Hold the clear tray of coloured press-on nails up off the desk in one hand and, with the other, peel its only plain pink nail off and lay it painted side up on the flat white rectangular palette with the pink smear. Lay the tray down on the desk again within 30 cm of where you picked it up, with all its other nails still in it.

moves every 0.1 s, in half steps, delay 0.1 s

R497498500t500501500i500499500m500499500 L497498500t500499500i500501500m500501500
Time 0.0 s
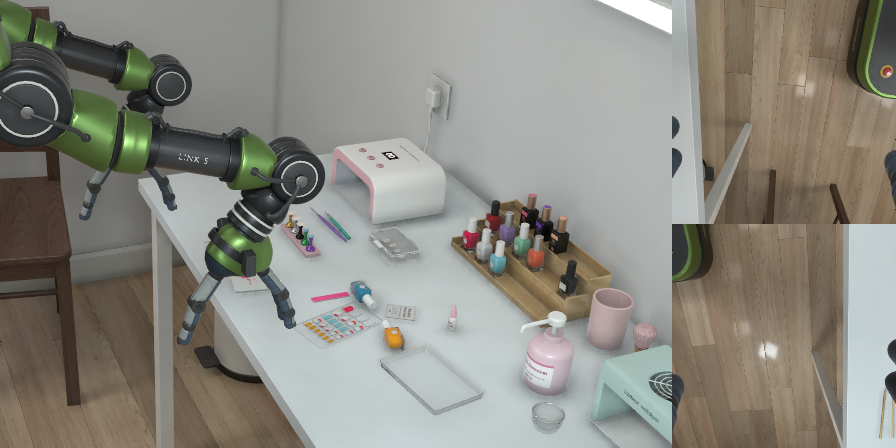C528 R476699554500600500591500542126t500425646i512574647m488574647e413613540 L420710658500600500409500458126t500575645i512426647m488426647e361616642

R494504511504502498500t500509500i500491500m500491500 L503500500501508496500t500491500i500509500m500509500
R493512528514504495500t500512500i500488500m500488500 L516504500501522488500t500488500i500512500m500512500
R491522544521506493500t500511500i500489500m500489500 L524506499502534481500t500489500i500511500m500511500
R491526551523508493500t500510499i500490499m500490499 L530506498504540478500t500489500i500511500m500511500
R491524554526508493500t500511500i500489500m500489500 L530506498504542478500t500489500i500511500m500511500
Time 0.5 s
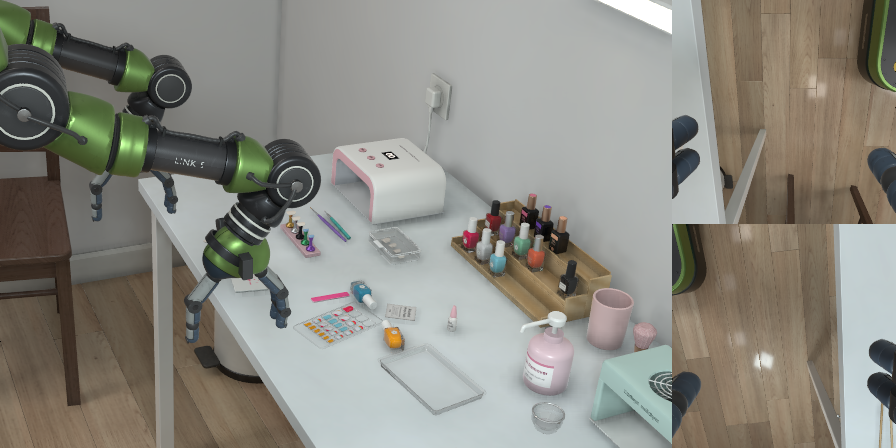C528 R475702560503600509592494540103t500439646i512560647m488560647e411615540 L424711658508600500404508472104t500561646i512440647m488440647e361617640

R491522554526510493500t500511500i500489500m500489500 L530506498506544479500t500489500i500511500m500511500
R491520554526510493500t500512500i500488500m500488500 L531504496505544481500t500489500i500511500m500511500
R489518553525510494500t500511500i500489500m500489500 L528502497506546482500t500489500i500511500m500511500
R492516552525512494500t500511500i500489500m500489500 L525500494505546484500t500489500i500511500m500511500
R492514552525512494500t500511500i500488500m500488500 L523500493507546485500t500489500i500511500m500511500
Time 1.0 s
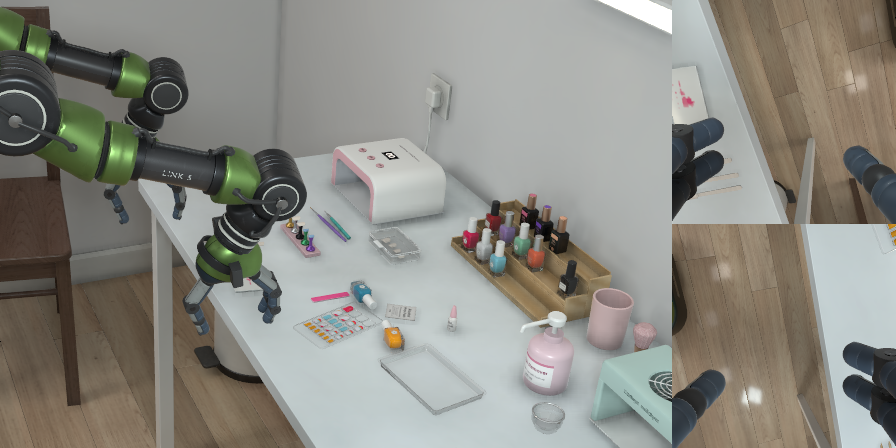C528 R473706571507597524594485532073t500454646i512544647m488544647e409616540 L430712658520598500402520500074t500546646i512455647m488455647e360619638

R492514549523514493500t500512500i500488500m500488500 L523498493507546488500t500498500i500501500m500501500
R492512549523514493500t500512500i500489500m500489500 L521496493507546488500t500490498i500508499m500508499
R493508548523514493500t500510498i500493499m500493499 L521496493509546489500t500496500i500504500m500504500
R496506548525516494500t500503500i500497500m500497500 L519496492507546491500t500495500i500505500m500505500
R495504545524516496500t500509498i500493499m500493499 L517496491509546492500t500491499i500507499m500507499
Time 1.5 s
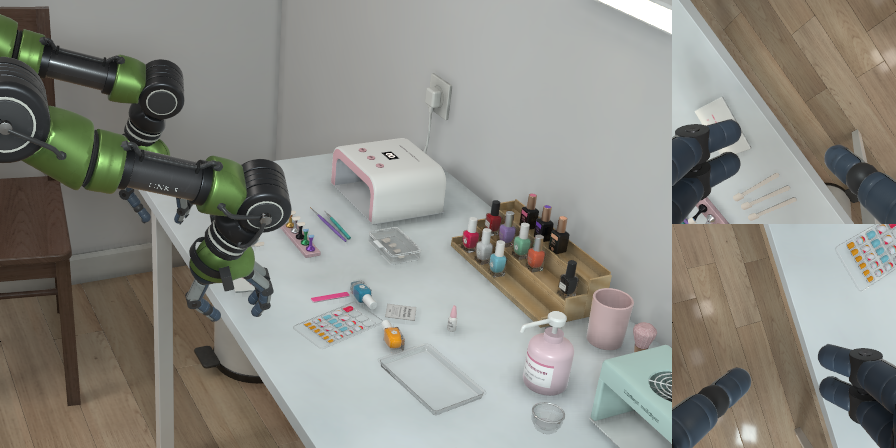C528 R472709582515590540595476518041t500471645i512529646m488529646e405619540 L436712656528596496411528536052t500535645i512465647m488465647e357621635

R495504542522516497500t500517495i500486497m500486497 L516494492509546492500t500480495i500515497m500515497
R495502542521516496500t500505499i500496499m500496499 L513494493511546493500t500501500i500501500m500501500
R496502540521518496500t500493502i500504501m500504501 L513494493511546496500i500496501m500496501
R496500540521518496500 L512494491511546496500
R499498537521520496500 L512494491512546497500
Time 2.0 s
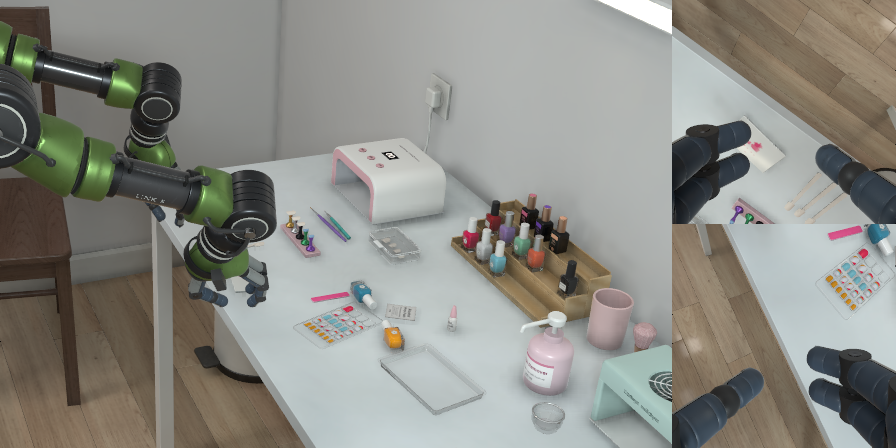C528 R472710591522583551596473503035t500474645i512526646m488526646e402621540 L440711655530595493429527565047t500532645i512468646m488468646e356622633

R500498536521520496500 L509494492512546497500
R500496533520520498500 L509492492514546498500
R499496530521520499500 L508490493514546501500
R499496530520520500500 L507490495514546501500
R502496527518520499500 L505490497516546502500
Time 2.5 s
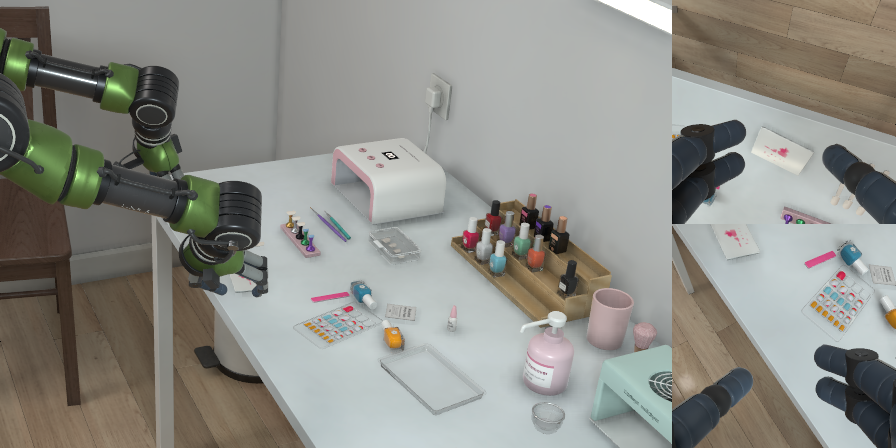C528 R473710598531575558595473485039t500471646i512528647m488528647e399623539 L442710653527596492454520586049t500534645i512467647m488467647e354623631

R503496525518520499500 L505490497516546502500
R503494522518520499500 L505490497518544504500
R501494521517522501500 L505490497518544504500
R501494518517522501500 L505488497519544505500
R502494517517522501500 L504488498519544505500
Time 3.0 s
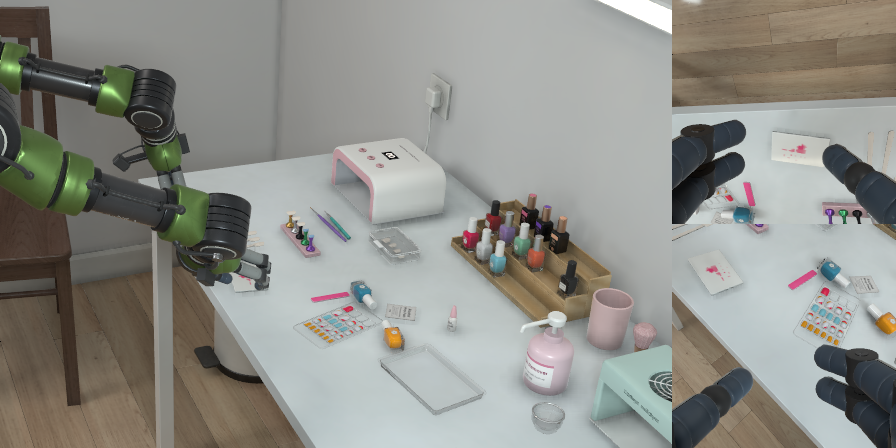C528 R474709603539568562592476468039t500471646i512528647m488528647e396624539 L443708653523597496484508598049t500534645i512467647m488467647e352624629

R503494515517522501500 L504486498521544506500
R505494514516522502500 L504486501521542506500
R504496511515524504500 L504486501521542506500
R505496509515524504500 L503486502522542507500
R504496508515524504500 L503484502523542506500
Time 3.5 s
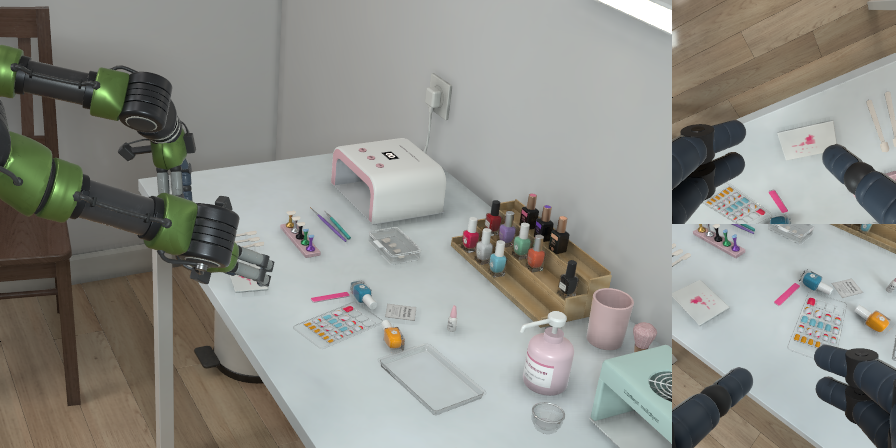C528 R475708606548562562586483451039t500471646i512528647m488528647e394626538 L444706653517598504514494599049t500534645i512467647m488467647e350625627

R503494505515522504500 L506482502525540507500
R503496502515522504500 L506480502525540507500
R504498501515524504500 L506480502525540510500
R506498499513524505500 L505480504525538510500
R504498498513524505500 L508478503528538509500
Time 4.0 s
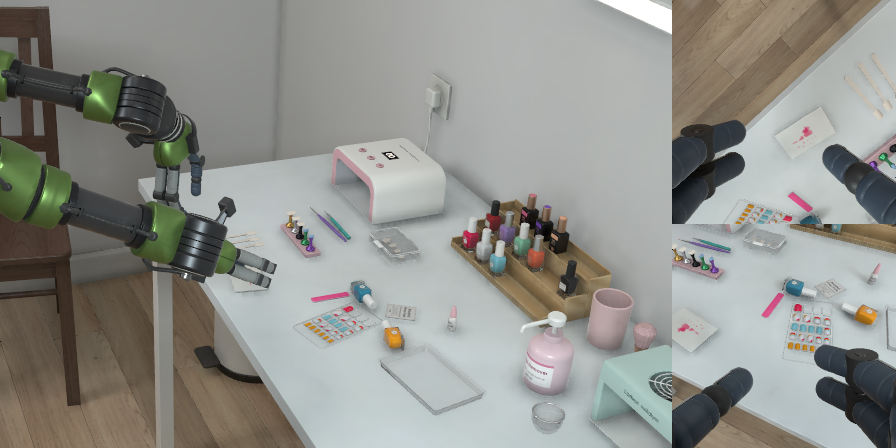C528 R477708607556558559577492436039t500471646i512528647m488528647e391627538 L446702654514598517542479588049t500534645i512467647m488467647e348626626

R505498497513524505500 L508476503528538509500
R504500495512524504500 L508474503529538508500
R501500496509520505500 L506478505522530507500
R500500497 L503486502515518504500
hold
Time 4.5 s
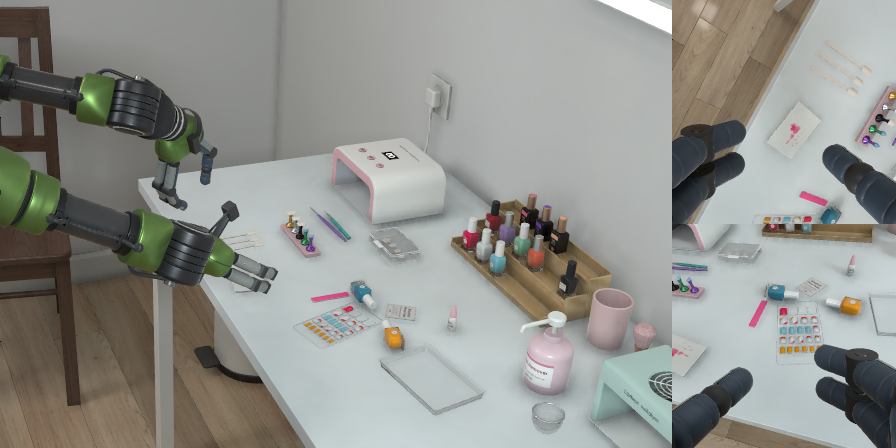C528 R478708606562556555567499426039t500471646i512528647m488528647e388628537 L448698655513594530562469572049t500534645i512467647m488467647e346627625

hold
hold
hold
hold
R496496499 L494498501
R494494501
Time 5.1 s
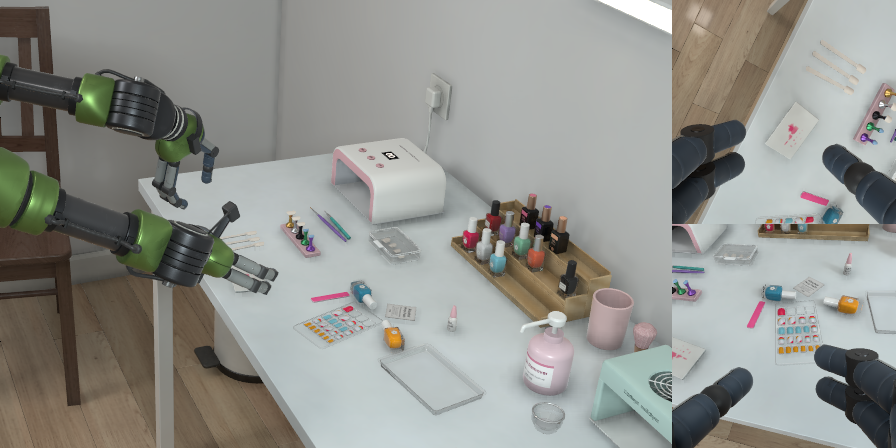C528 R478708606562556555566500425039t500471646i512528647m488528647e388628537 L448698655513594531563468570049t500534645i512467647m488467647e346627624

L494498501
hold
hold
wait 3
Re500506500
hold
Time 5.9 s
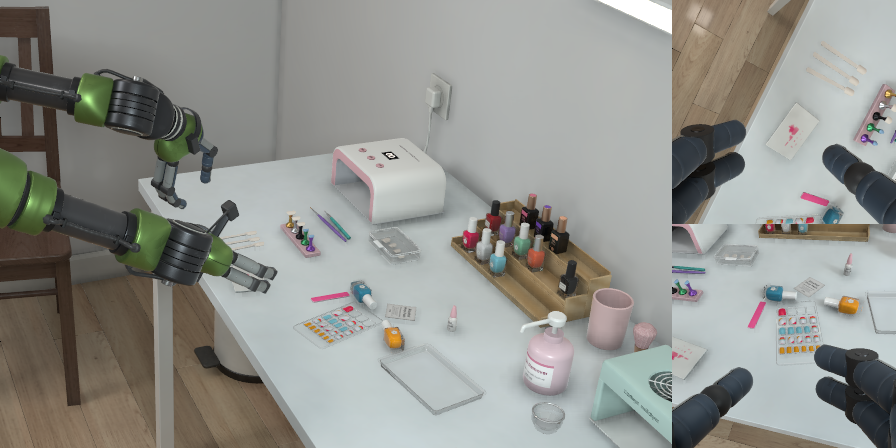C528 R478708606562556555566500425039t500471646i512528647m488528647e387629537 L447698655513594531563468570049t500534645i512467647m488467647e345628624

Re492518497 Le500516500
R498496499e491522495 L497496500e497520500
Re487530495 Le497526500
Re487532495 Le497526500
Re487534495 Le497528500
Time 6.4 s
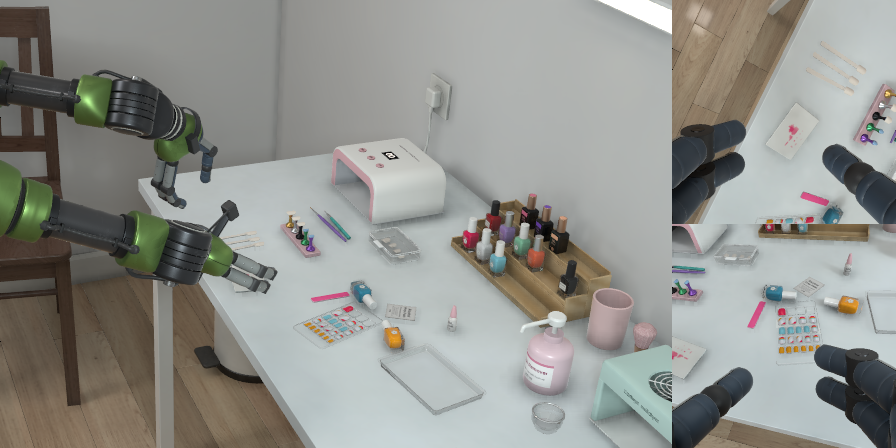C528 R478708606562556555566500425039t500471646i512528647m488528647e384634536 L447697655513594531563468570049t500534645i512467647m488467647e344632624

Re485536493 Le497532500
Re484540495 L498498499e497536500
Re484544495 Le497538500
Re484546495 Le497542500
R497496500e484548495 Le499544502
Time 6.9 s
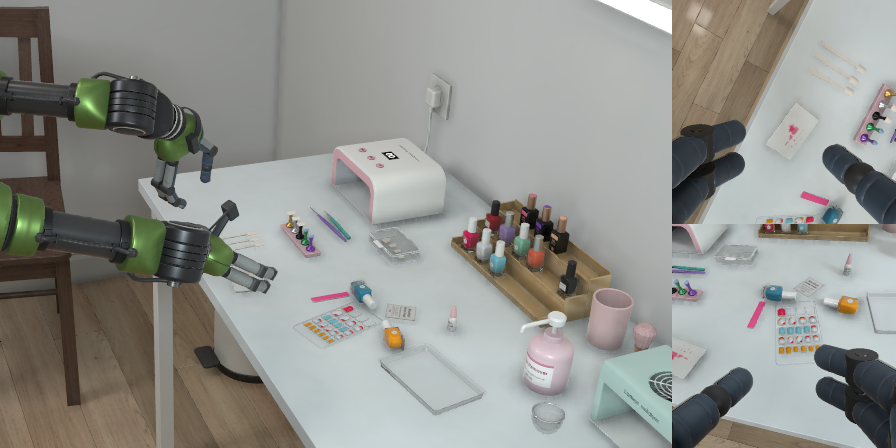C528 R478708606562556555566500425039t500471646i512528647m488528647e380642534 L447697655513594531563468570049t500534645i512467647m488467647e343639624

Re484550495 Le500546500
Re487554495 Le500548500
Re487556495 Le502550501
Re488556496 Le503552500
Re490556497 Le504552501
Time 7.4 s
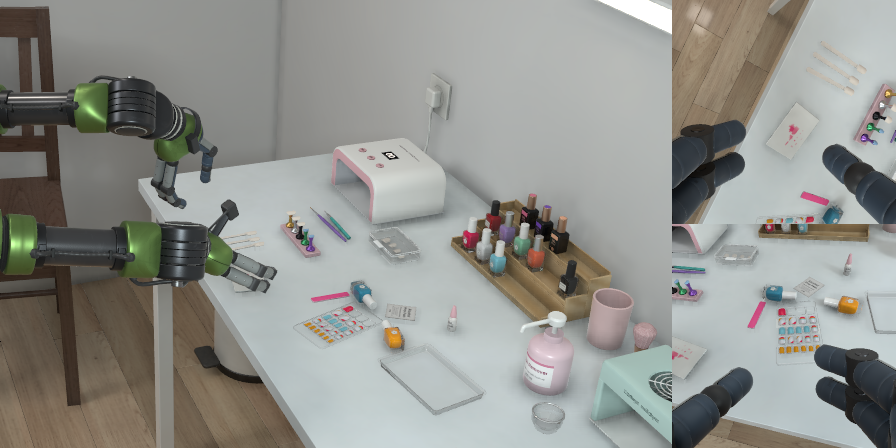C528 R478707606562556555566500425039t500471646i512528647m488528647e377653533 L447697655513594531563468570049t500534645i512467647m488467647e342650624

Re492556497 Le506552499
Re492556497 Le507552501
Re494556498 Le507552501
Re496556499 Le510552500
Re498556499 Le510552500
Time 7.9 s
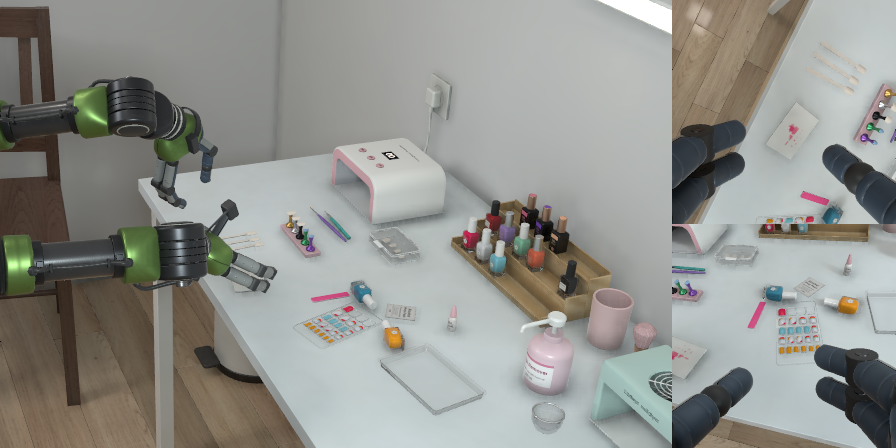C528 R478707606562556554566500425039t500471646i512528647m488528647e375665532 L447697655513594531563468570049t500534645i512467647m488467647e343660624

Re498556499 Le513550500
Re500554500 L497498500e513550500
Re502554501 Le514548501
Re503554500 Le514548501
Re504554501 Le517548501
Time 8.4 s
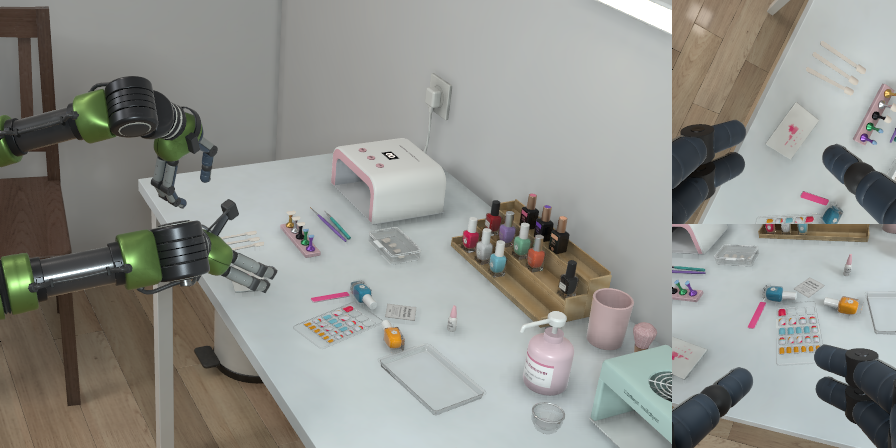C528 R478707606562556555566500425039t500471646i512528647m488528647e374676532 L447697655513594531563468570049t500534645i512467647m488467647e344671624

Re506554502 Le517548501
Re506554502 Le518546499
Re508552503 Le520546500
Re510552503 Le520544500
Re510552503 Le521544499
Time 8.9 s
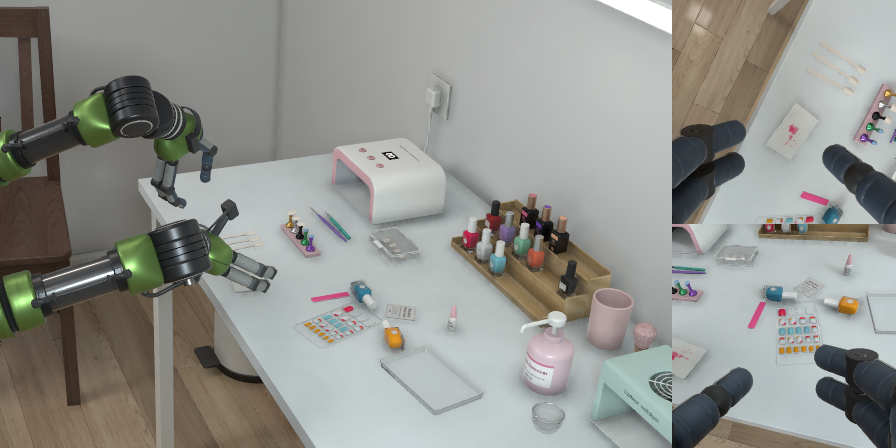C528 R478707606562556555566500425039t500471646i512528647m488528647e374685532 L447697655513594531563468570049t500534645i512467647m488467647e347679624

Re512552504 Le523544500
Re512552504 Le523544500
Re513552505 Le523544500
Re516552505 Le526542500
Re516552505 Le526542500
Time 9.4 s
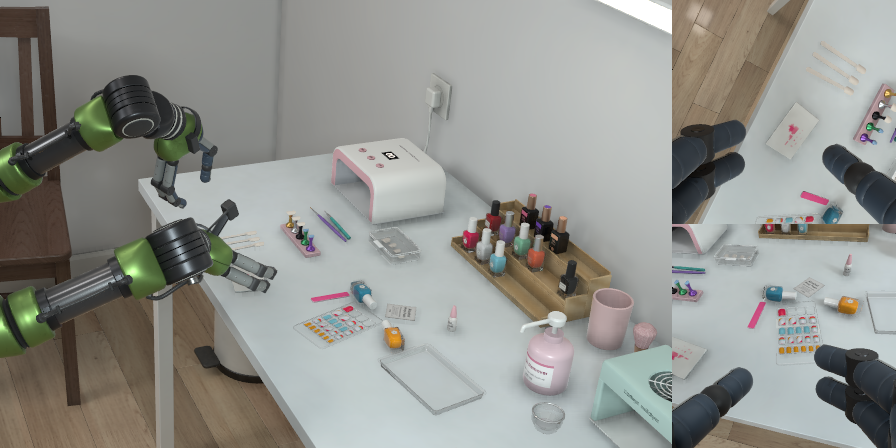C528 R478707606562556555566500425039t500471646i512528647m488528647e376696532 L447697655513594531563468570049t500534645i512467647m488467647e351688625

Re518550506 Le526542500
Re518550506 Le527540501
Re518546506 Le526538500
R499500502e518542506 Le523532500
Re516536505 Le521528499
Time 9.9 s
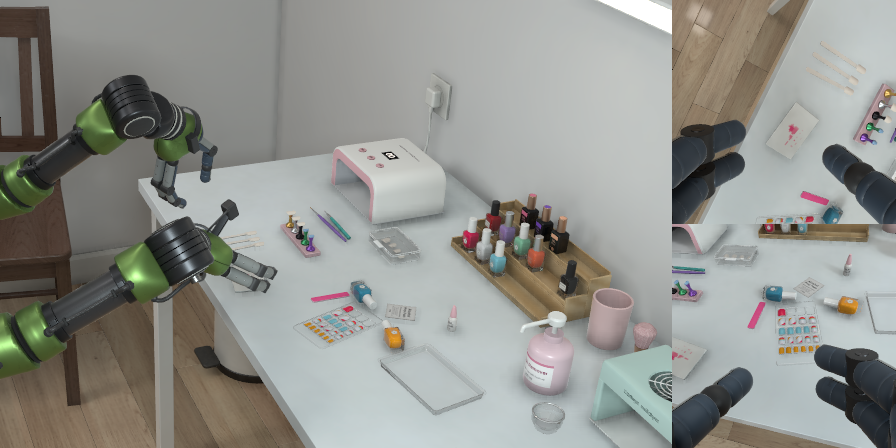C528 R478707606562556555566500425039t500471646i512528647m488528647e379706534 L447697655513594531563468570049t500534645i512467647m488467647e356697625

Re513530505 L497500500e518524499
Re513526505 Le517520501
Re512524504 Le516518500
Re512520504 Le514516501
R498500499
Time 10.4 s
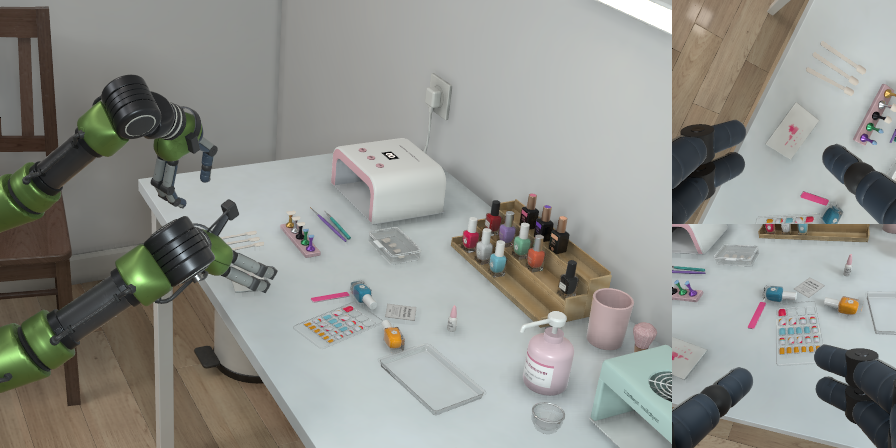C528 R478708606562556555566500425039t500471646i512528647m488528647e382713535 L447697655513594531563468570049t500534645i512467647m488467647e359702625

Re509514502 Le510510500
L498500499
R497500500
Re506506502 Le506504499
hold
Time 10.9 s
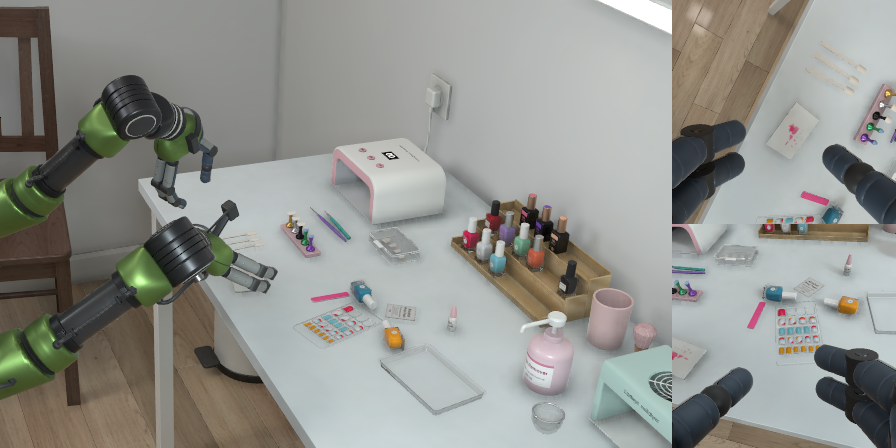C528 R478708606562556555566500425039t500471646i512528647m488528647e383716535 L447697655513594531563468570049t500534645i512467647m488467647e361704625

hold
hold
hold
R519514525508496493500t500505500i500495500m500495500
R540530549514492488500
R558548568521490483500t500505500i500495500m500495500 L499500502
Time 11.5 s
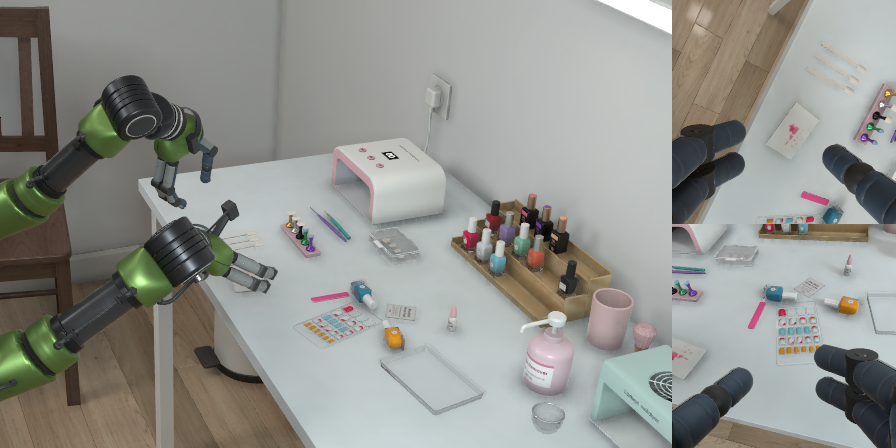C528 R478708607562555555566500425038t500472646i512527647m488527647e383716535 L447697655513594531563468570049t500534645i512467647m488467647e361705625

R564556571522494482500t500507498i500495499m500495499
R565564566520498480500t500501500i500499500m500499500
R564568561520502480500
R562578551516504482500
R558586543514508483500
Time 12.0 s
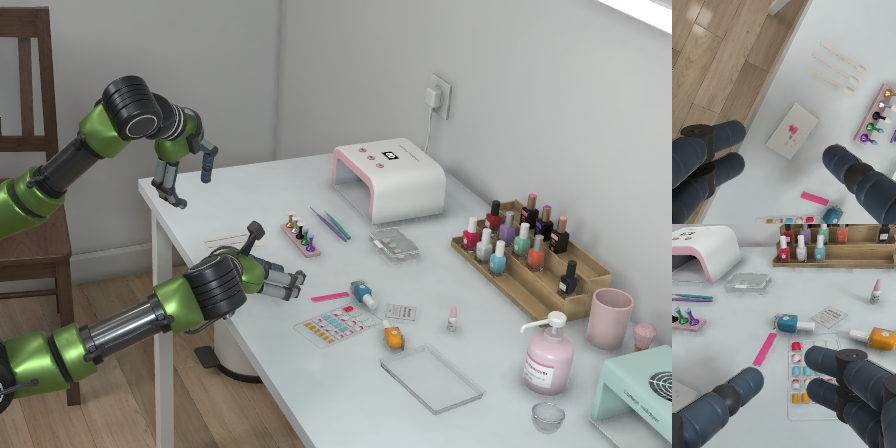C528 R493720622566537565569503428027t500477645i512522646m488522646e390713540 L447697655513594531563468570049t500534645i512467647m488467647e361705625

R553594534508510483500
R544594525504512485500
R527570514
hold
hold
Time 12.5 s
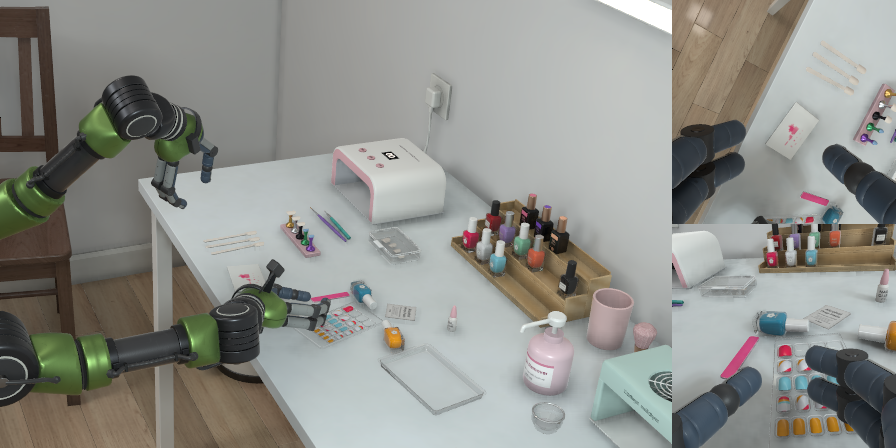C528 R502738628573528563565500424028t500477646i512522647m488522647e395710544 L447698655513594531563468570049t500534645i512467647m488467647e361705625

hold
hold
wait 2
R499500502
R500502500500502500500
R502506501
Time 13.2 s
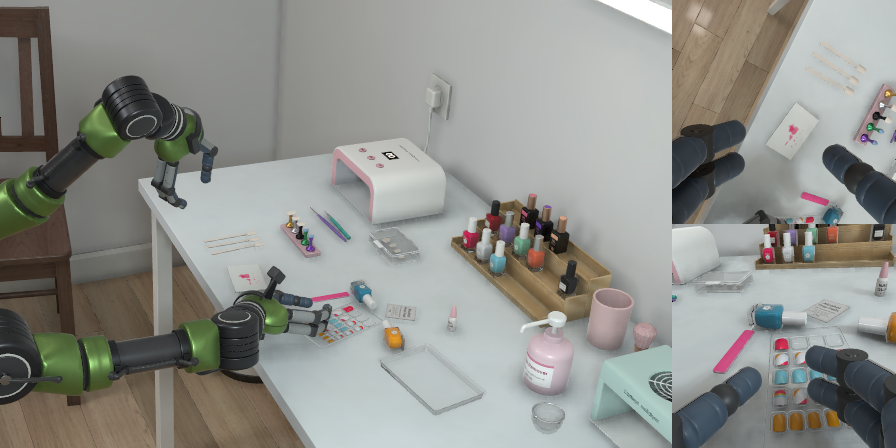C528 R503739629573528562565500424028t500477646i512522647m488522647e396710544 L447698655513594531563468570049t500534645i512467647m488467647e361705625

R500508500
R500510500
R498508499
R498508499
R498508499
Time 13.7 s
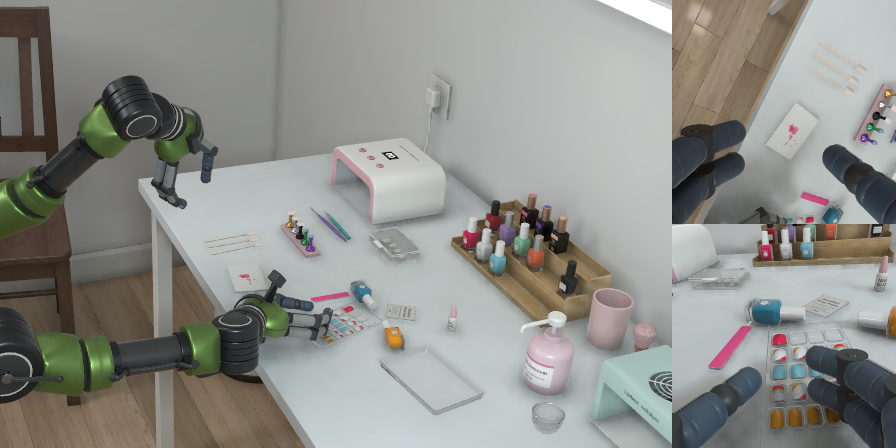C528 R503741629574528562564500423028t500477646i512522647m488522647e396709544 L447698655513594531563468570049t500534645i512467647m488467647e361705625

R497508500
R497508500
R497510500
R497498500
hold
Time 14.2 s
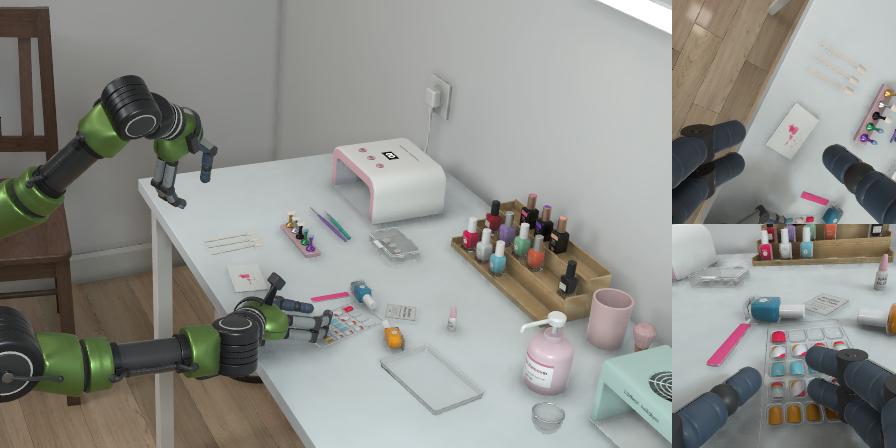C528 R503741628574527562564499423028t500477646i512522647m488522646e396709544 L447697655513594531563467570049t500534645i512467647m488467647e361705625

hold
hold
hold
hold
hold
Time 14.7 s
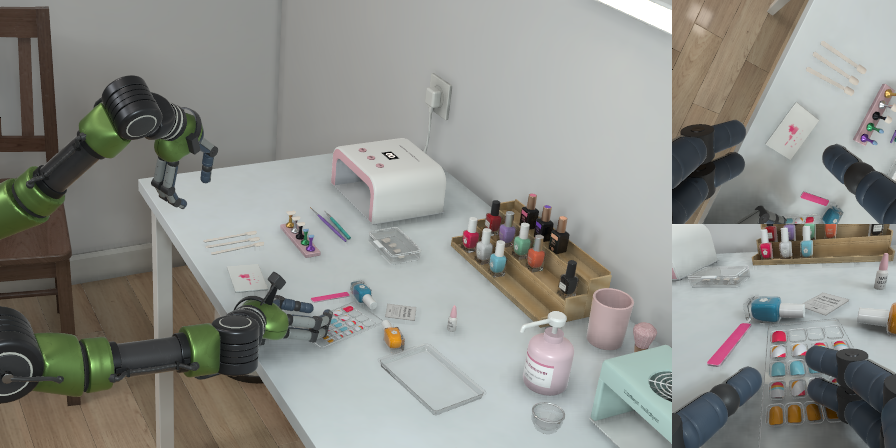C528 R503741629574528562564500423028t500477646i512522647m488522647e396709544 L447697655513594531563468570049t500534645i512467647m488467647e361705625

R488498496
R476498489
R462498483
R452498480m500499500
R444498477
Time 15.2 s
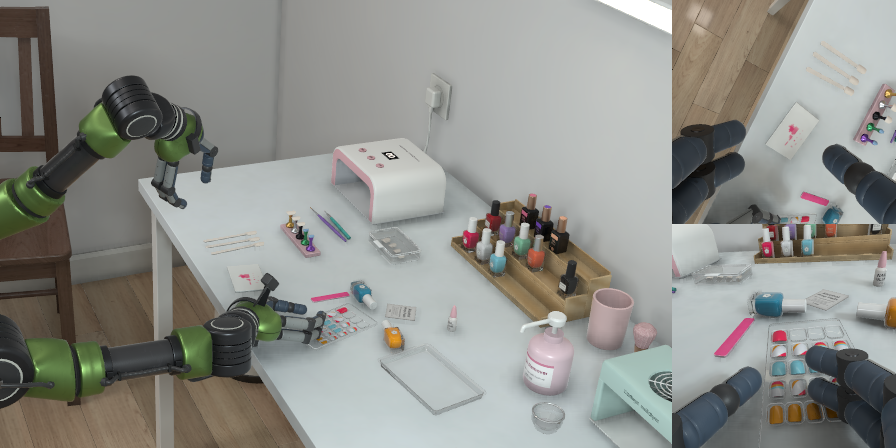C528 R499741627574528562564500423028t500477646i512522647m488522647e393711543 L447698655513594531563468570049t500534645i512467647m488467647e361705625

R437498473
R434498471
R429500470
R428500469
R428500469
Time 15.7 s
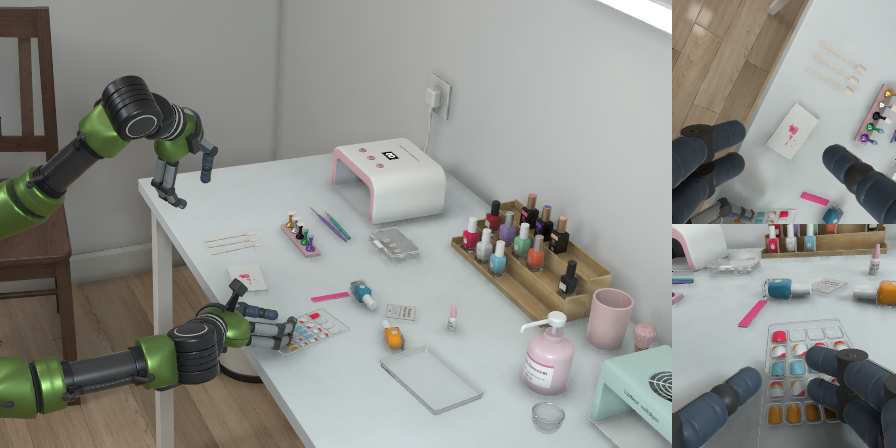C528 R485741620574528562564500423028t500477646i512522647m488522647e377718535 L447698655513594531563468570049t500534645i512467647m488467647e361705625

R429500470
R431498471
R437500473
R443500476
R450500479m500501500
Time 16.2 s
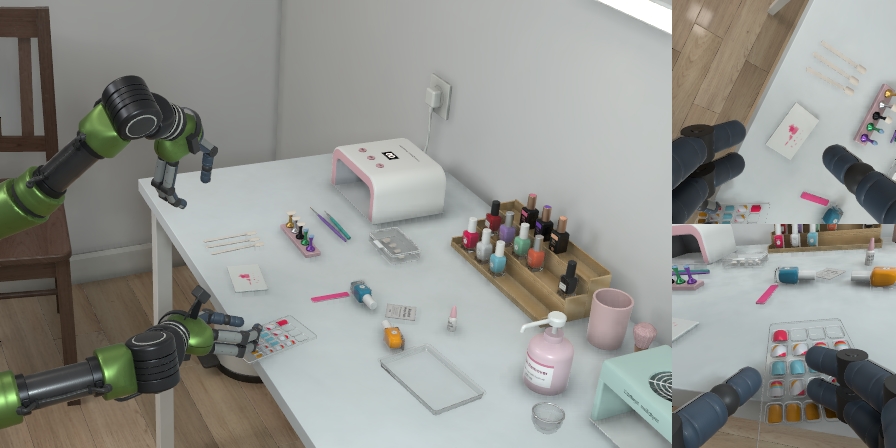C528 R473741614574528562564500423028t500477646i512522647m488522647e366720530 L447698655513594531563468570049t500534645i512467647m488467647e361705625

R458498482
R473498489
hold
hold
hold
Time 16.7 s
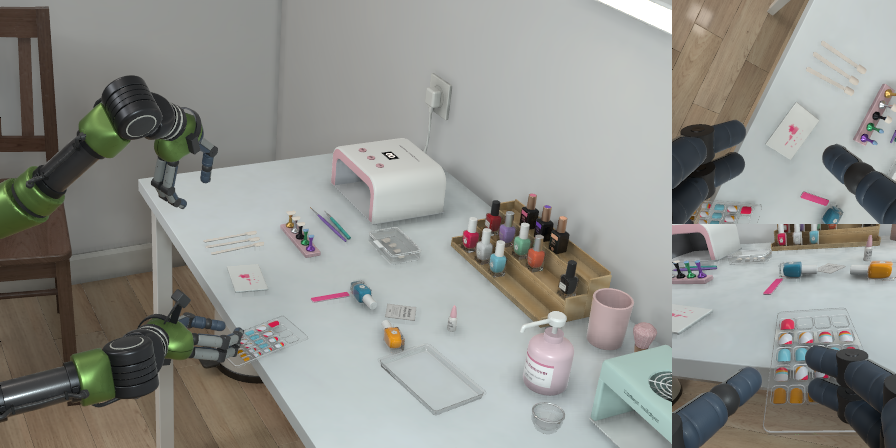C528 R467741612574528562564500423028t500477646i512522647m488523647e359721526 L447697655513594531563468570049t500534645i512467647m488467647e361705625

Rm500499500
hold
hold
hold
hold
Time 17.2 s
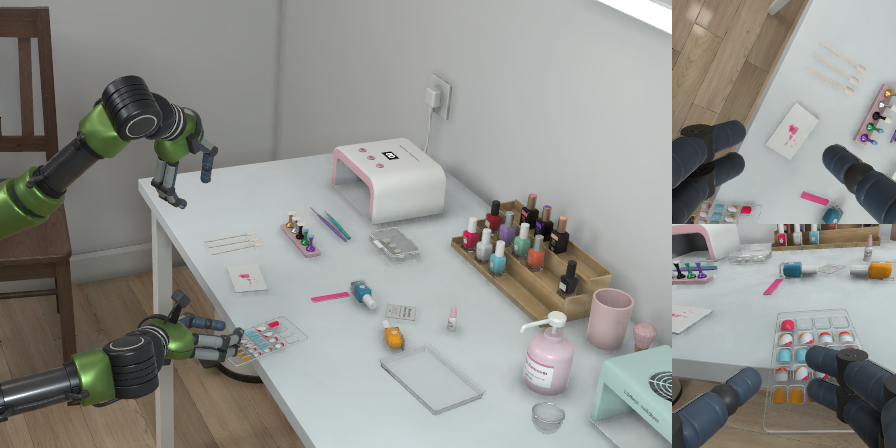C528 R467741612574528562564500423028t500477646i512522647m488522647e359721526 L447697655513594531563468570049t500534645i512467647m488467647e361705625

hold
hold
hold
R496492499506502492500
R492486494511506486500
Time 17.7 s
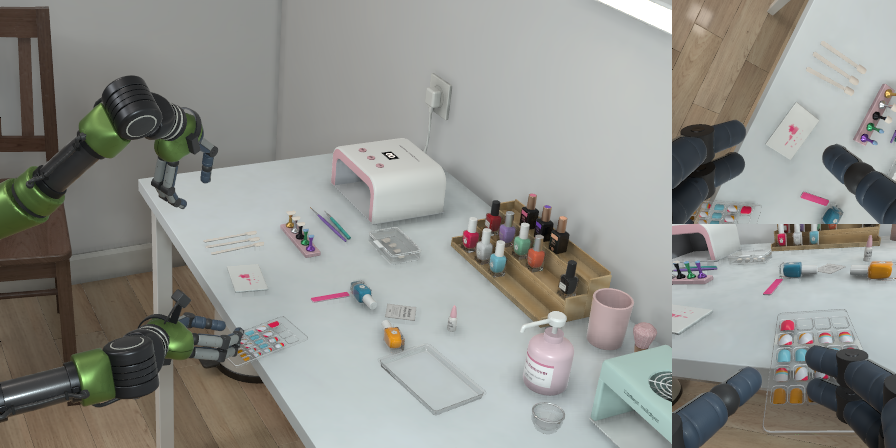C528 R467741612574527562564500423028t500477646i512522647m488522647e359721526 L447698655513594531563468570049t500534645i512467647m488467647e361705625

R479484478517508478500
R467490461520510475500
R456508445519510472500
R452522442513508470500
R463522456479504456500
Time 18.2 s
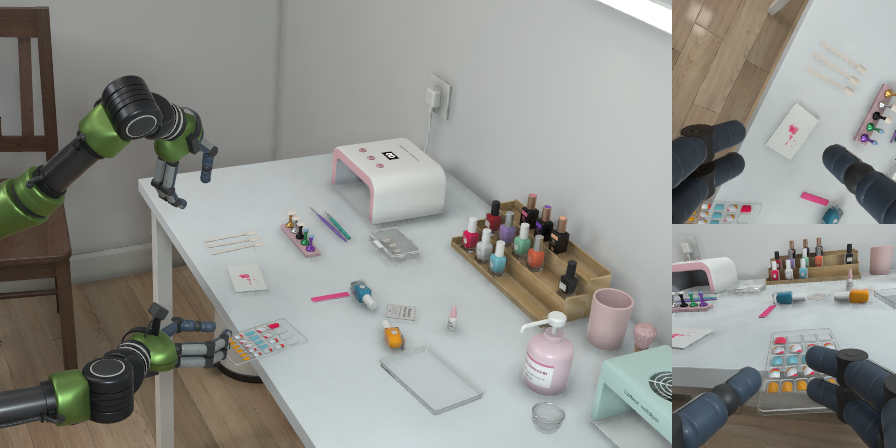C528 R462740605580509560560500420028t500477646i512522647m488522647e352721523 L447697655513594531563468570049t500534645i512467647m488467647e361705625

R480512477437502441500
R493504492404500428500
R498500499390500424500
R498498499385500423500
R498496499385500423500
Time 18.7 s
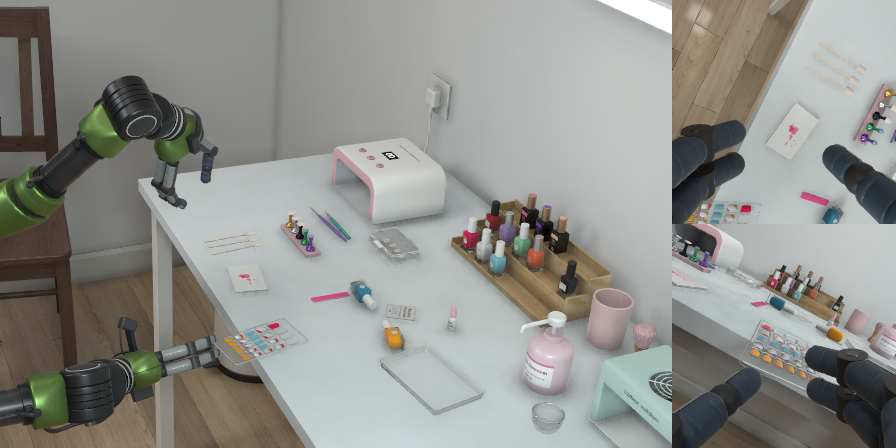C528 R459742601581500558542431441028t500477646i512522647m488522647e344721519 L447698655513594531563468570049t500534645i512467647m488467647e361704625

R498496499385500423500
R501498498393502426500
R505510497422502447500t500504499i500497499m500497499
R514522495457502471500t500502500i500498500m500498500
R523526500483502489500t500505499i500496499m500496499
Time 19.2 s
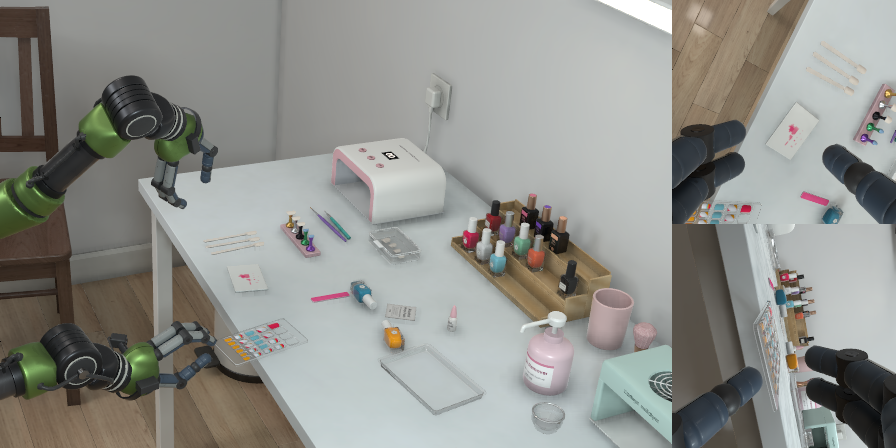C528 R459743601581500558503400496025t500478645i512521646m488521646e344721517 L447697655513594531563468570049t500534645i512467647m488467647e361704625

R531522506t500501500i500498500m500499500
R532512515t500503499m500498499
R528504517t500499501i500501501m500501501
R519500512i500500501m500500501
hold
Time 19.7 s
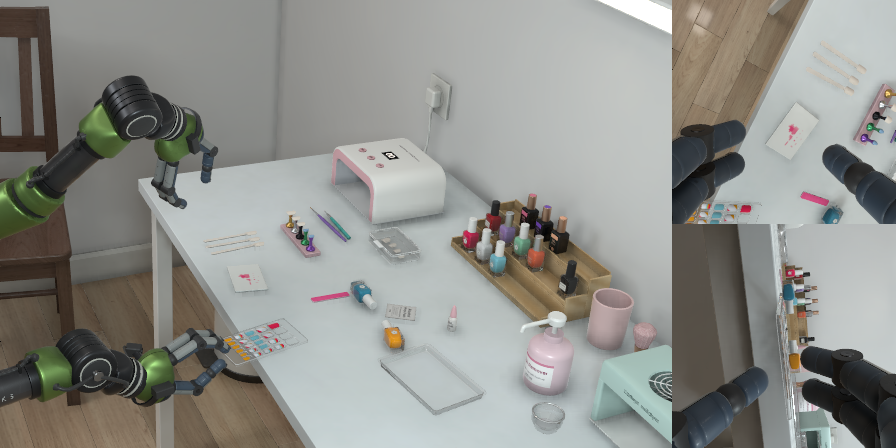C528 R465747603582500558500400500022t500480645i512520647m488519647e350721521 L447698655513594531563468570049t500534645i512467647m488467647e361705625

hold
Rt500505500i500495500m500496500
Rt500506500i500494500m500494500
Rt500506500i500494500
Rt500506500i500494500m500494500
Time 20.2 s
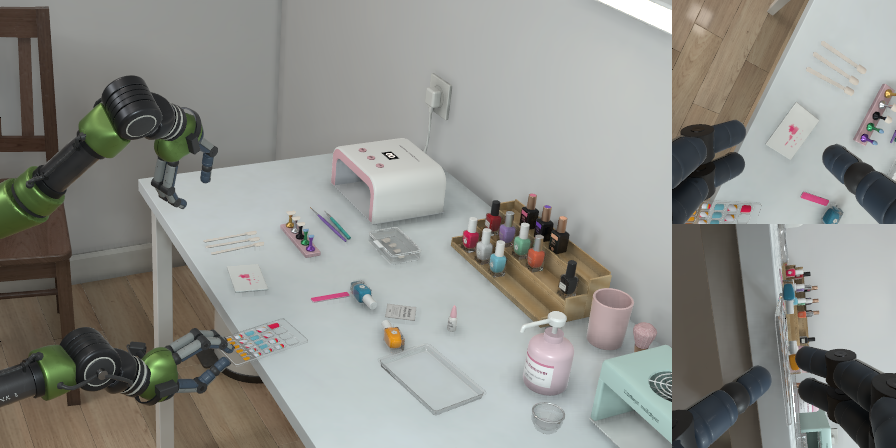C528 R466747603582500558500400500014t500484646i512515647m488515647e350721521 L447698655513594531563468570049t500534645i512467647m488467647e361705625

Rt500506500i500494500m500494500
Rt500506500i500494500m500494500
Rt500506500i500494500m500494500
Rt500502499i500498499m500498499
Rt500507496i500494497m500495497
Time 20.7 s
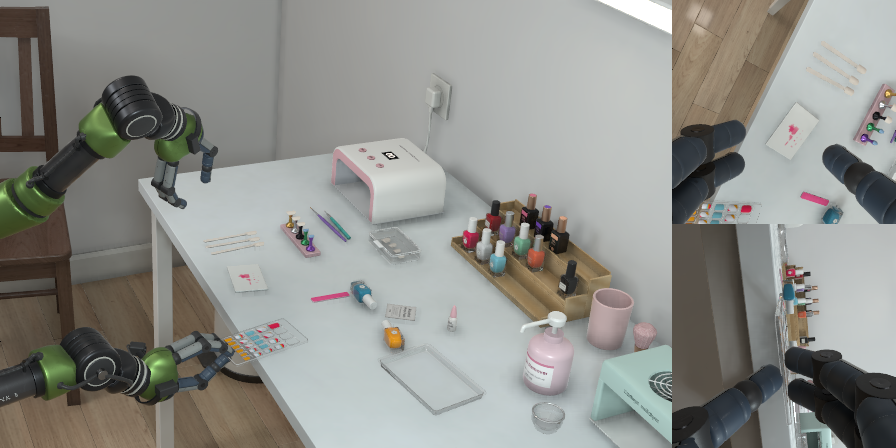C528 R466747603582500558500400500001t500491647i512508648m488509648e350721521 L447698655513594531563468570049t500534645i512467647m488467647e361705625

Rt500512493i500490495m500490495
Rt500516492i500488494m500488494
hold
hold
R499492502504492495500i500488495 L500502490
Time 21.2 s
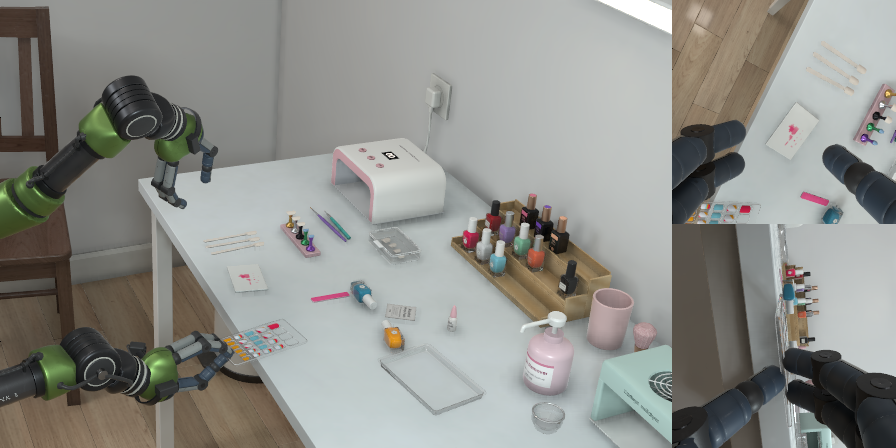C528 R466747603582500558500400500000t500492645i512507646m488508646e350721521 L447698655513594531563468570049t500534645i512467647m488467647e361705625

R499484502508486493500 L504508478
R499476502513480490500 L508514463
R498470503515476487500 L510518455
R494466508518472484500 L511520447
R493466512519470482500 L513524441
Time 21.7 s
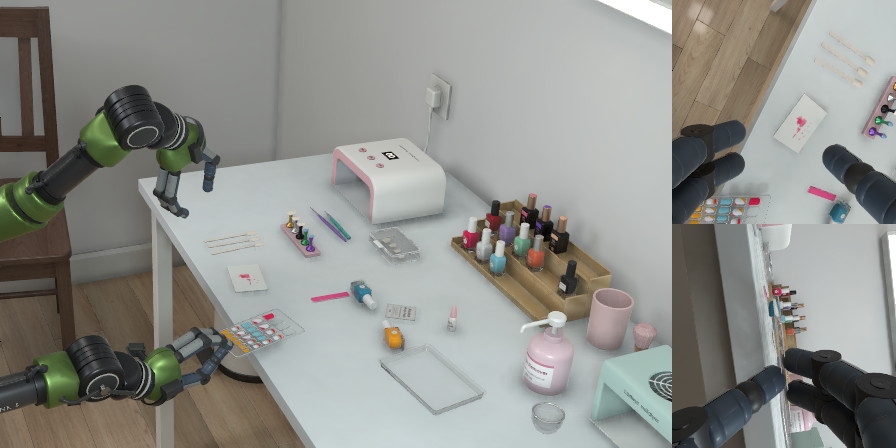C528 R465742604573490568494401491000t500493645i512508647m488508646e350721521 L449700648513594531563468570049t500534645i512467647m488467647e361705622

R489466517522468482500 L514526437
R488470521522468482500 L515526435
R486476527522468482500 L515526435
R485480529520468480500 L515526438
R484486530519470482500 L514524440
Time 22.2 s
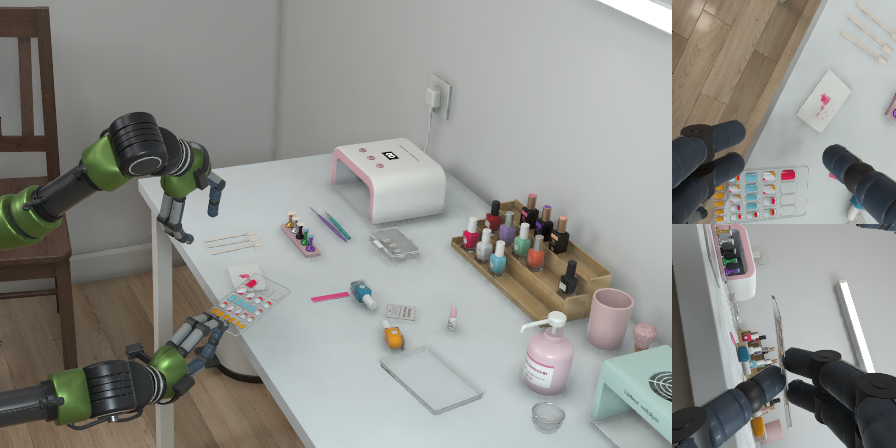C528 R463737609556473578487404476000t500493645i512508647m488508646e352721523 L453705637513594532563468570049t500534645i512467647m488467647e361704617

R484488530518472484500 L512522446
R485492529517474485500 L511518453
R486494525515476487500 L507514462
R490496515 L504508475
hold
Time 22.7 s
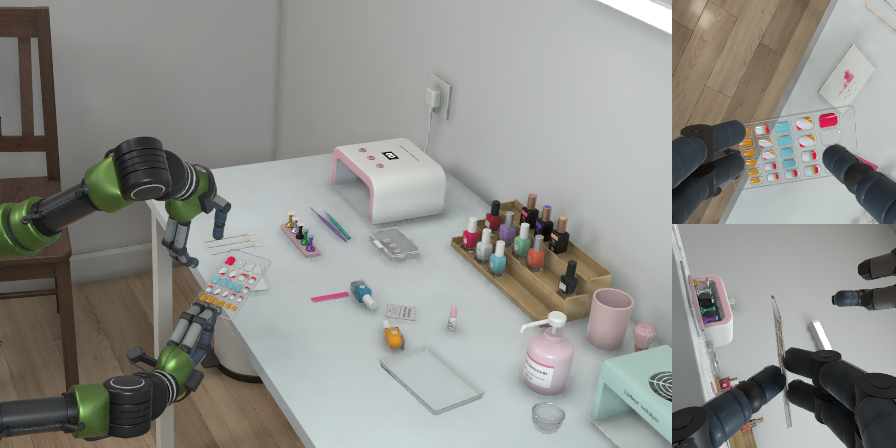C528 R460735614536457583483410460000t500493645i512508647m488508646e360721527 L456710626513594532563467570049t500534645i512467647m488467647e362703612

hold
L497500500
Rt500514493i500487494
hold
hold
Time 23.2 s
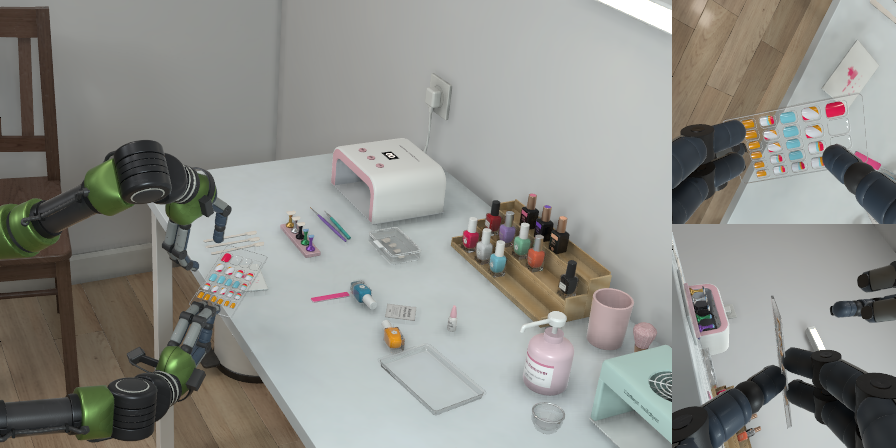C528 R460735615535456583483410460000t500493645i512508647m488508646e361721527 L456710626513594531563468570049t500534645i512467647m488467647e362703612

hold
L499498502
hold
hold
L503502512500500503500t500492500i500508500m500508500
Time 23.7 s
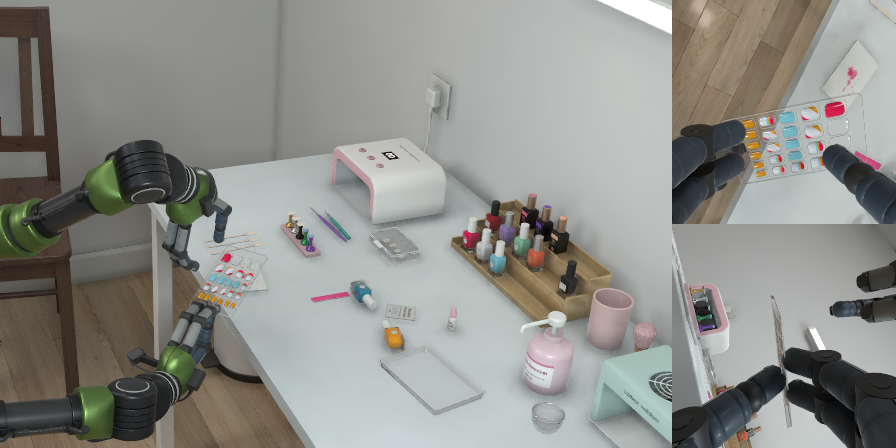C528 R460735615535456583483410460000t500493645i512508647m488508646e361721527 L456710626513594531563468570049t500534645i512467647m488467647e362703612

L509508525498502506500t500496500i500503500m500503500
L515512540498502509500t500485497i500511498m500511498
L517514546497502510500t500495500i500505500m500505500
L519516550499502512500t500496500
L519516550499502512500t500498500i500502500m500502500
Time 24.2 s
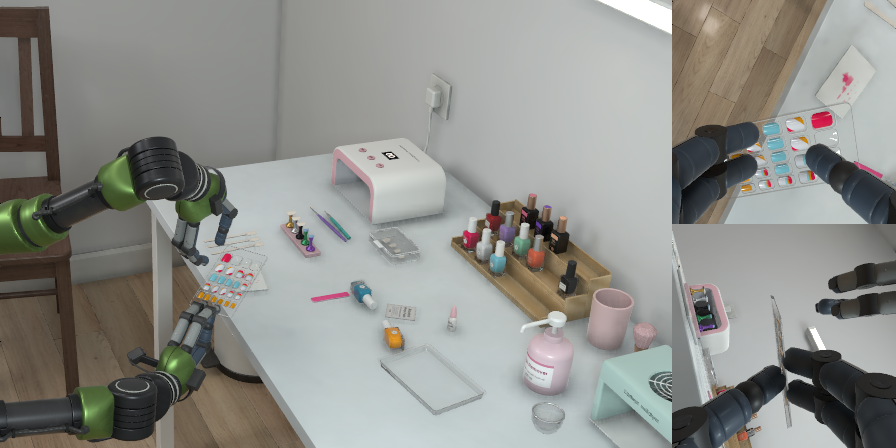C528 R460735615535456583483410460000t500493645i512508647m488508646e361721527 L459713633508595530566472570030t500523645i512476646m488476646e365701615

L517516546497502510500t500485495i500511497m500511497
L516512541497502510500t500497499i500503499m500503499
L509506527t500491497i500508498m500508498
Lt500509503i500496502m500496502
L499500504
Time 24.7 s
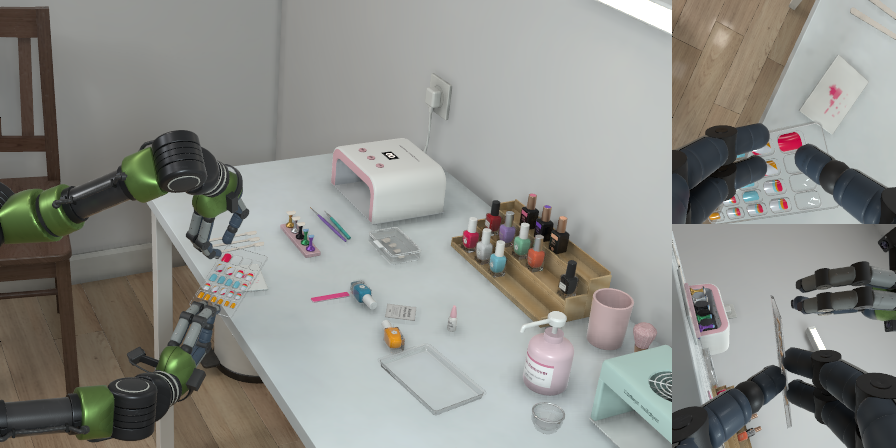C528 R460735615535456583483410460000t500493645i512508647m488508646e361721527 L462715641502596529568478570014t500515642i512483645m488483645e369698619

hold
hold
hold
L500502503t500492500i500508500m500508500
L501506506t500489500i500511500m500511500
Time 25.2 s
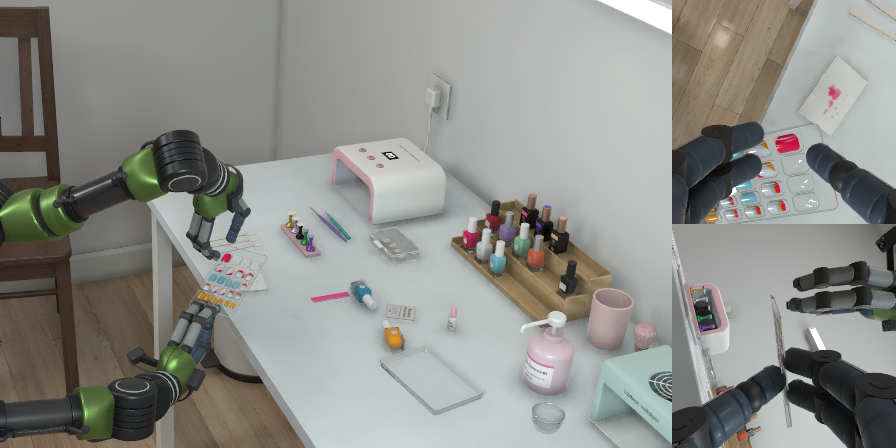C528 R460735615535456583483410460000t500493645i512508647m488508646e361721527 L462716641502596529568478569025t500522645i512480647m488480647e369699619

L501510506t500494500i500504500m500504500
L501512506t500492497i500507497m500507497
L499512504t500498500i500503500m500503500
L499512504t500493497i500507498m500507498
L499510504t500485493i500513495m500513495
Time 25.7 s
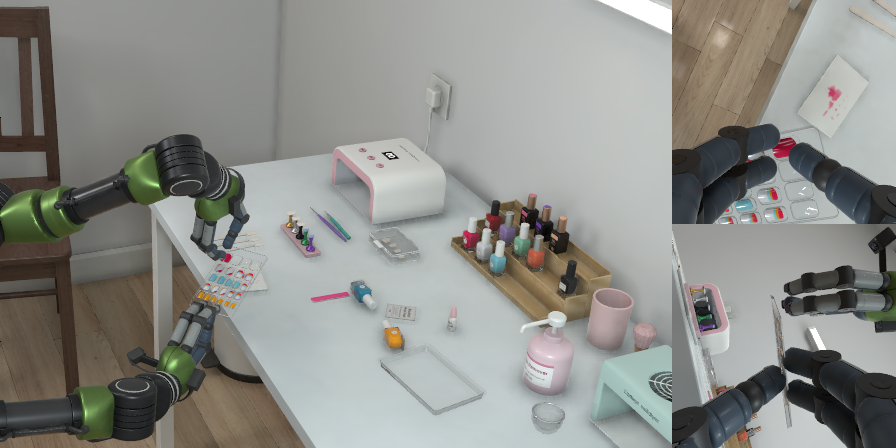C528 R460735615535456583483410460000t500493645i512508647m488508646e361721527 L462718642502596529568478569006t500512644i512489646m488489646e369699619

Rt500513494i500486493 L499510504t500500502i500500501m500500501
L499508504t500500501i500501500m500501500
L499508504t500507504i500494503m500494503
hold
L499504502
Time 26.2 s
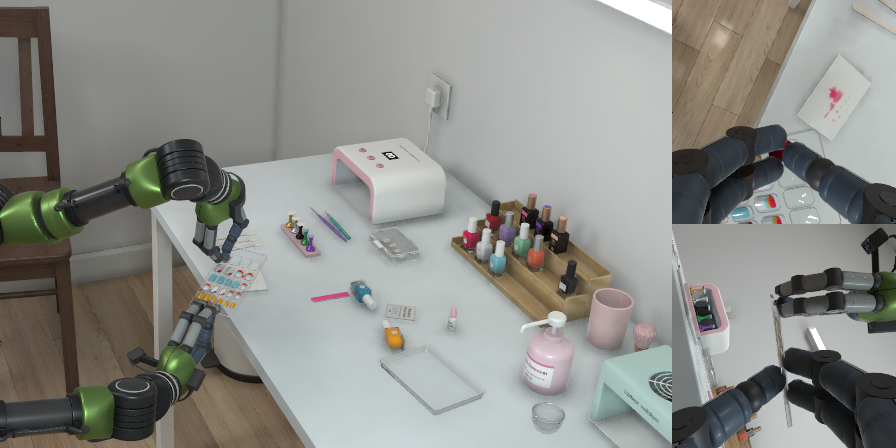C528 R460735615535456583483410460000t500493645i512507646m488508646e361721527 L463720642502596529568478569000t500509644i512492646m488492646e368699620

hold
hold
hold
L496498499498502499500
L497500498
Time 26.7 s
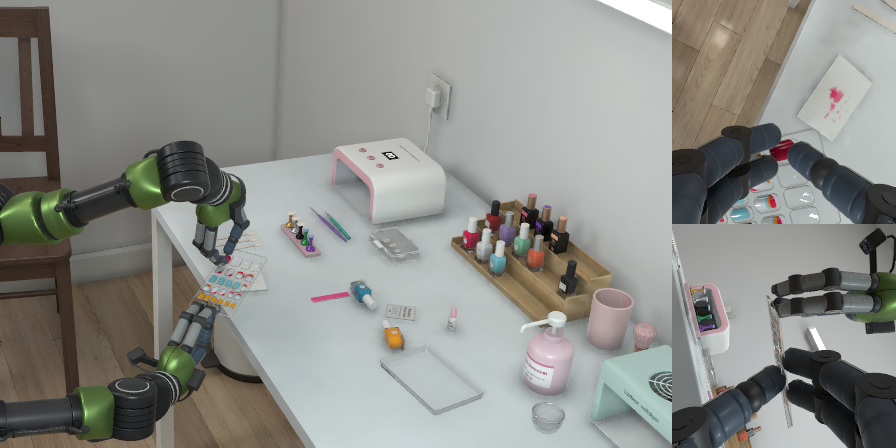C528 R460735615535457583483410460000t500493645i512507646m488508646e361721527 L463721642502596529568478569005t500511645i512489647m488489647e368699620

L495500496
L495500496
L494500495
L494500495
hold
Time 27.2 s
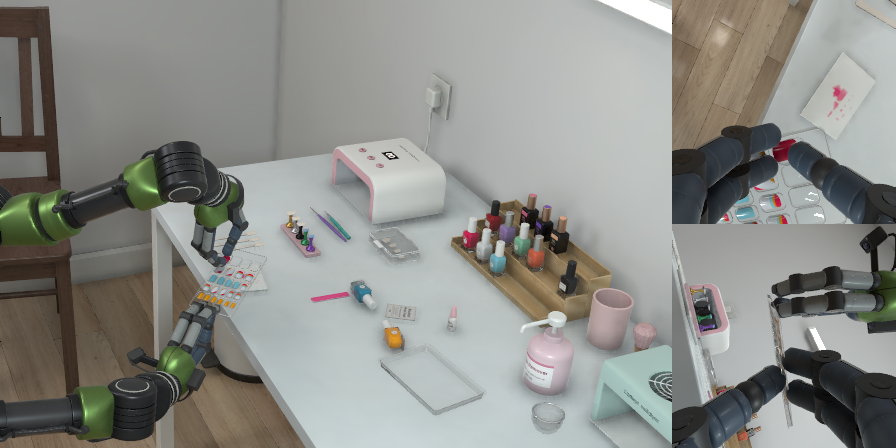C528 R460735615535456583483410460000t500493645i512507646m488508646e361721527 L462721641503596528569478569005t500511645i512489647m488489647e367700620

hold
L498498499
hold
hold
hold
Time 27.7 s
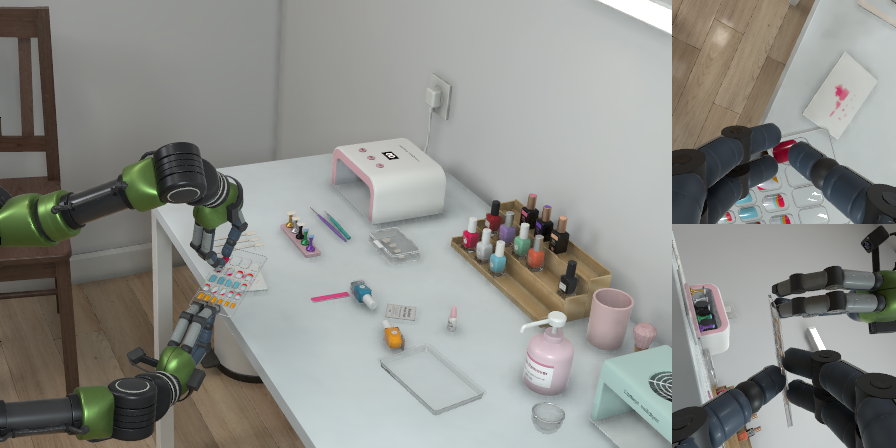C528 R460735615535456583483410460000t500493645i512507646m488508646e361721527 L462721641503596528569478569005t500511645i512489647m488489647e367700619

L499498502502500501500t500497500i500504500m500504500
L499498502502498501500t500496500i500505500m500505500
L498496499t500496500i500505500m500505500
L497492498i500502500m500502500
L495490496t500498499i500501499m500503499
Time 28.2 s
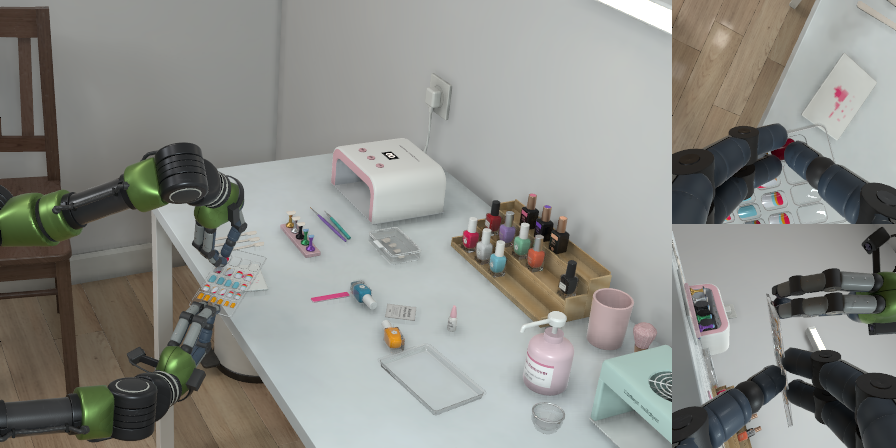C528 R460735615535457583483410460000t500493645i512507646m488508646e361721527 L462721641502596529568478569000t500509646i512494647m488492647e368699619

L495486496m500503498
L495482493
L495476493
hold
L497488498
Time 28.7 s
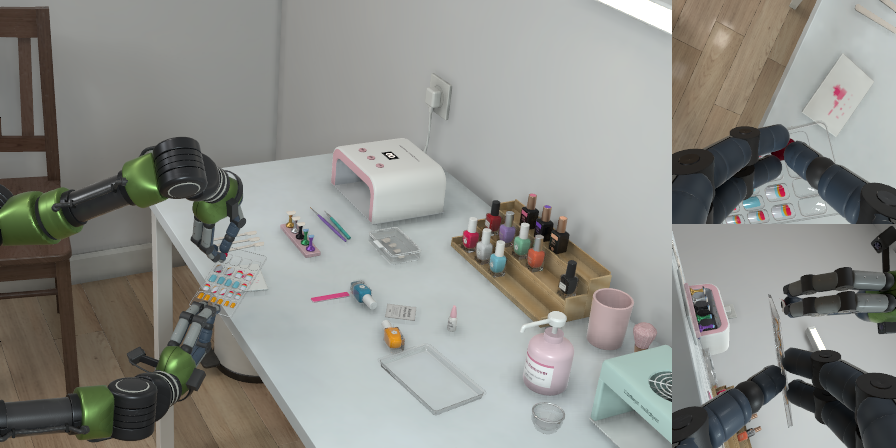C528 R460735615535456583483410460000t500493645i512507646m488508646e361721527 L462717640502596529569478569000t500509645i512494646m488492647e368699619

hold
hold
L497498500
hold
R498498499499504502500 L498496506499500502500
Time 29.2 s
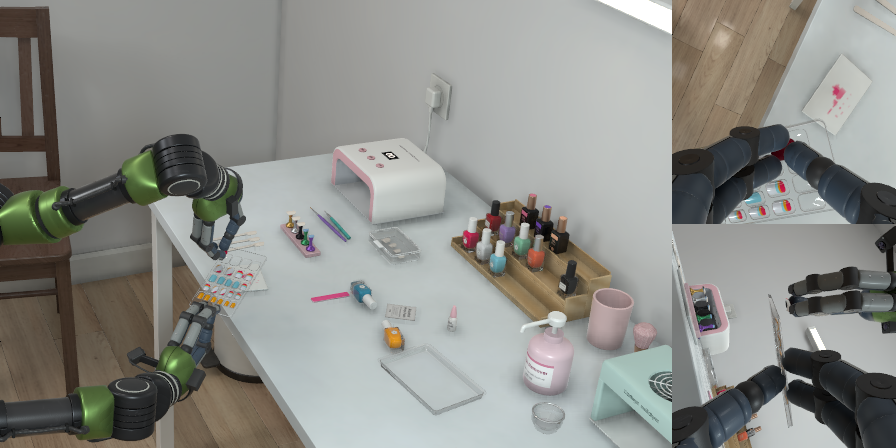C528 R460735615535456583483410460000t500493645i512507646m488508646e361721527 L462717640502596529568478569000t500509645i512494646m488492647e368699619

R499498494495514503500 L502492514499502502500
R501498488492524507500 L508488532495504503500
R501498483490532510500 L513490548491508505500
R503496480489536511500 L517494566484512508500
R504496478487540513500 L520504579478516508500
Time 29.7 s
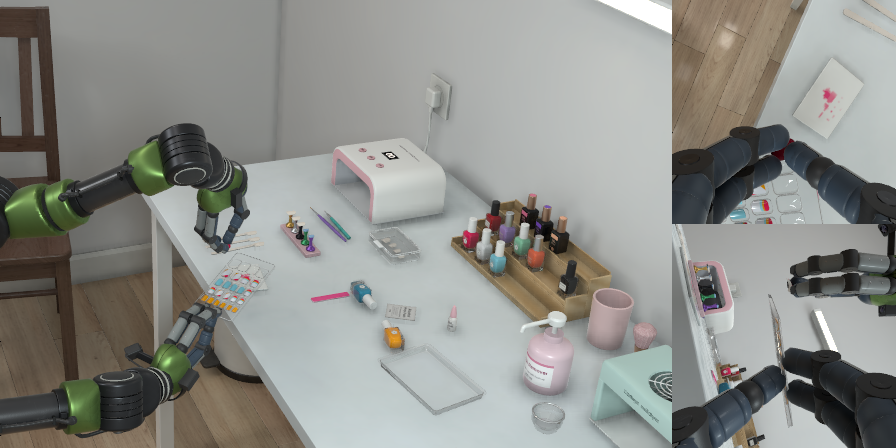C528 R461735612550463578482407468000t500493645i512507646m488508646e354721524 L463715646500597524572483568000t500509645i512494646m488492647e371697623

R504496478487540513500 L521512587477518507500
R504494478487542513500 L519518586476518504500
R504494478489542511500 L516528584478518503500
R504494478489540511500 L513536581477516500500
R506494479490538510500 L509546573480514497500
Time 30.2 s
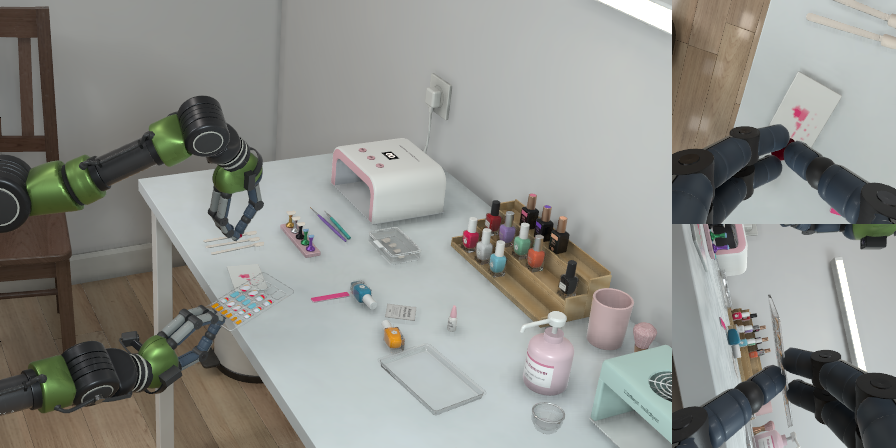C528 R462735608571475566483403481000t500493645i512507646m488508646e349721521 L467719661498599510579496561000t500509645i512494646m488492647e374694632

R506494479490536510500 L504552559482510496500
R505494484492530507500 L501554541
L499546524494504498500
L497534510
R500498497
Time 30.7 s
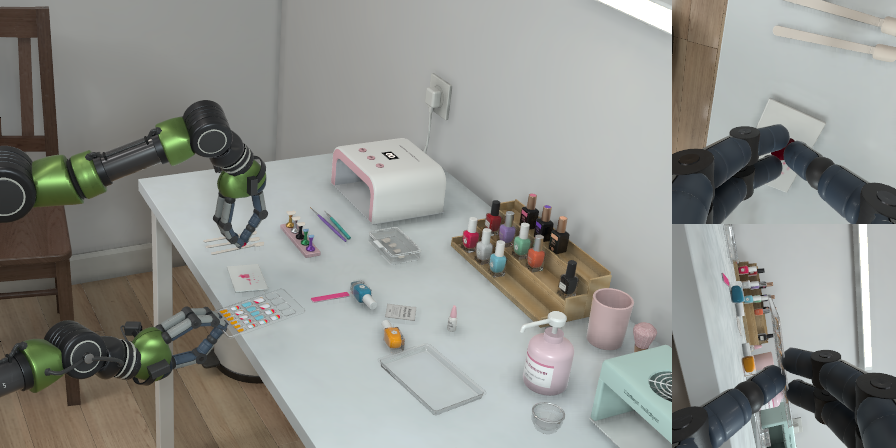C528 R464734605584482551485402490000t500493645i512507646m488508646e348721519 L468730671499600500583501556000t500509645i512494646m488492647e372694641

hold
hold
hold
hold
hold
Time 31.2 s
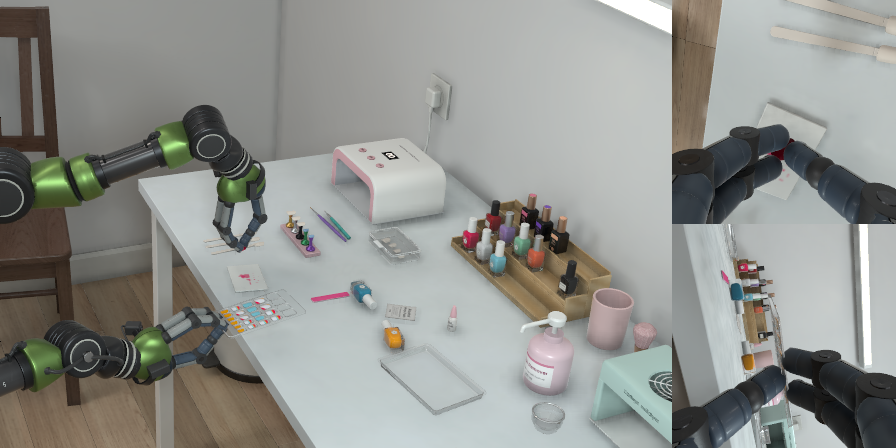C528 R464734605584482551485402490000t500493645i512507646m488508646e348721519 L468731672500600500583500556000t500509645i512494646m488492647e372694641

hold
hold
L501508498
L504520498
L506530499
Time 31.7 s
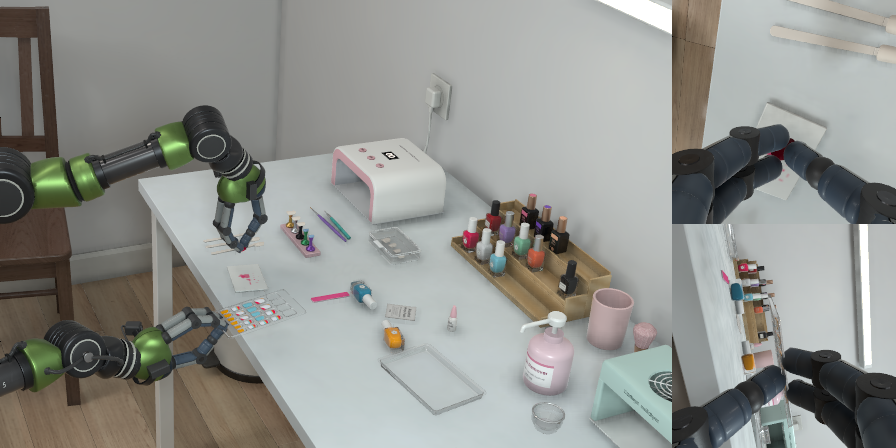C528 R464734605584482551485402490000t500493645i512507646m488508646e348721519 L468732671500600500583500556000t500509645i512494646m488492647e372694641

L506534499
L504532501
L503530500
L500524500
L498518499
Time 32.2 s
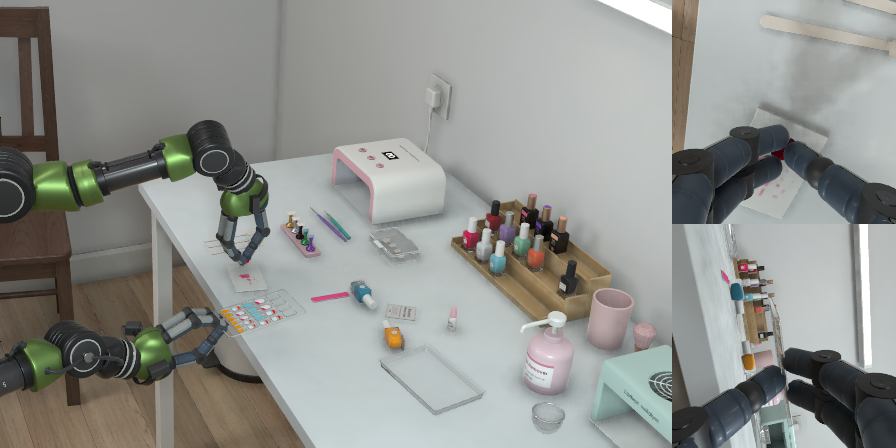C528 R464735605584482551485402490000t500493645i512507646m488508646e348721519 L469739672499600500583500556000t500509645i512494646m488492647e372694640

L498512499
L498508499
hold
hold
hold
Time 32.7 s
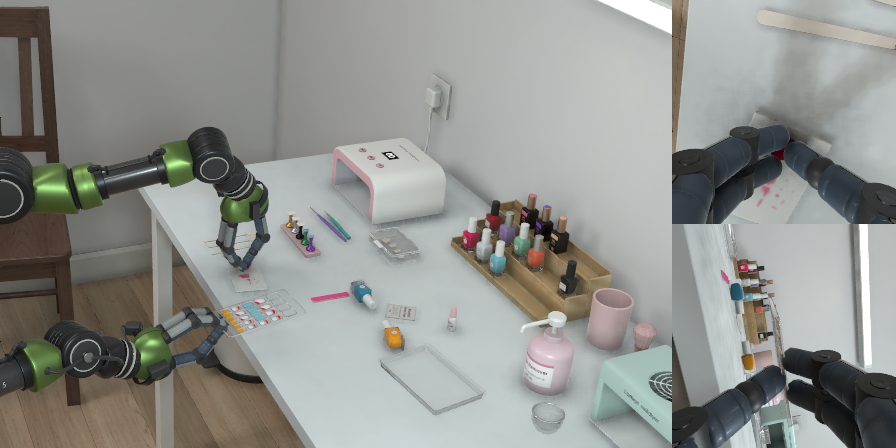C528 R464735605584482551485402490000t500493645i512507646m488508646e348721519 L469741671500600500583500556000t500509645i512494646m488492647e371694640

hold
L499498502498498499500m500502499
L498498503t500501499i500497500m500499499
L498496503t500506500i500492501m500495500
L497490500t500505500i500494501m500496500
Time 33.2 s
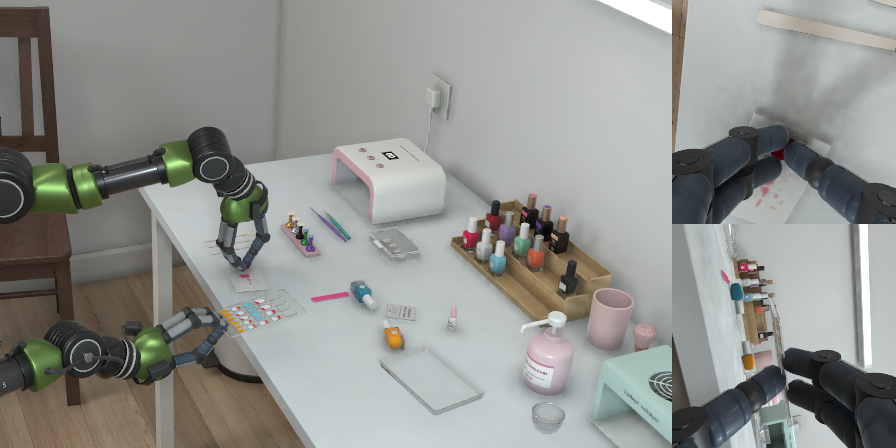C528 R464735605584482551485402490000t500493645i512507646m488508646e348721519 L469741672500600499583500556000t500509645i512493646m488492646e371694641

L497478500t500509501i500490501m500490501
L498466499t500504500i500495500m500495500
L498450499t500509500i500491500m500491500
L498440499i500493500
L498452499
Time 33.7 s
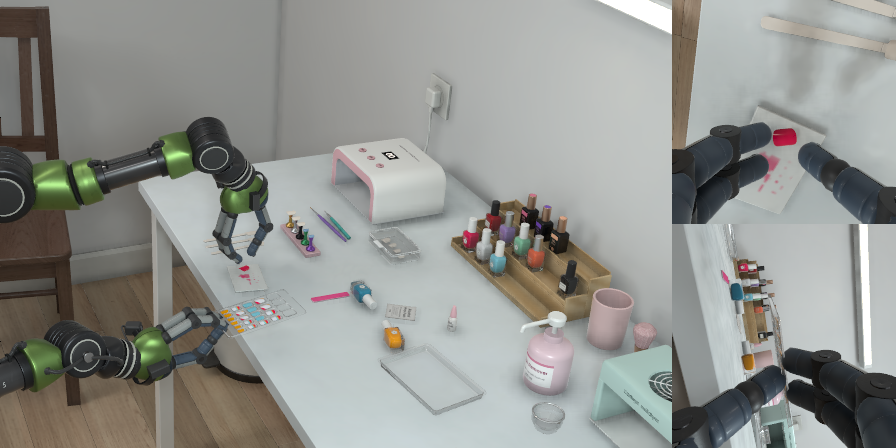C528 R464735605584482551485402490000t500493645i512507646m488508646e348721519 L469736672500600499583500557021t500520645i512482647m488482646e372694641

hold
L497490500
hold
hold
hold
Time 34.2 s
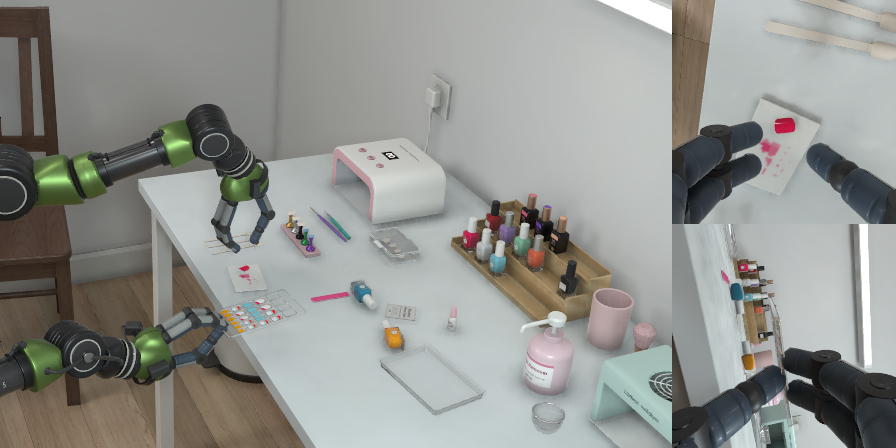C528 R464735605584482551485402490000t500493645i512507646m488508646e348721519 L469731672500600499583500556028t500523645i512478647m488478647e373693641

R498510499499500504500 L485488496
R498522499498500506500 L473478492
R498536499497500508500 L457466487
R498542499495500509500 L448456485
R498544499495500509500 L438450485
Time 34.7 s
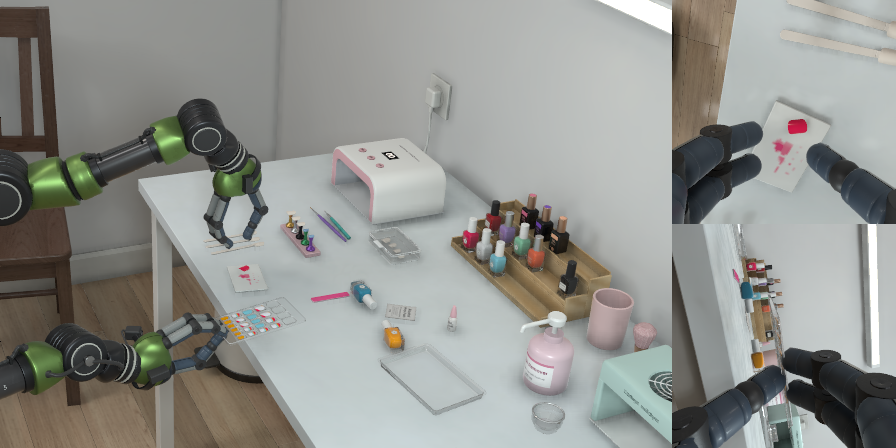C528 R464739605585486551489401491000t500493645i512507646m488508646e349721519 L464726670500600500583500556028t500523645i512478647m488478647e369697640

R498540499495500509500 L434446484
R498532499 L432448483
R498522499496500505500 L435450482
R498514499t500512495i500486493m500488495 L444456484
R498510499t500509496i500489495m500491496 L454462487
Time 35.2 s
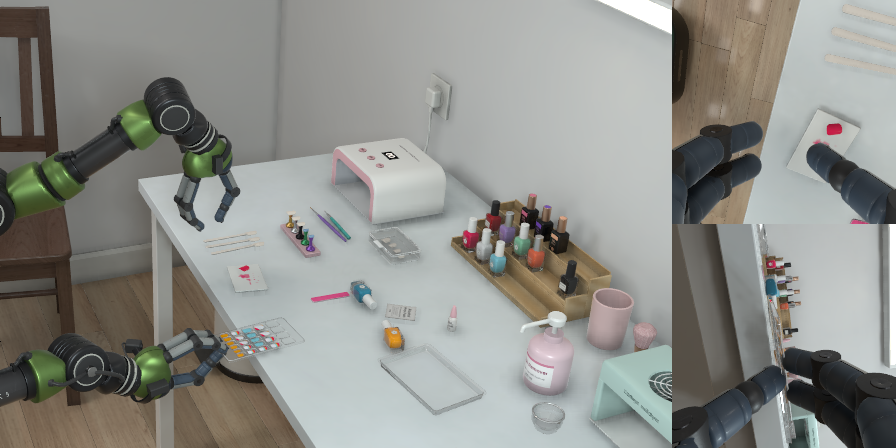C528 R464746604585491551493400494000t500492645i512507646m488508646e349721520 L451716667501600500582500557028t500523645i512478647m488478647e363702638

Rt500503499i500496499m500497499 L471474492
Rt500499500i500501500m500501500
Rt500498500i500502500m500502500
Rt500497500i500503500m500503500
Rt500496500i500504500m500504500
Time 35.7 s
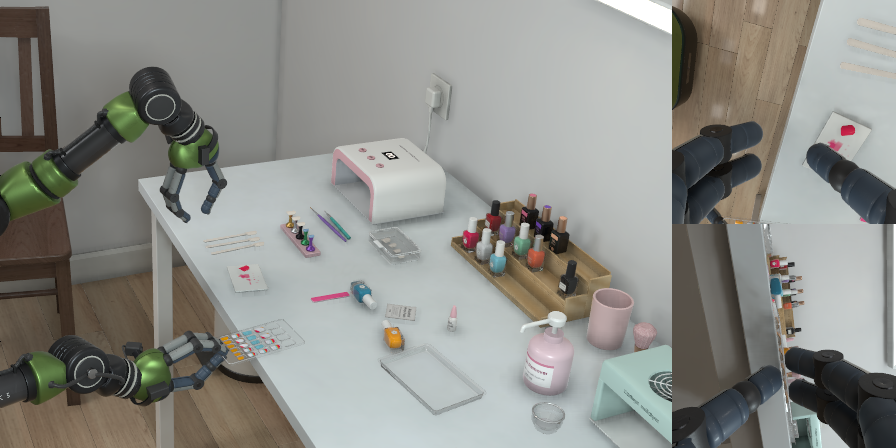C528 R464747604585492551494400494003t500490645i512510647m488510647e349721520 L448713666500600499583500556028t500523645i512478647m488478647e362703638

Rt500494500i500506500m500506500
Rt500495500
Rt500496500
Ri500502500
hold
hold
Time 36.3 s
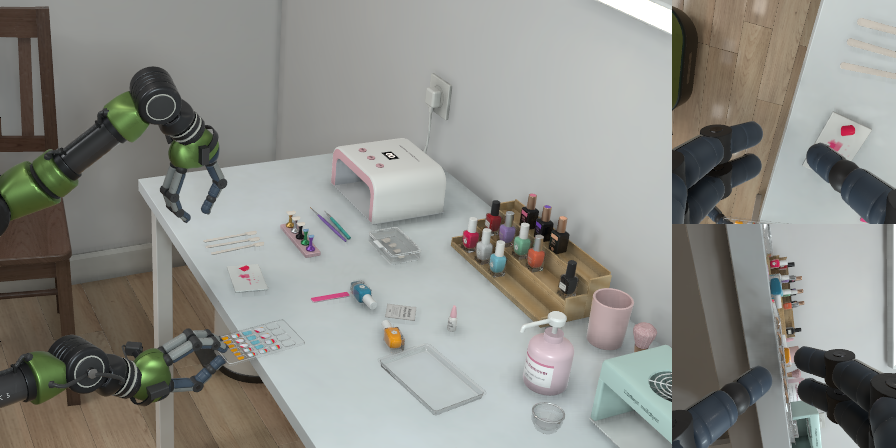C528 R464747604585492551494400494016t500483645i512516647m488516647e349721520 L448713666500600499583500556028t500523645i512478647m488478647e362703638

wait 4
R488498493495500509500t500498500i500502500m500502500
R478496486490500520500t500496500i500504500m500504500
R468494480483500532500t500497500m500503500
R463494479478500538500t500496500i500504500m500504500
R462496480475500541500
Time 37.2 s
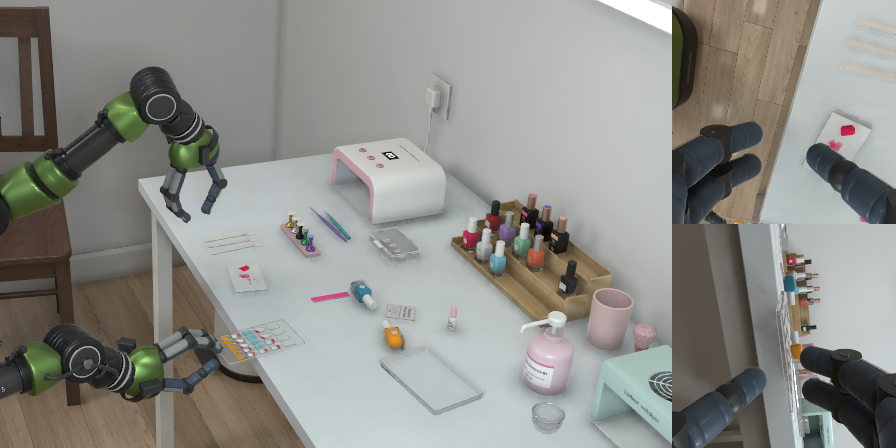C528 R460747602585508551508400502023t500479645i512520647m488519647e347721518 L448713665500600499583500556028t500523645i512478647m488478647e362703638

R467498484474500543500t500497500i500503500m500504500
R474500487478500538500t500498500
R483500492481502531500
R488502493485502526500i500501500
R491500495486500525500
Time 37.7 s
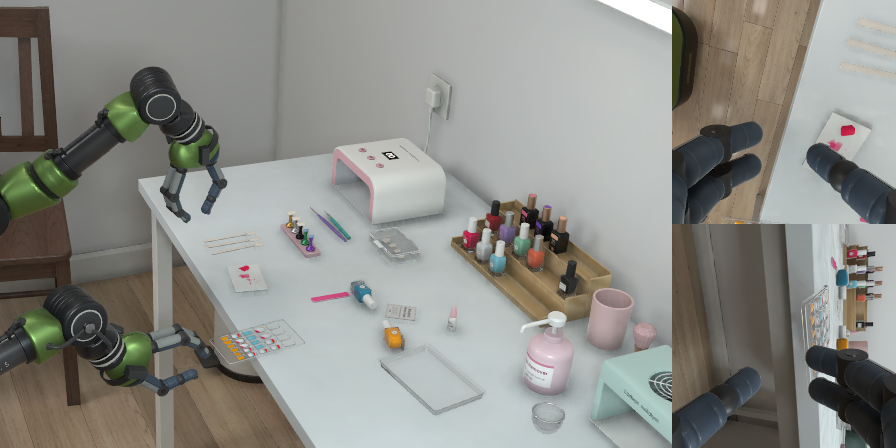C528 R455748599580537547532407518029t500476645i512522647m488523647e350721520 L448713666500600499583500556028t500523645i512478647m488478647e362703638

R494500498486500525500
R498500499486500525500
R500498500487500523500
R502498501487500523500
R503496502487500523500
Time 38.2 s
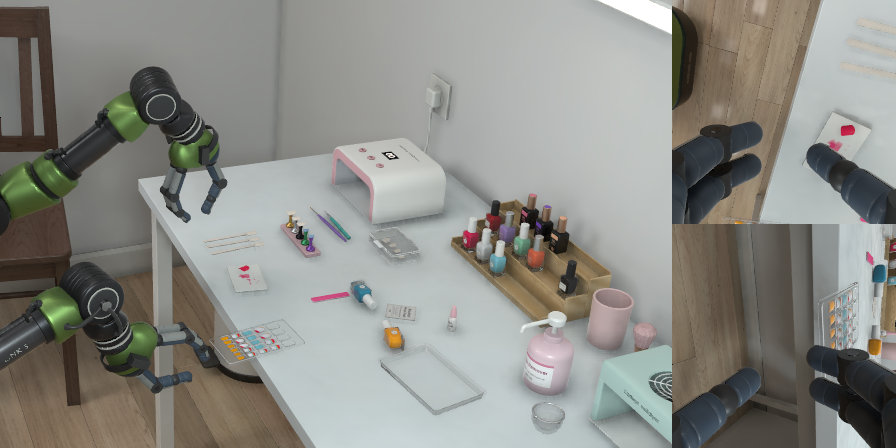C528 R454748598573552543546415526030t500476645i512523647m488523647e355721525 L448713666500600499583500556028t500523645i512478647m488478647e362703638

R506494505484500523500
R506494505484500523500
R508492506486502522500
R514494508490502515500
R521494512
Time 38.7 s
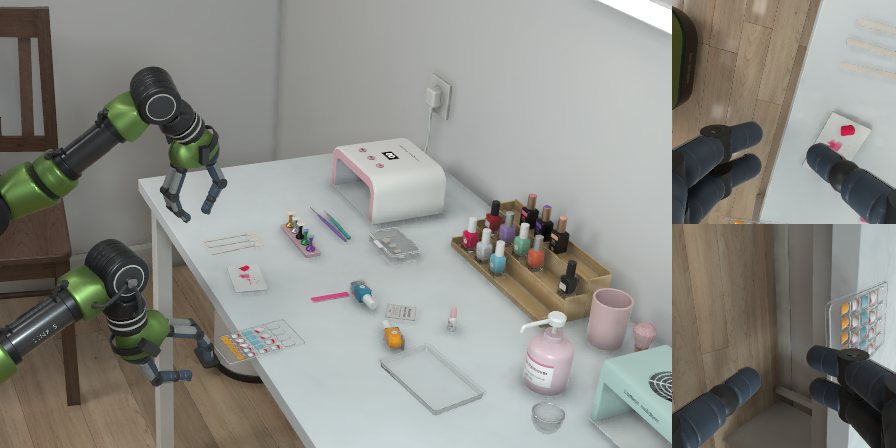C528 R456748599563568536559427534030t500476645i512523647m488523647e366720533 L448713666500600499583500556028t500523645i512478647m488478647e362703638

R529498515499500504500
R534498519
R538498520
R538498520
R534498519
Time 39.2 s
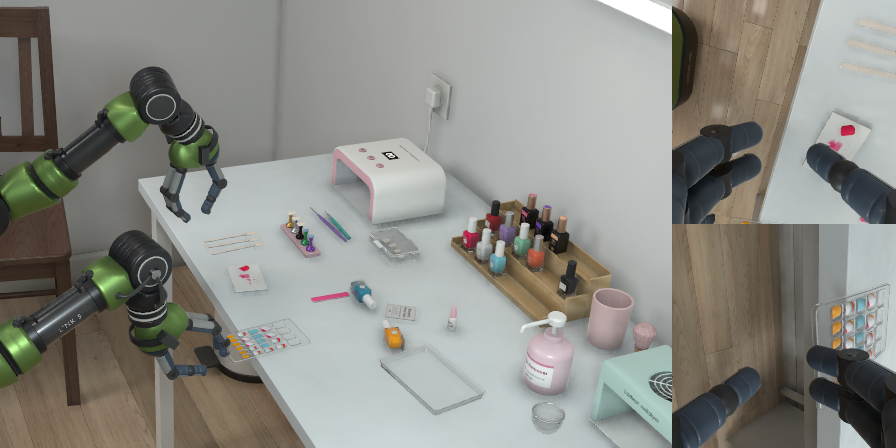C528 R462748603562570536561428534030t500476645i512523647m488523647e371719537 L448713666500600499583500556028t500523645i512478647m488478647e362703638

R528498517
R517498511
R509498505
hold
hold
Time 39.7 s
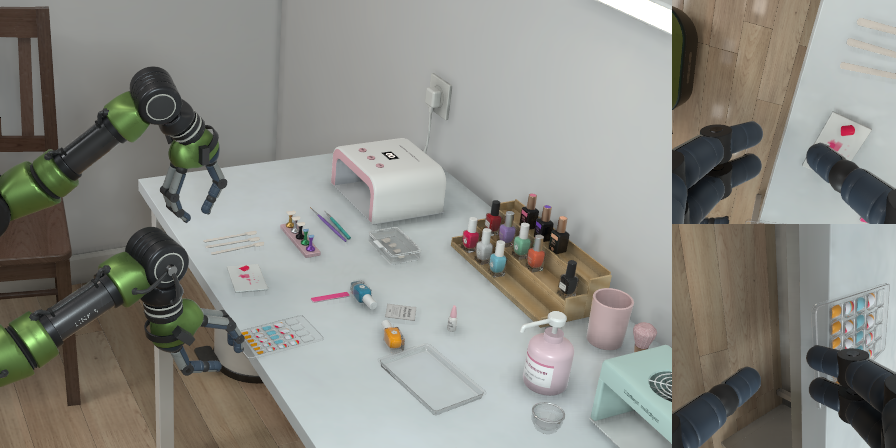C528 R467748606562570536561428535030t500476645i512523647m488523647e376717541 L448713666500600499583500556028t500523645i512478647m488478647e362703638

hold
R482492491505500491500
R464482482509500482500
R442470470514500473500
R434458464515500468500
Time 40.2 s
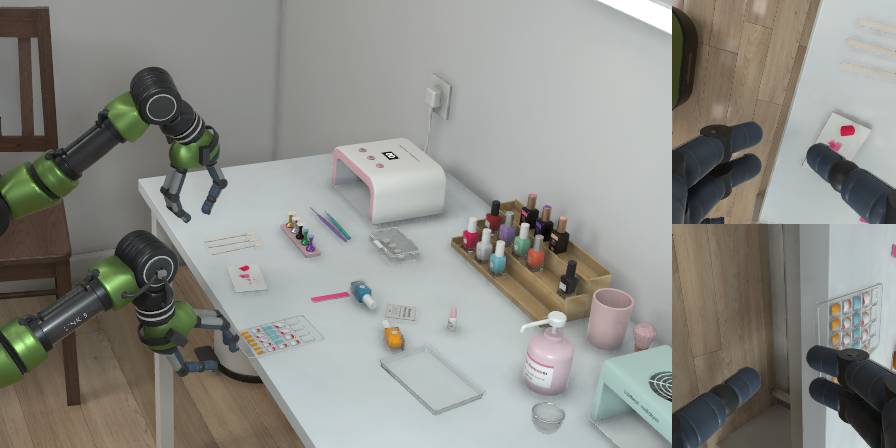C528 R463746603567563539555423532030t500476645i512523647m488523647e369719536 L448713666500600499583500556028t500523645i512478647m488478647e362703638

R431450461517500465500
R434446464519500466500
R439448468517500468500
R448454472517500472500
R466468481
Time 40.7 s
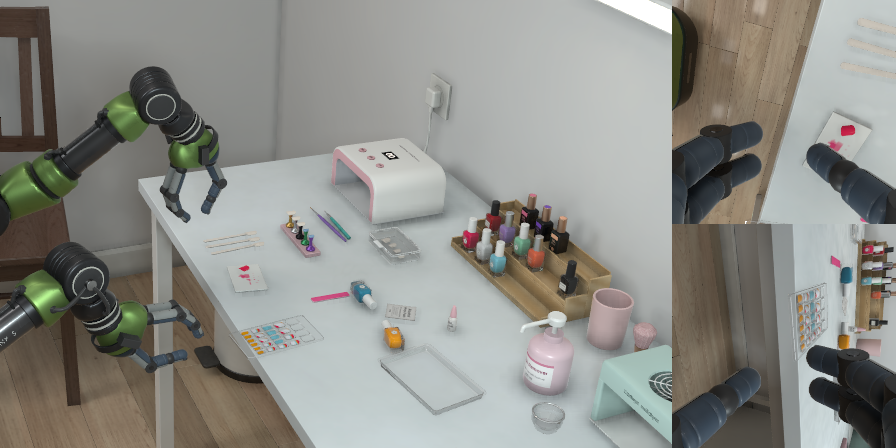C528 R451736597578544545538410522030t500476645i512523647m488523647e353721523 L448713666500600499583500556028t500523645i512478647m488478647e362703638

R482482491506500489500
hold
R498498499
hold
hold
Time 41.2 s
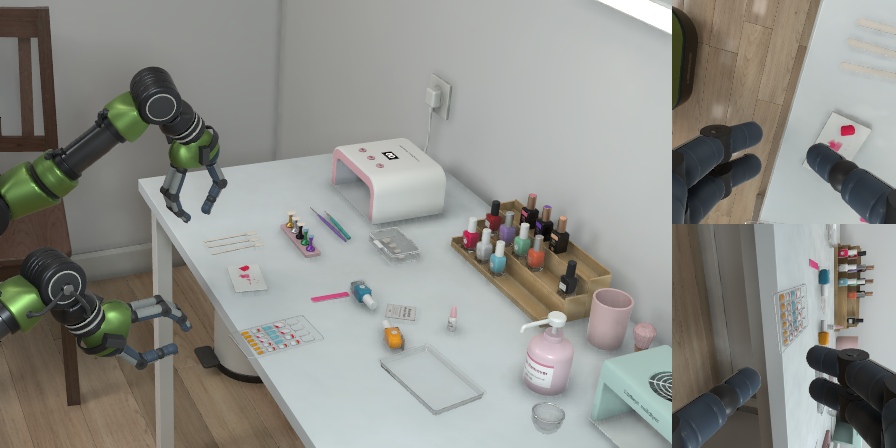C528 R448733595581537546532407519030t500476645i512523647m488523647e347721518 L448713666500600499583500556028t500523645i512478647m488478647e362703638

hold
R509514507495500509500
R522530514491500518500
R536544526487498526500
R543552529484498530500
R548550533483500532500
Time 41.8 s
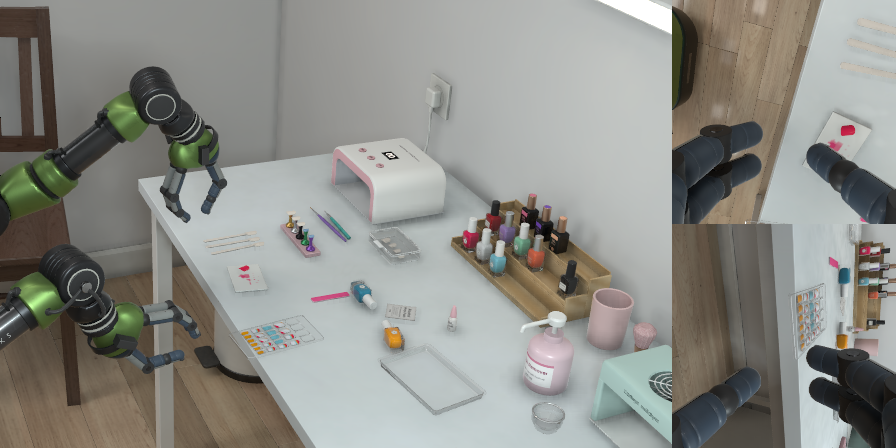C528 R452738597576547544540412523030t500476645i512523647m488523647e352721522 L448713666500600499583500556028t500523645i512478647m488478647e362703638

R551546532481500534500
R554538532483500532500
R552528531485500529500
R543516526490500520500
R534506519
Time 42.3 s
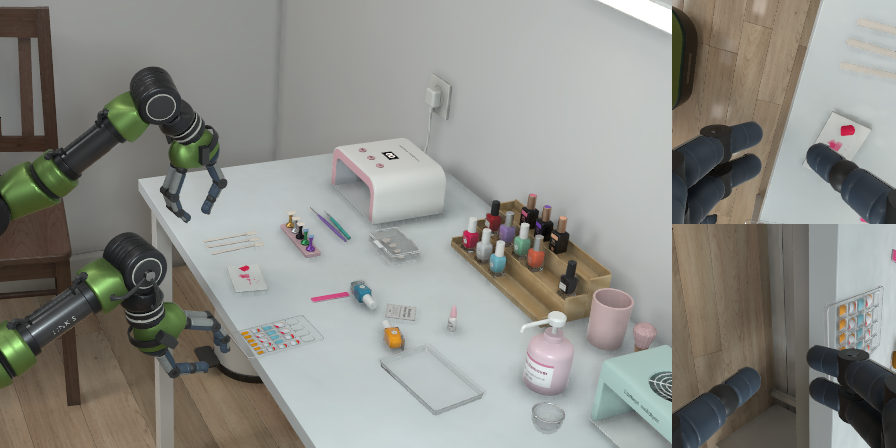C528 R462747604564567537558426534030t500476645i512523647m488523647e369719536 L448713666500600499583500556028t500523645i512478647m488478647e362703638

R530500516
R530498516
R534496519
R534498519
R530498516
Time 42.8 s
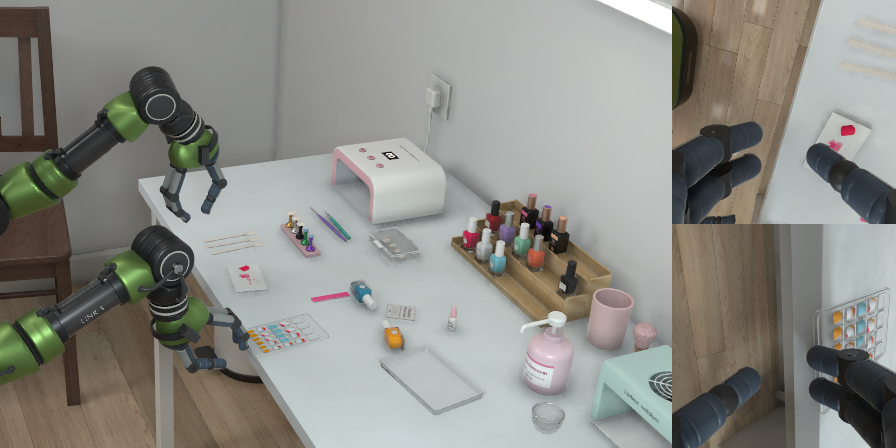C528 R470748609562570536560428535030t500476645i512523647m488523647e379716543 L448713666500600499583500556028t500523645i512478647m488478647e362703638

R526498515
R515498510
hold
R502498501
hold
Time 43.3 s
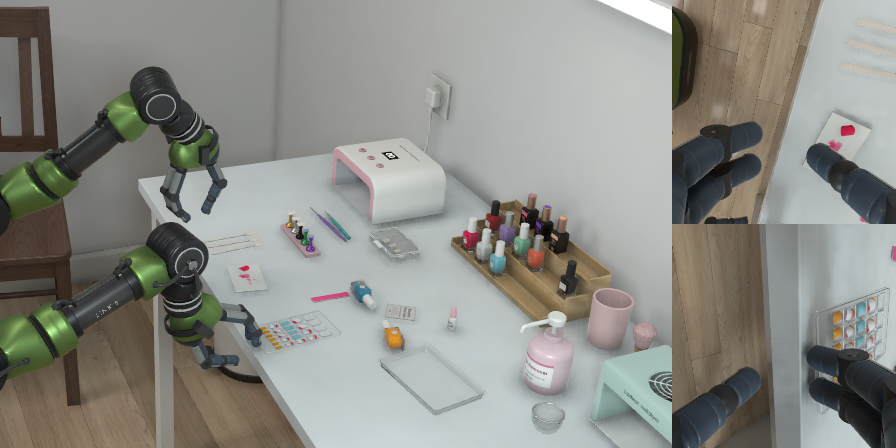C528 R473748611562570536560428535030t500476645i512523647m488523647e382715545 L448713666500600499583500556028t500523645i512478647m488478647e362703638

hold
R497498498501500498500
R480490490505500491500
R463482479508500483500
R445468470513500474500
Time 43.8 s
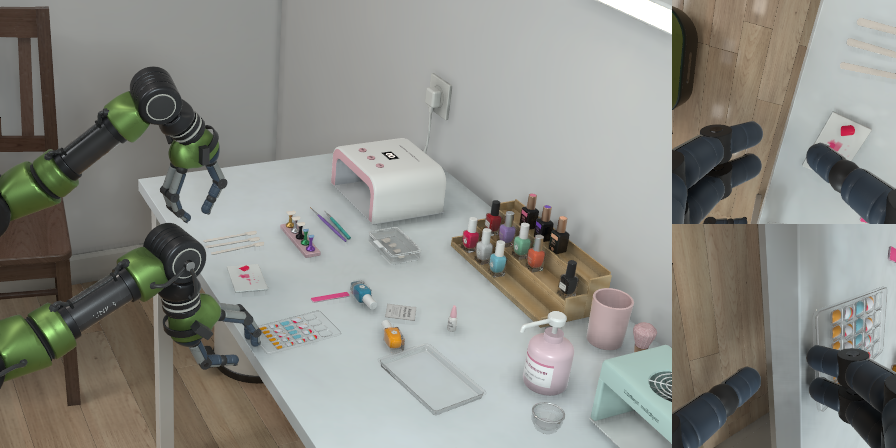C528 R471747610564567538558425533030t500476645i512523647m488523647e379716543 L448713666500600499583500556028t500523645i512478647m488478647e362703638

R436458465516500470500
R433450463519500466500
R433446463519500466500
R440448466517500468500
R448454472517500472500
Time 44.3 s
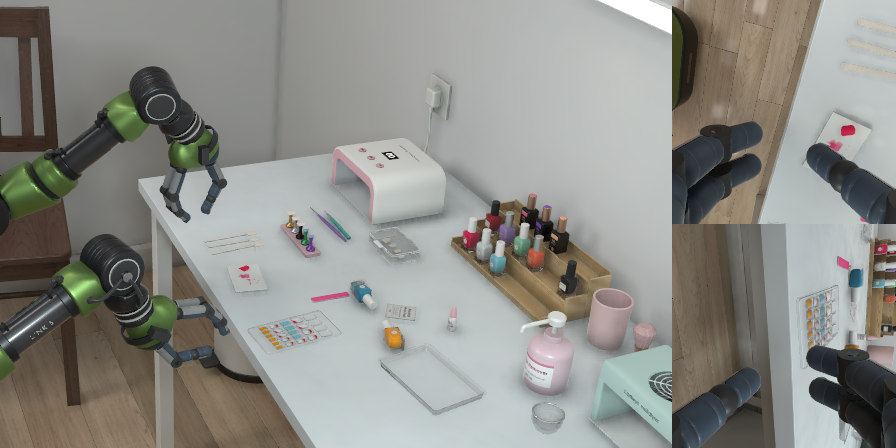C528 R460738603576548544542412524030t500476645i512523647m488523647e363721532 L448713665500600499583500556028t500523645i512478647m488478647e362703638

R466468481510500480500
hold
hold
hold
hold
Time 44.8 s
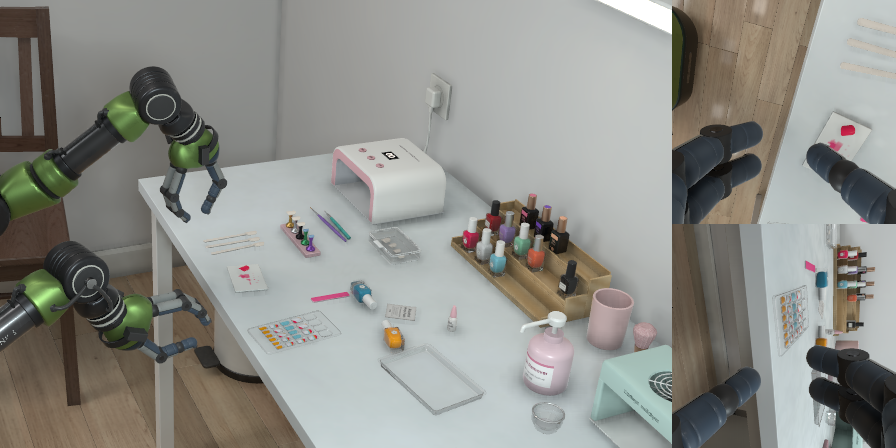C528 R455733600580537546532407519030t500476645i512523647m488523647e354721523 L448713666500600499583500556028t500523645i512478647m488478647e362703638

R497498500
hold
hold
hold
hold
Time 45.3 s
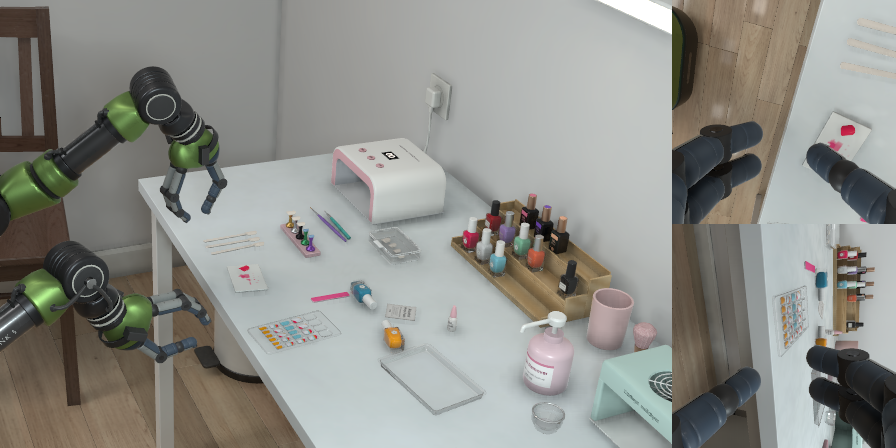C528 R455733600580537546532407519030t500476645i512523647m488523647e353721523 L448713666500600499583500556028t500523645i512478647m488478647e362703638

hold
hold
hold
hold
hold
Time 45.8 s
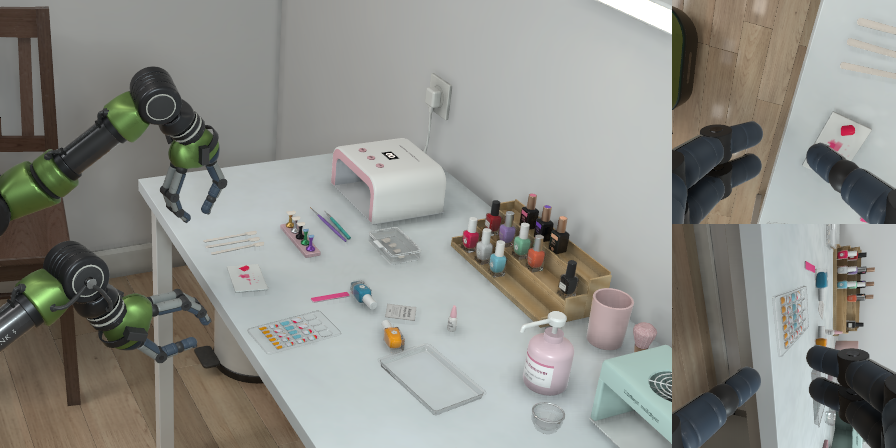C528 R455733600580537546532407519030t500476645i512523647m488523647e353721523 L448713666500600499583500556028t500523645i512478647m488478647e362703638

done
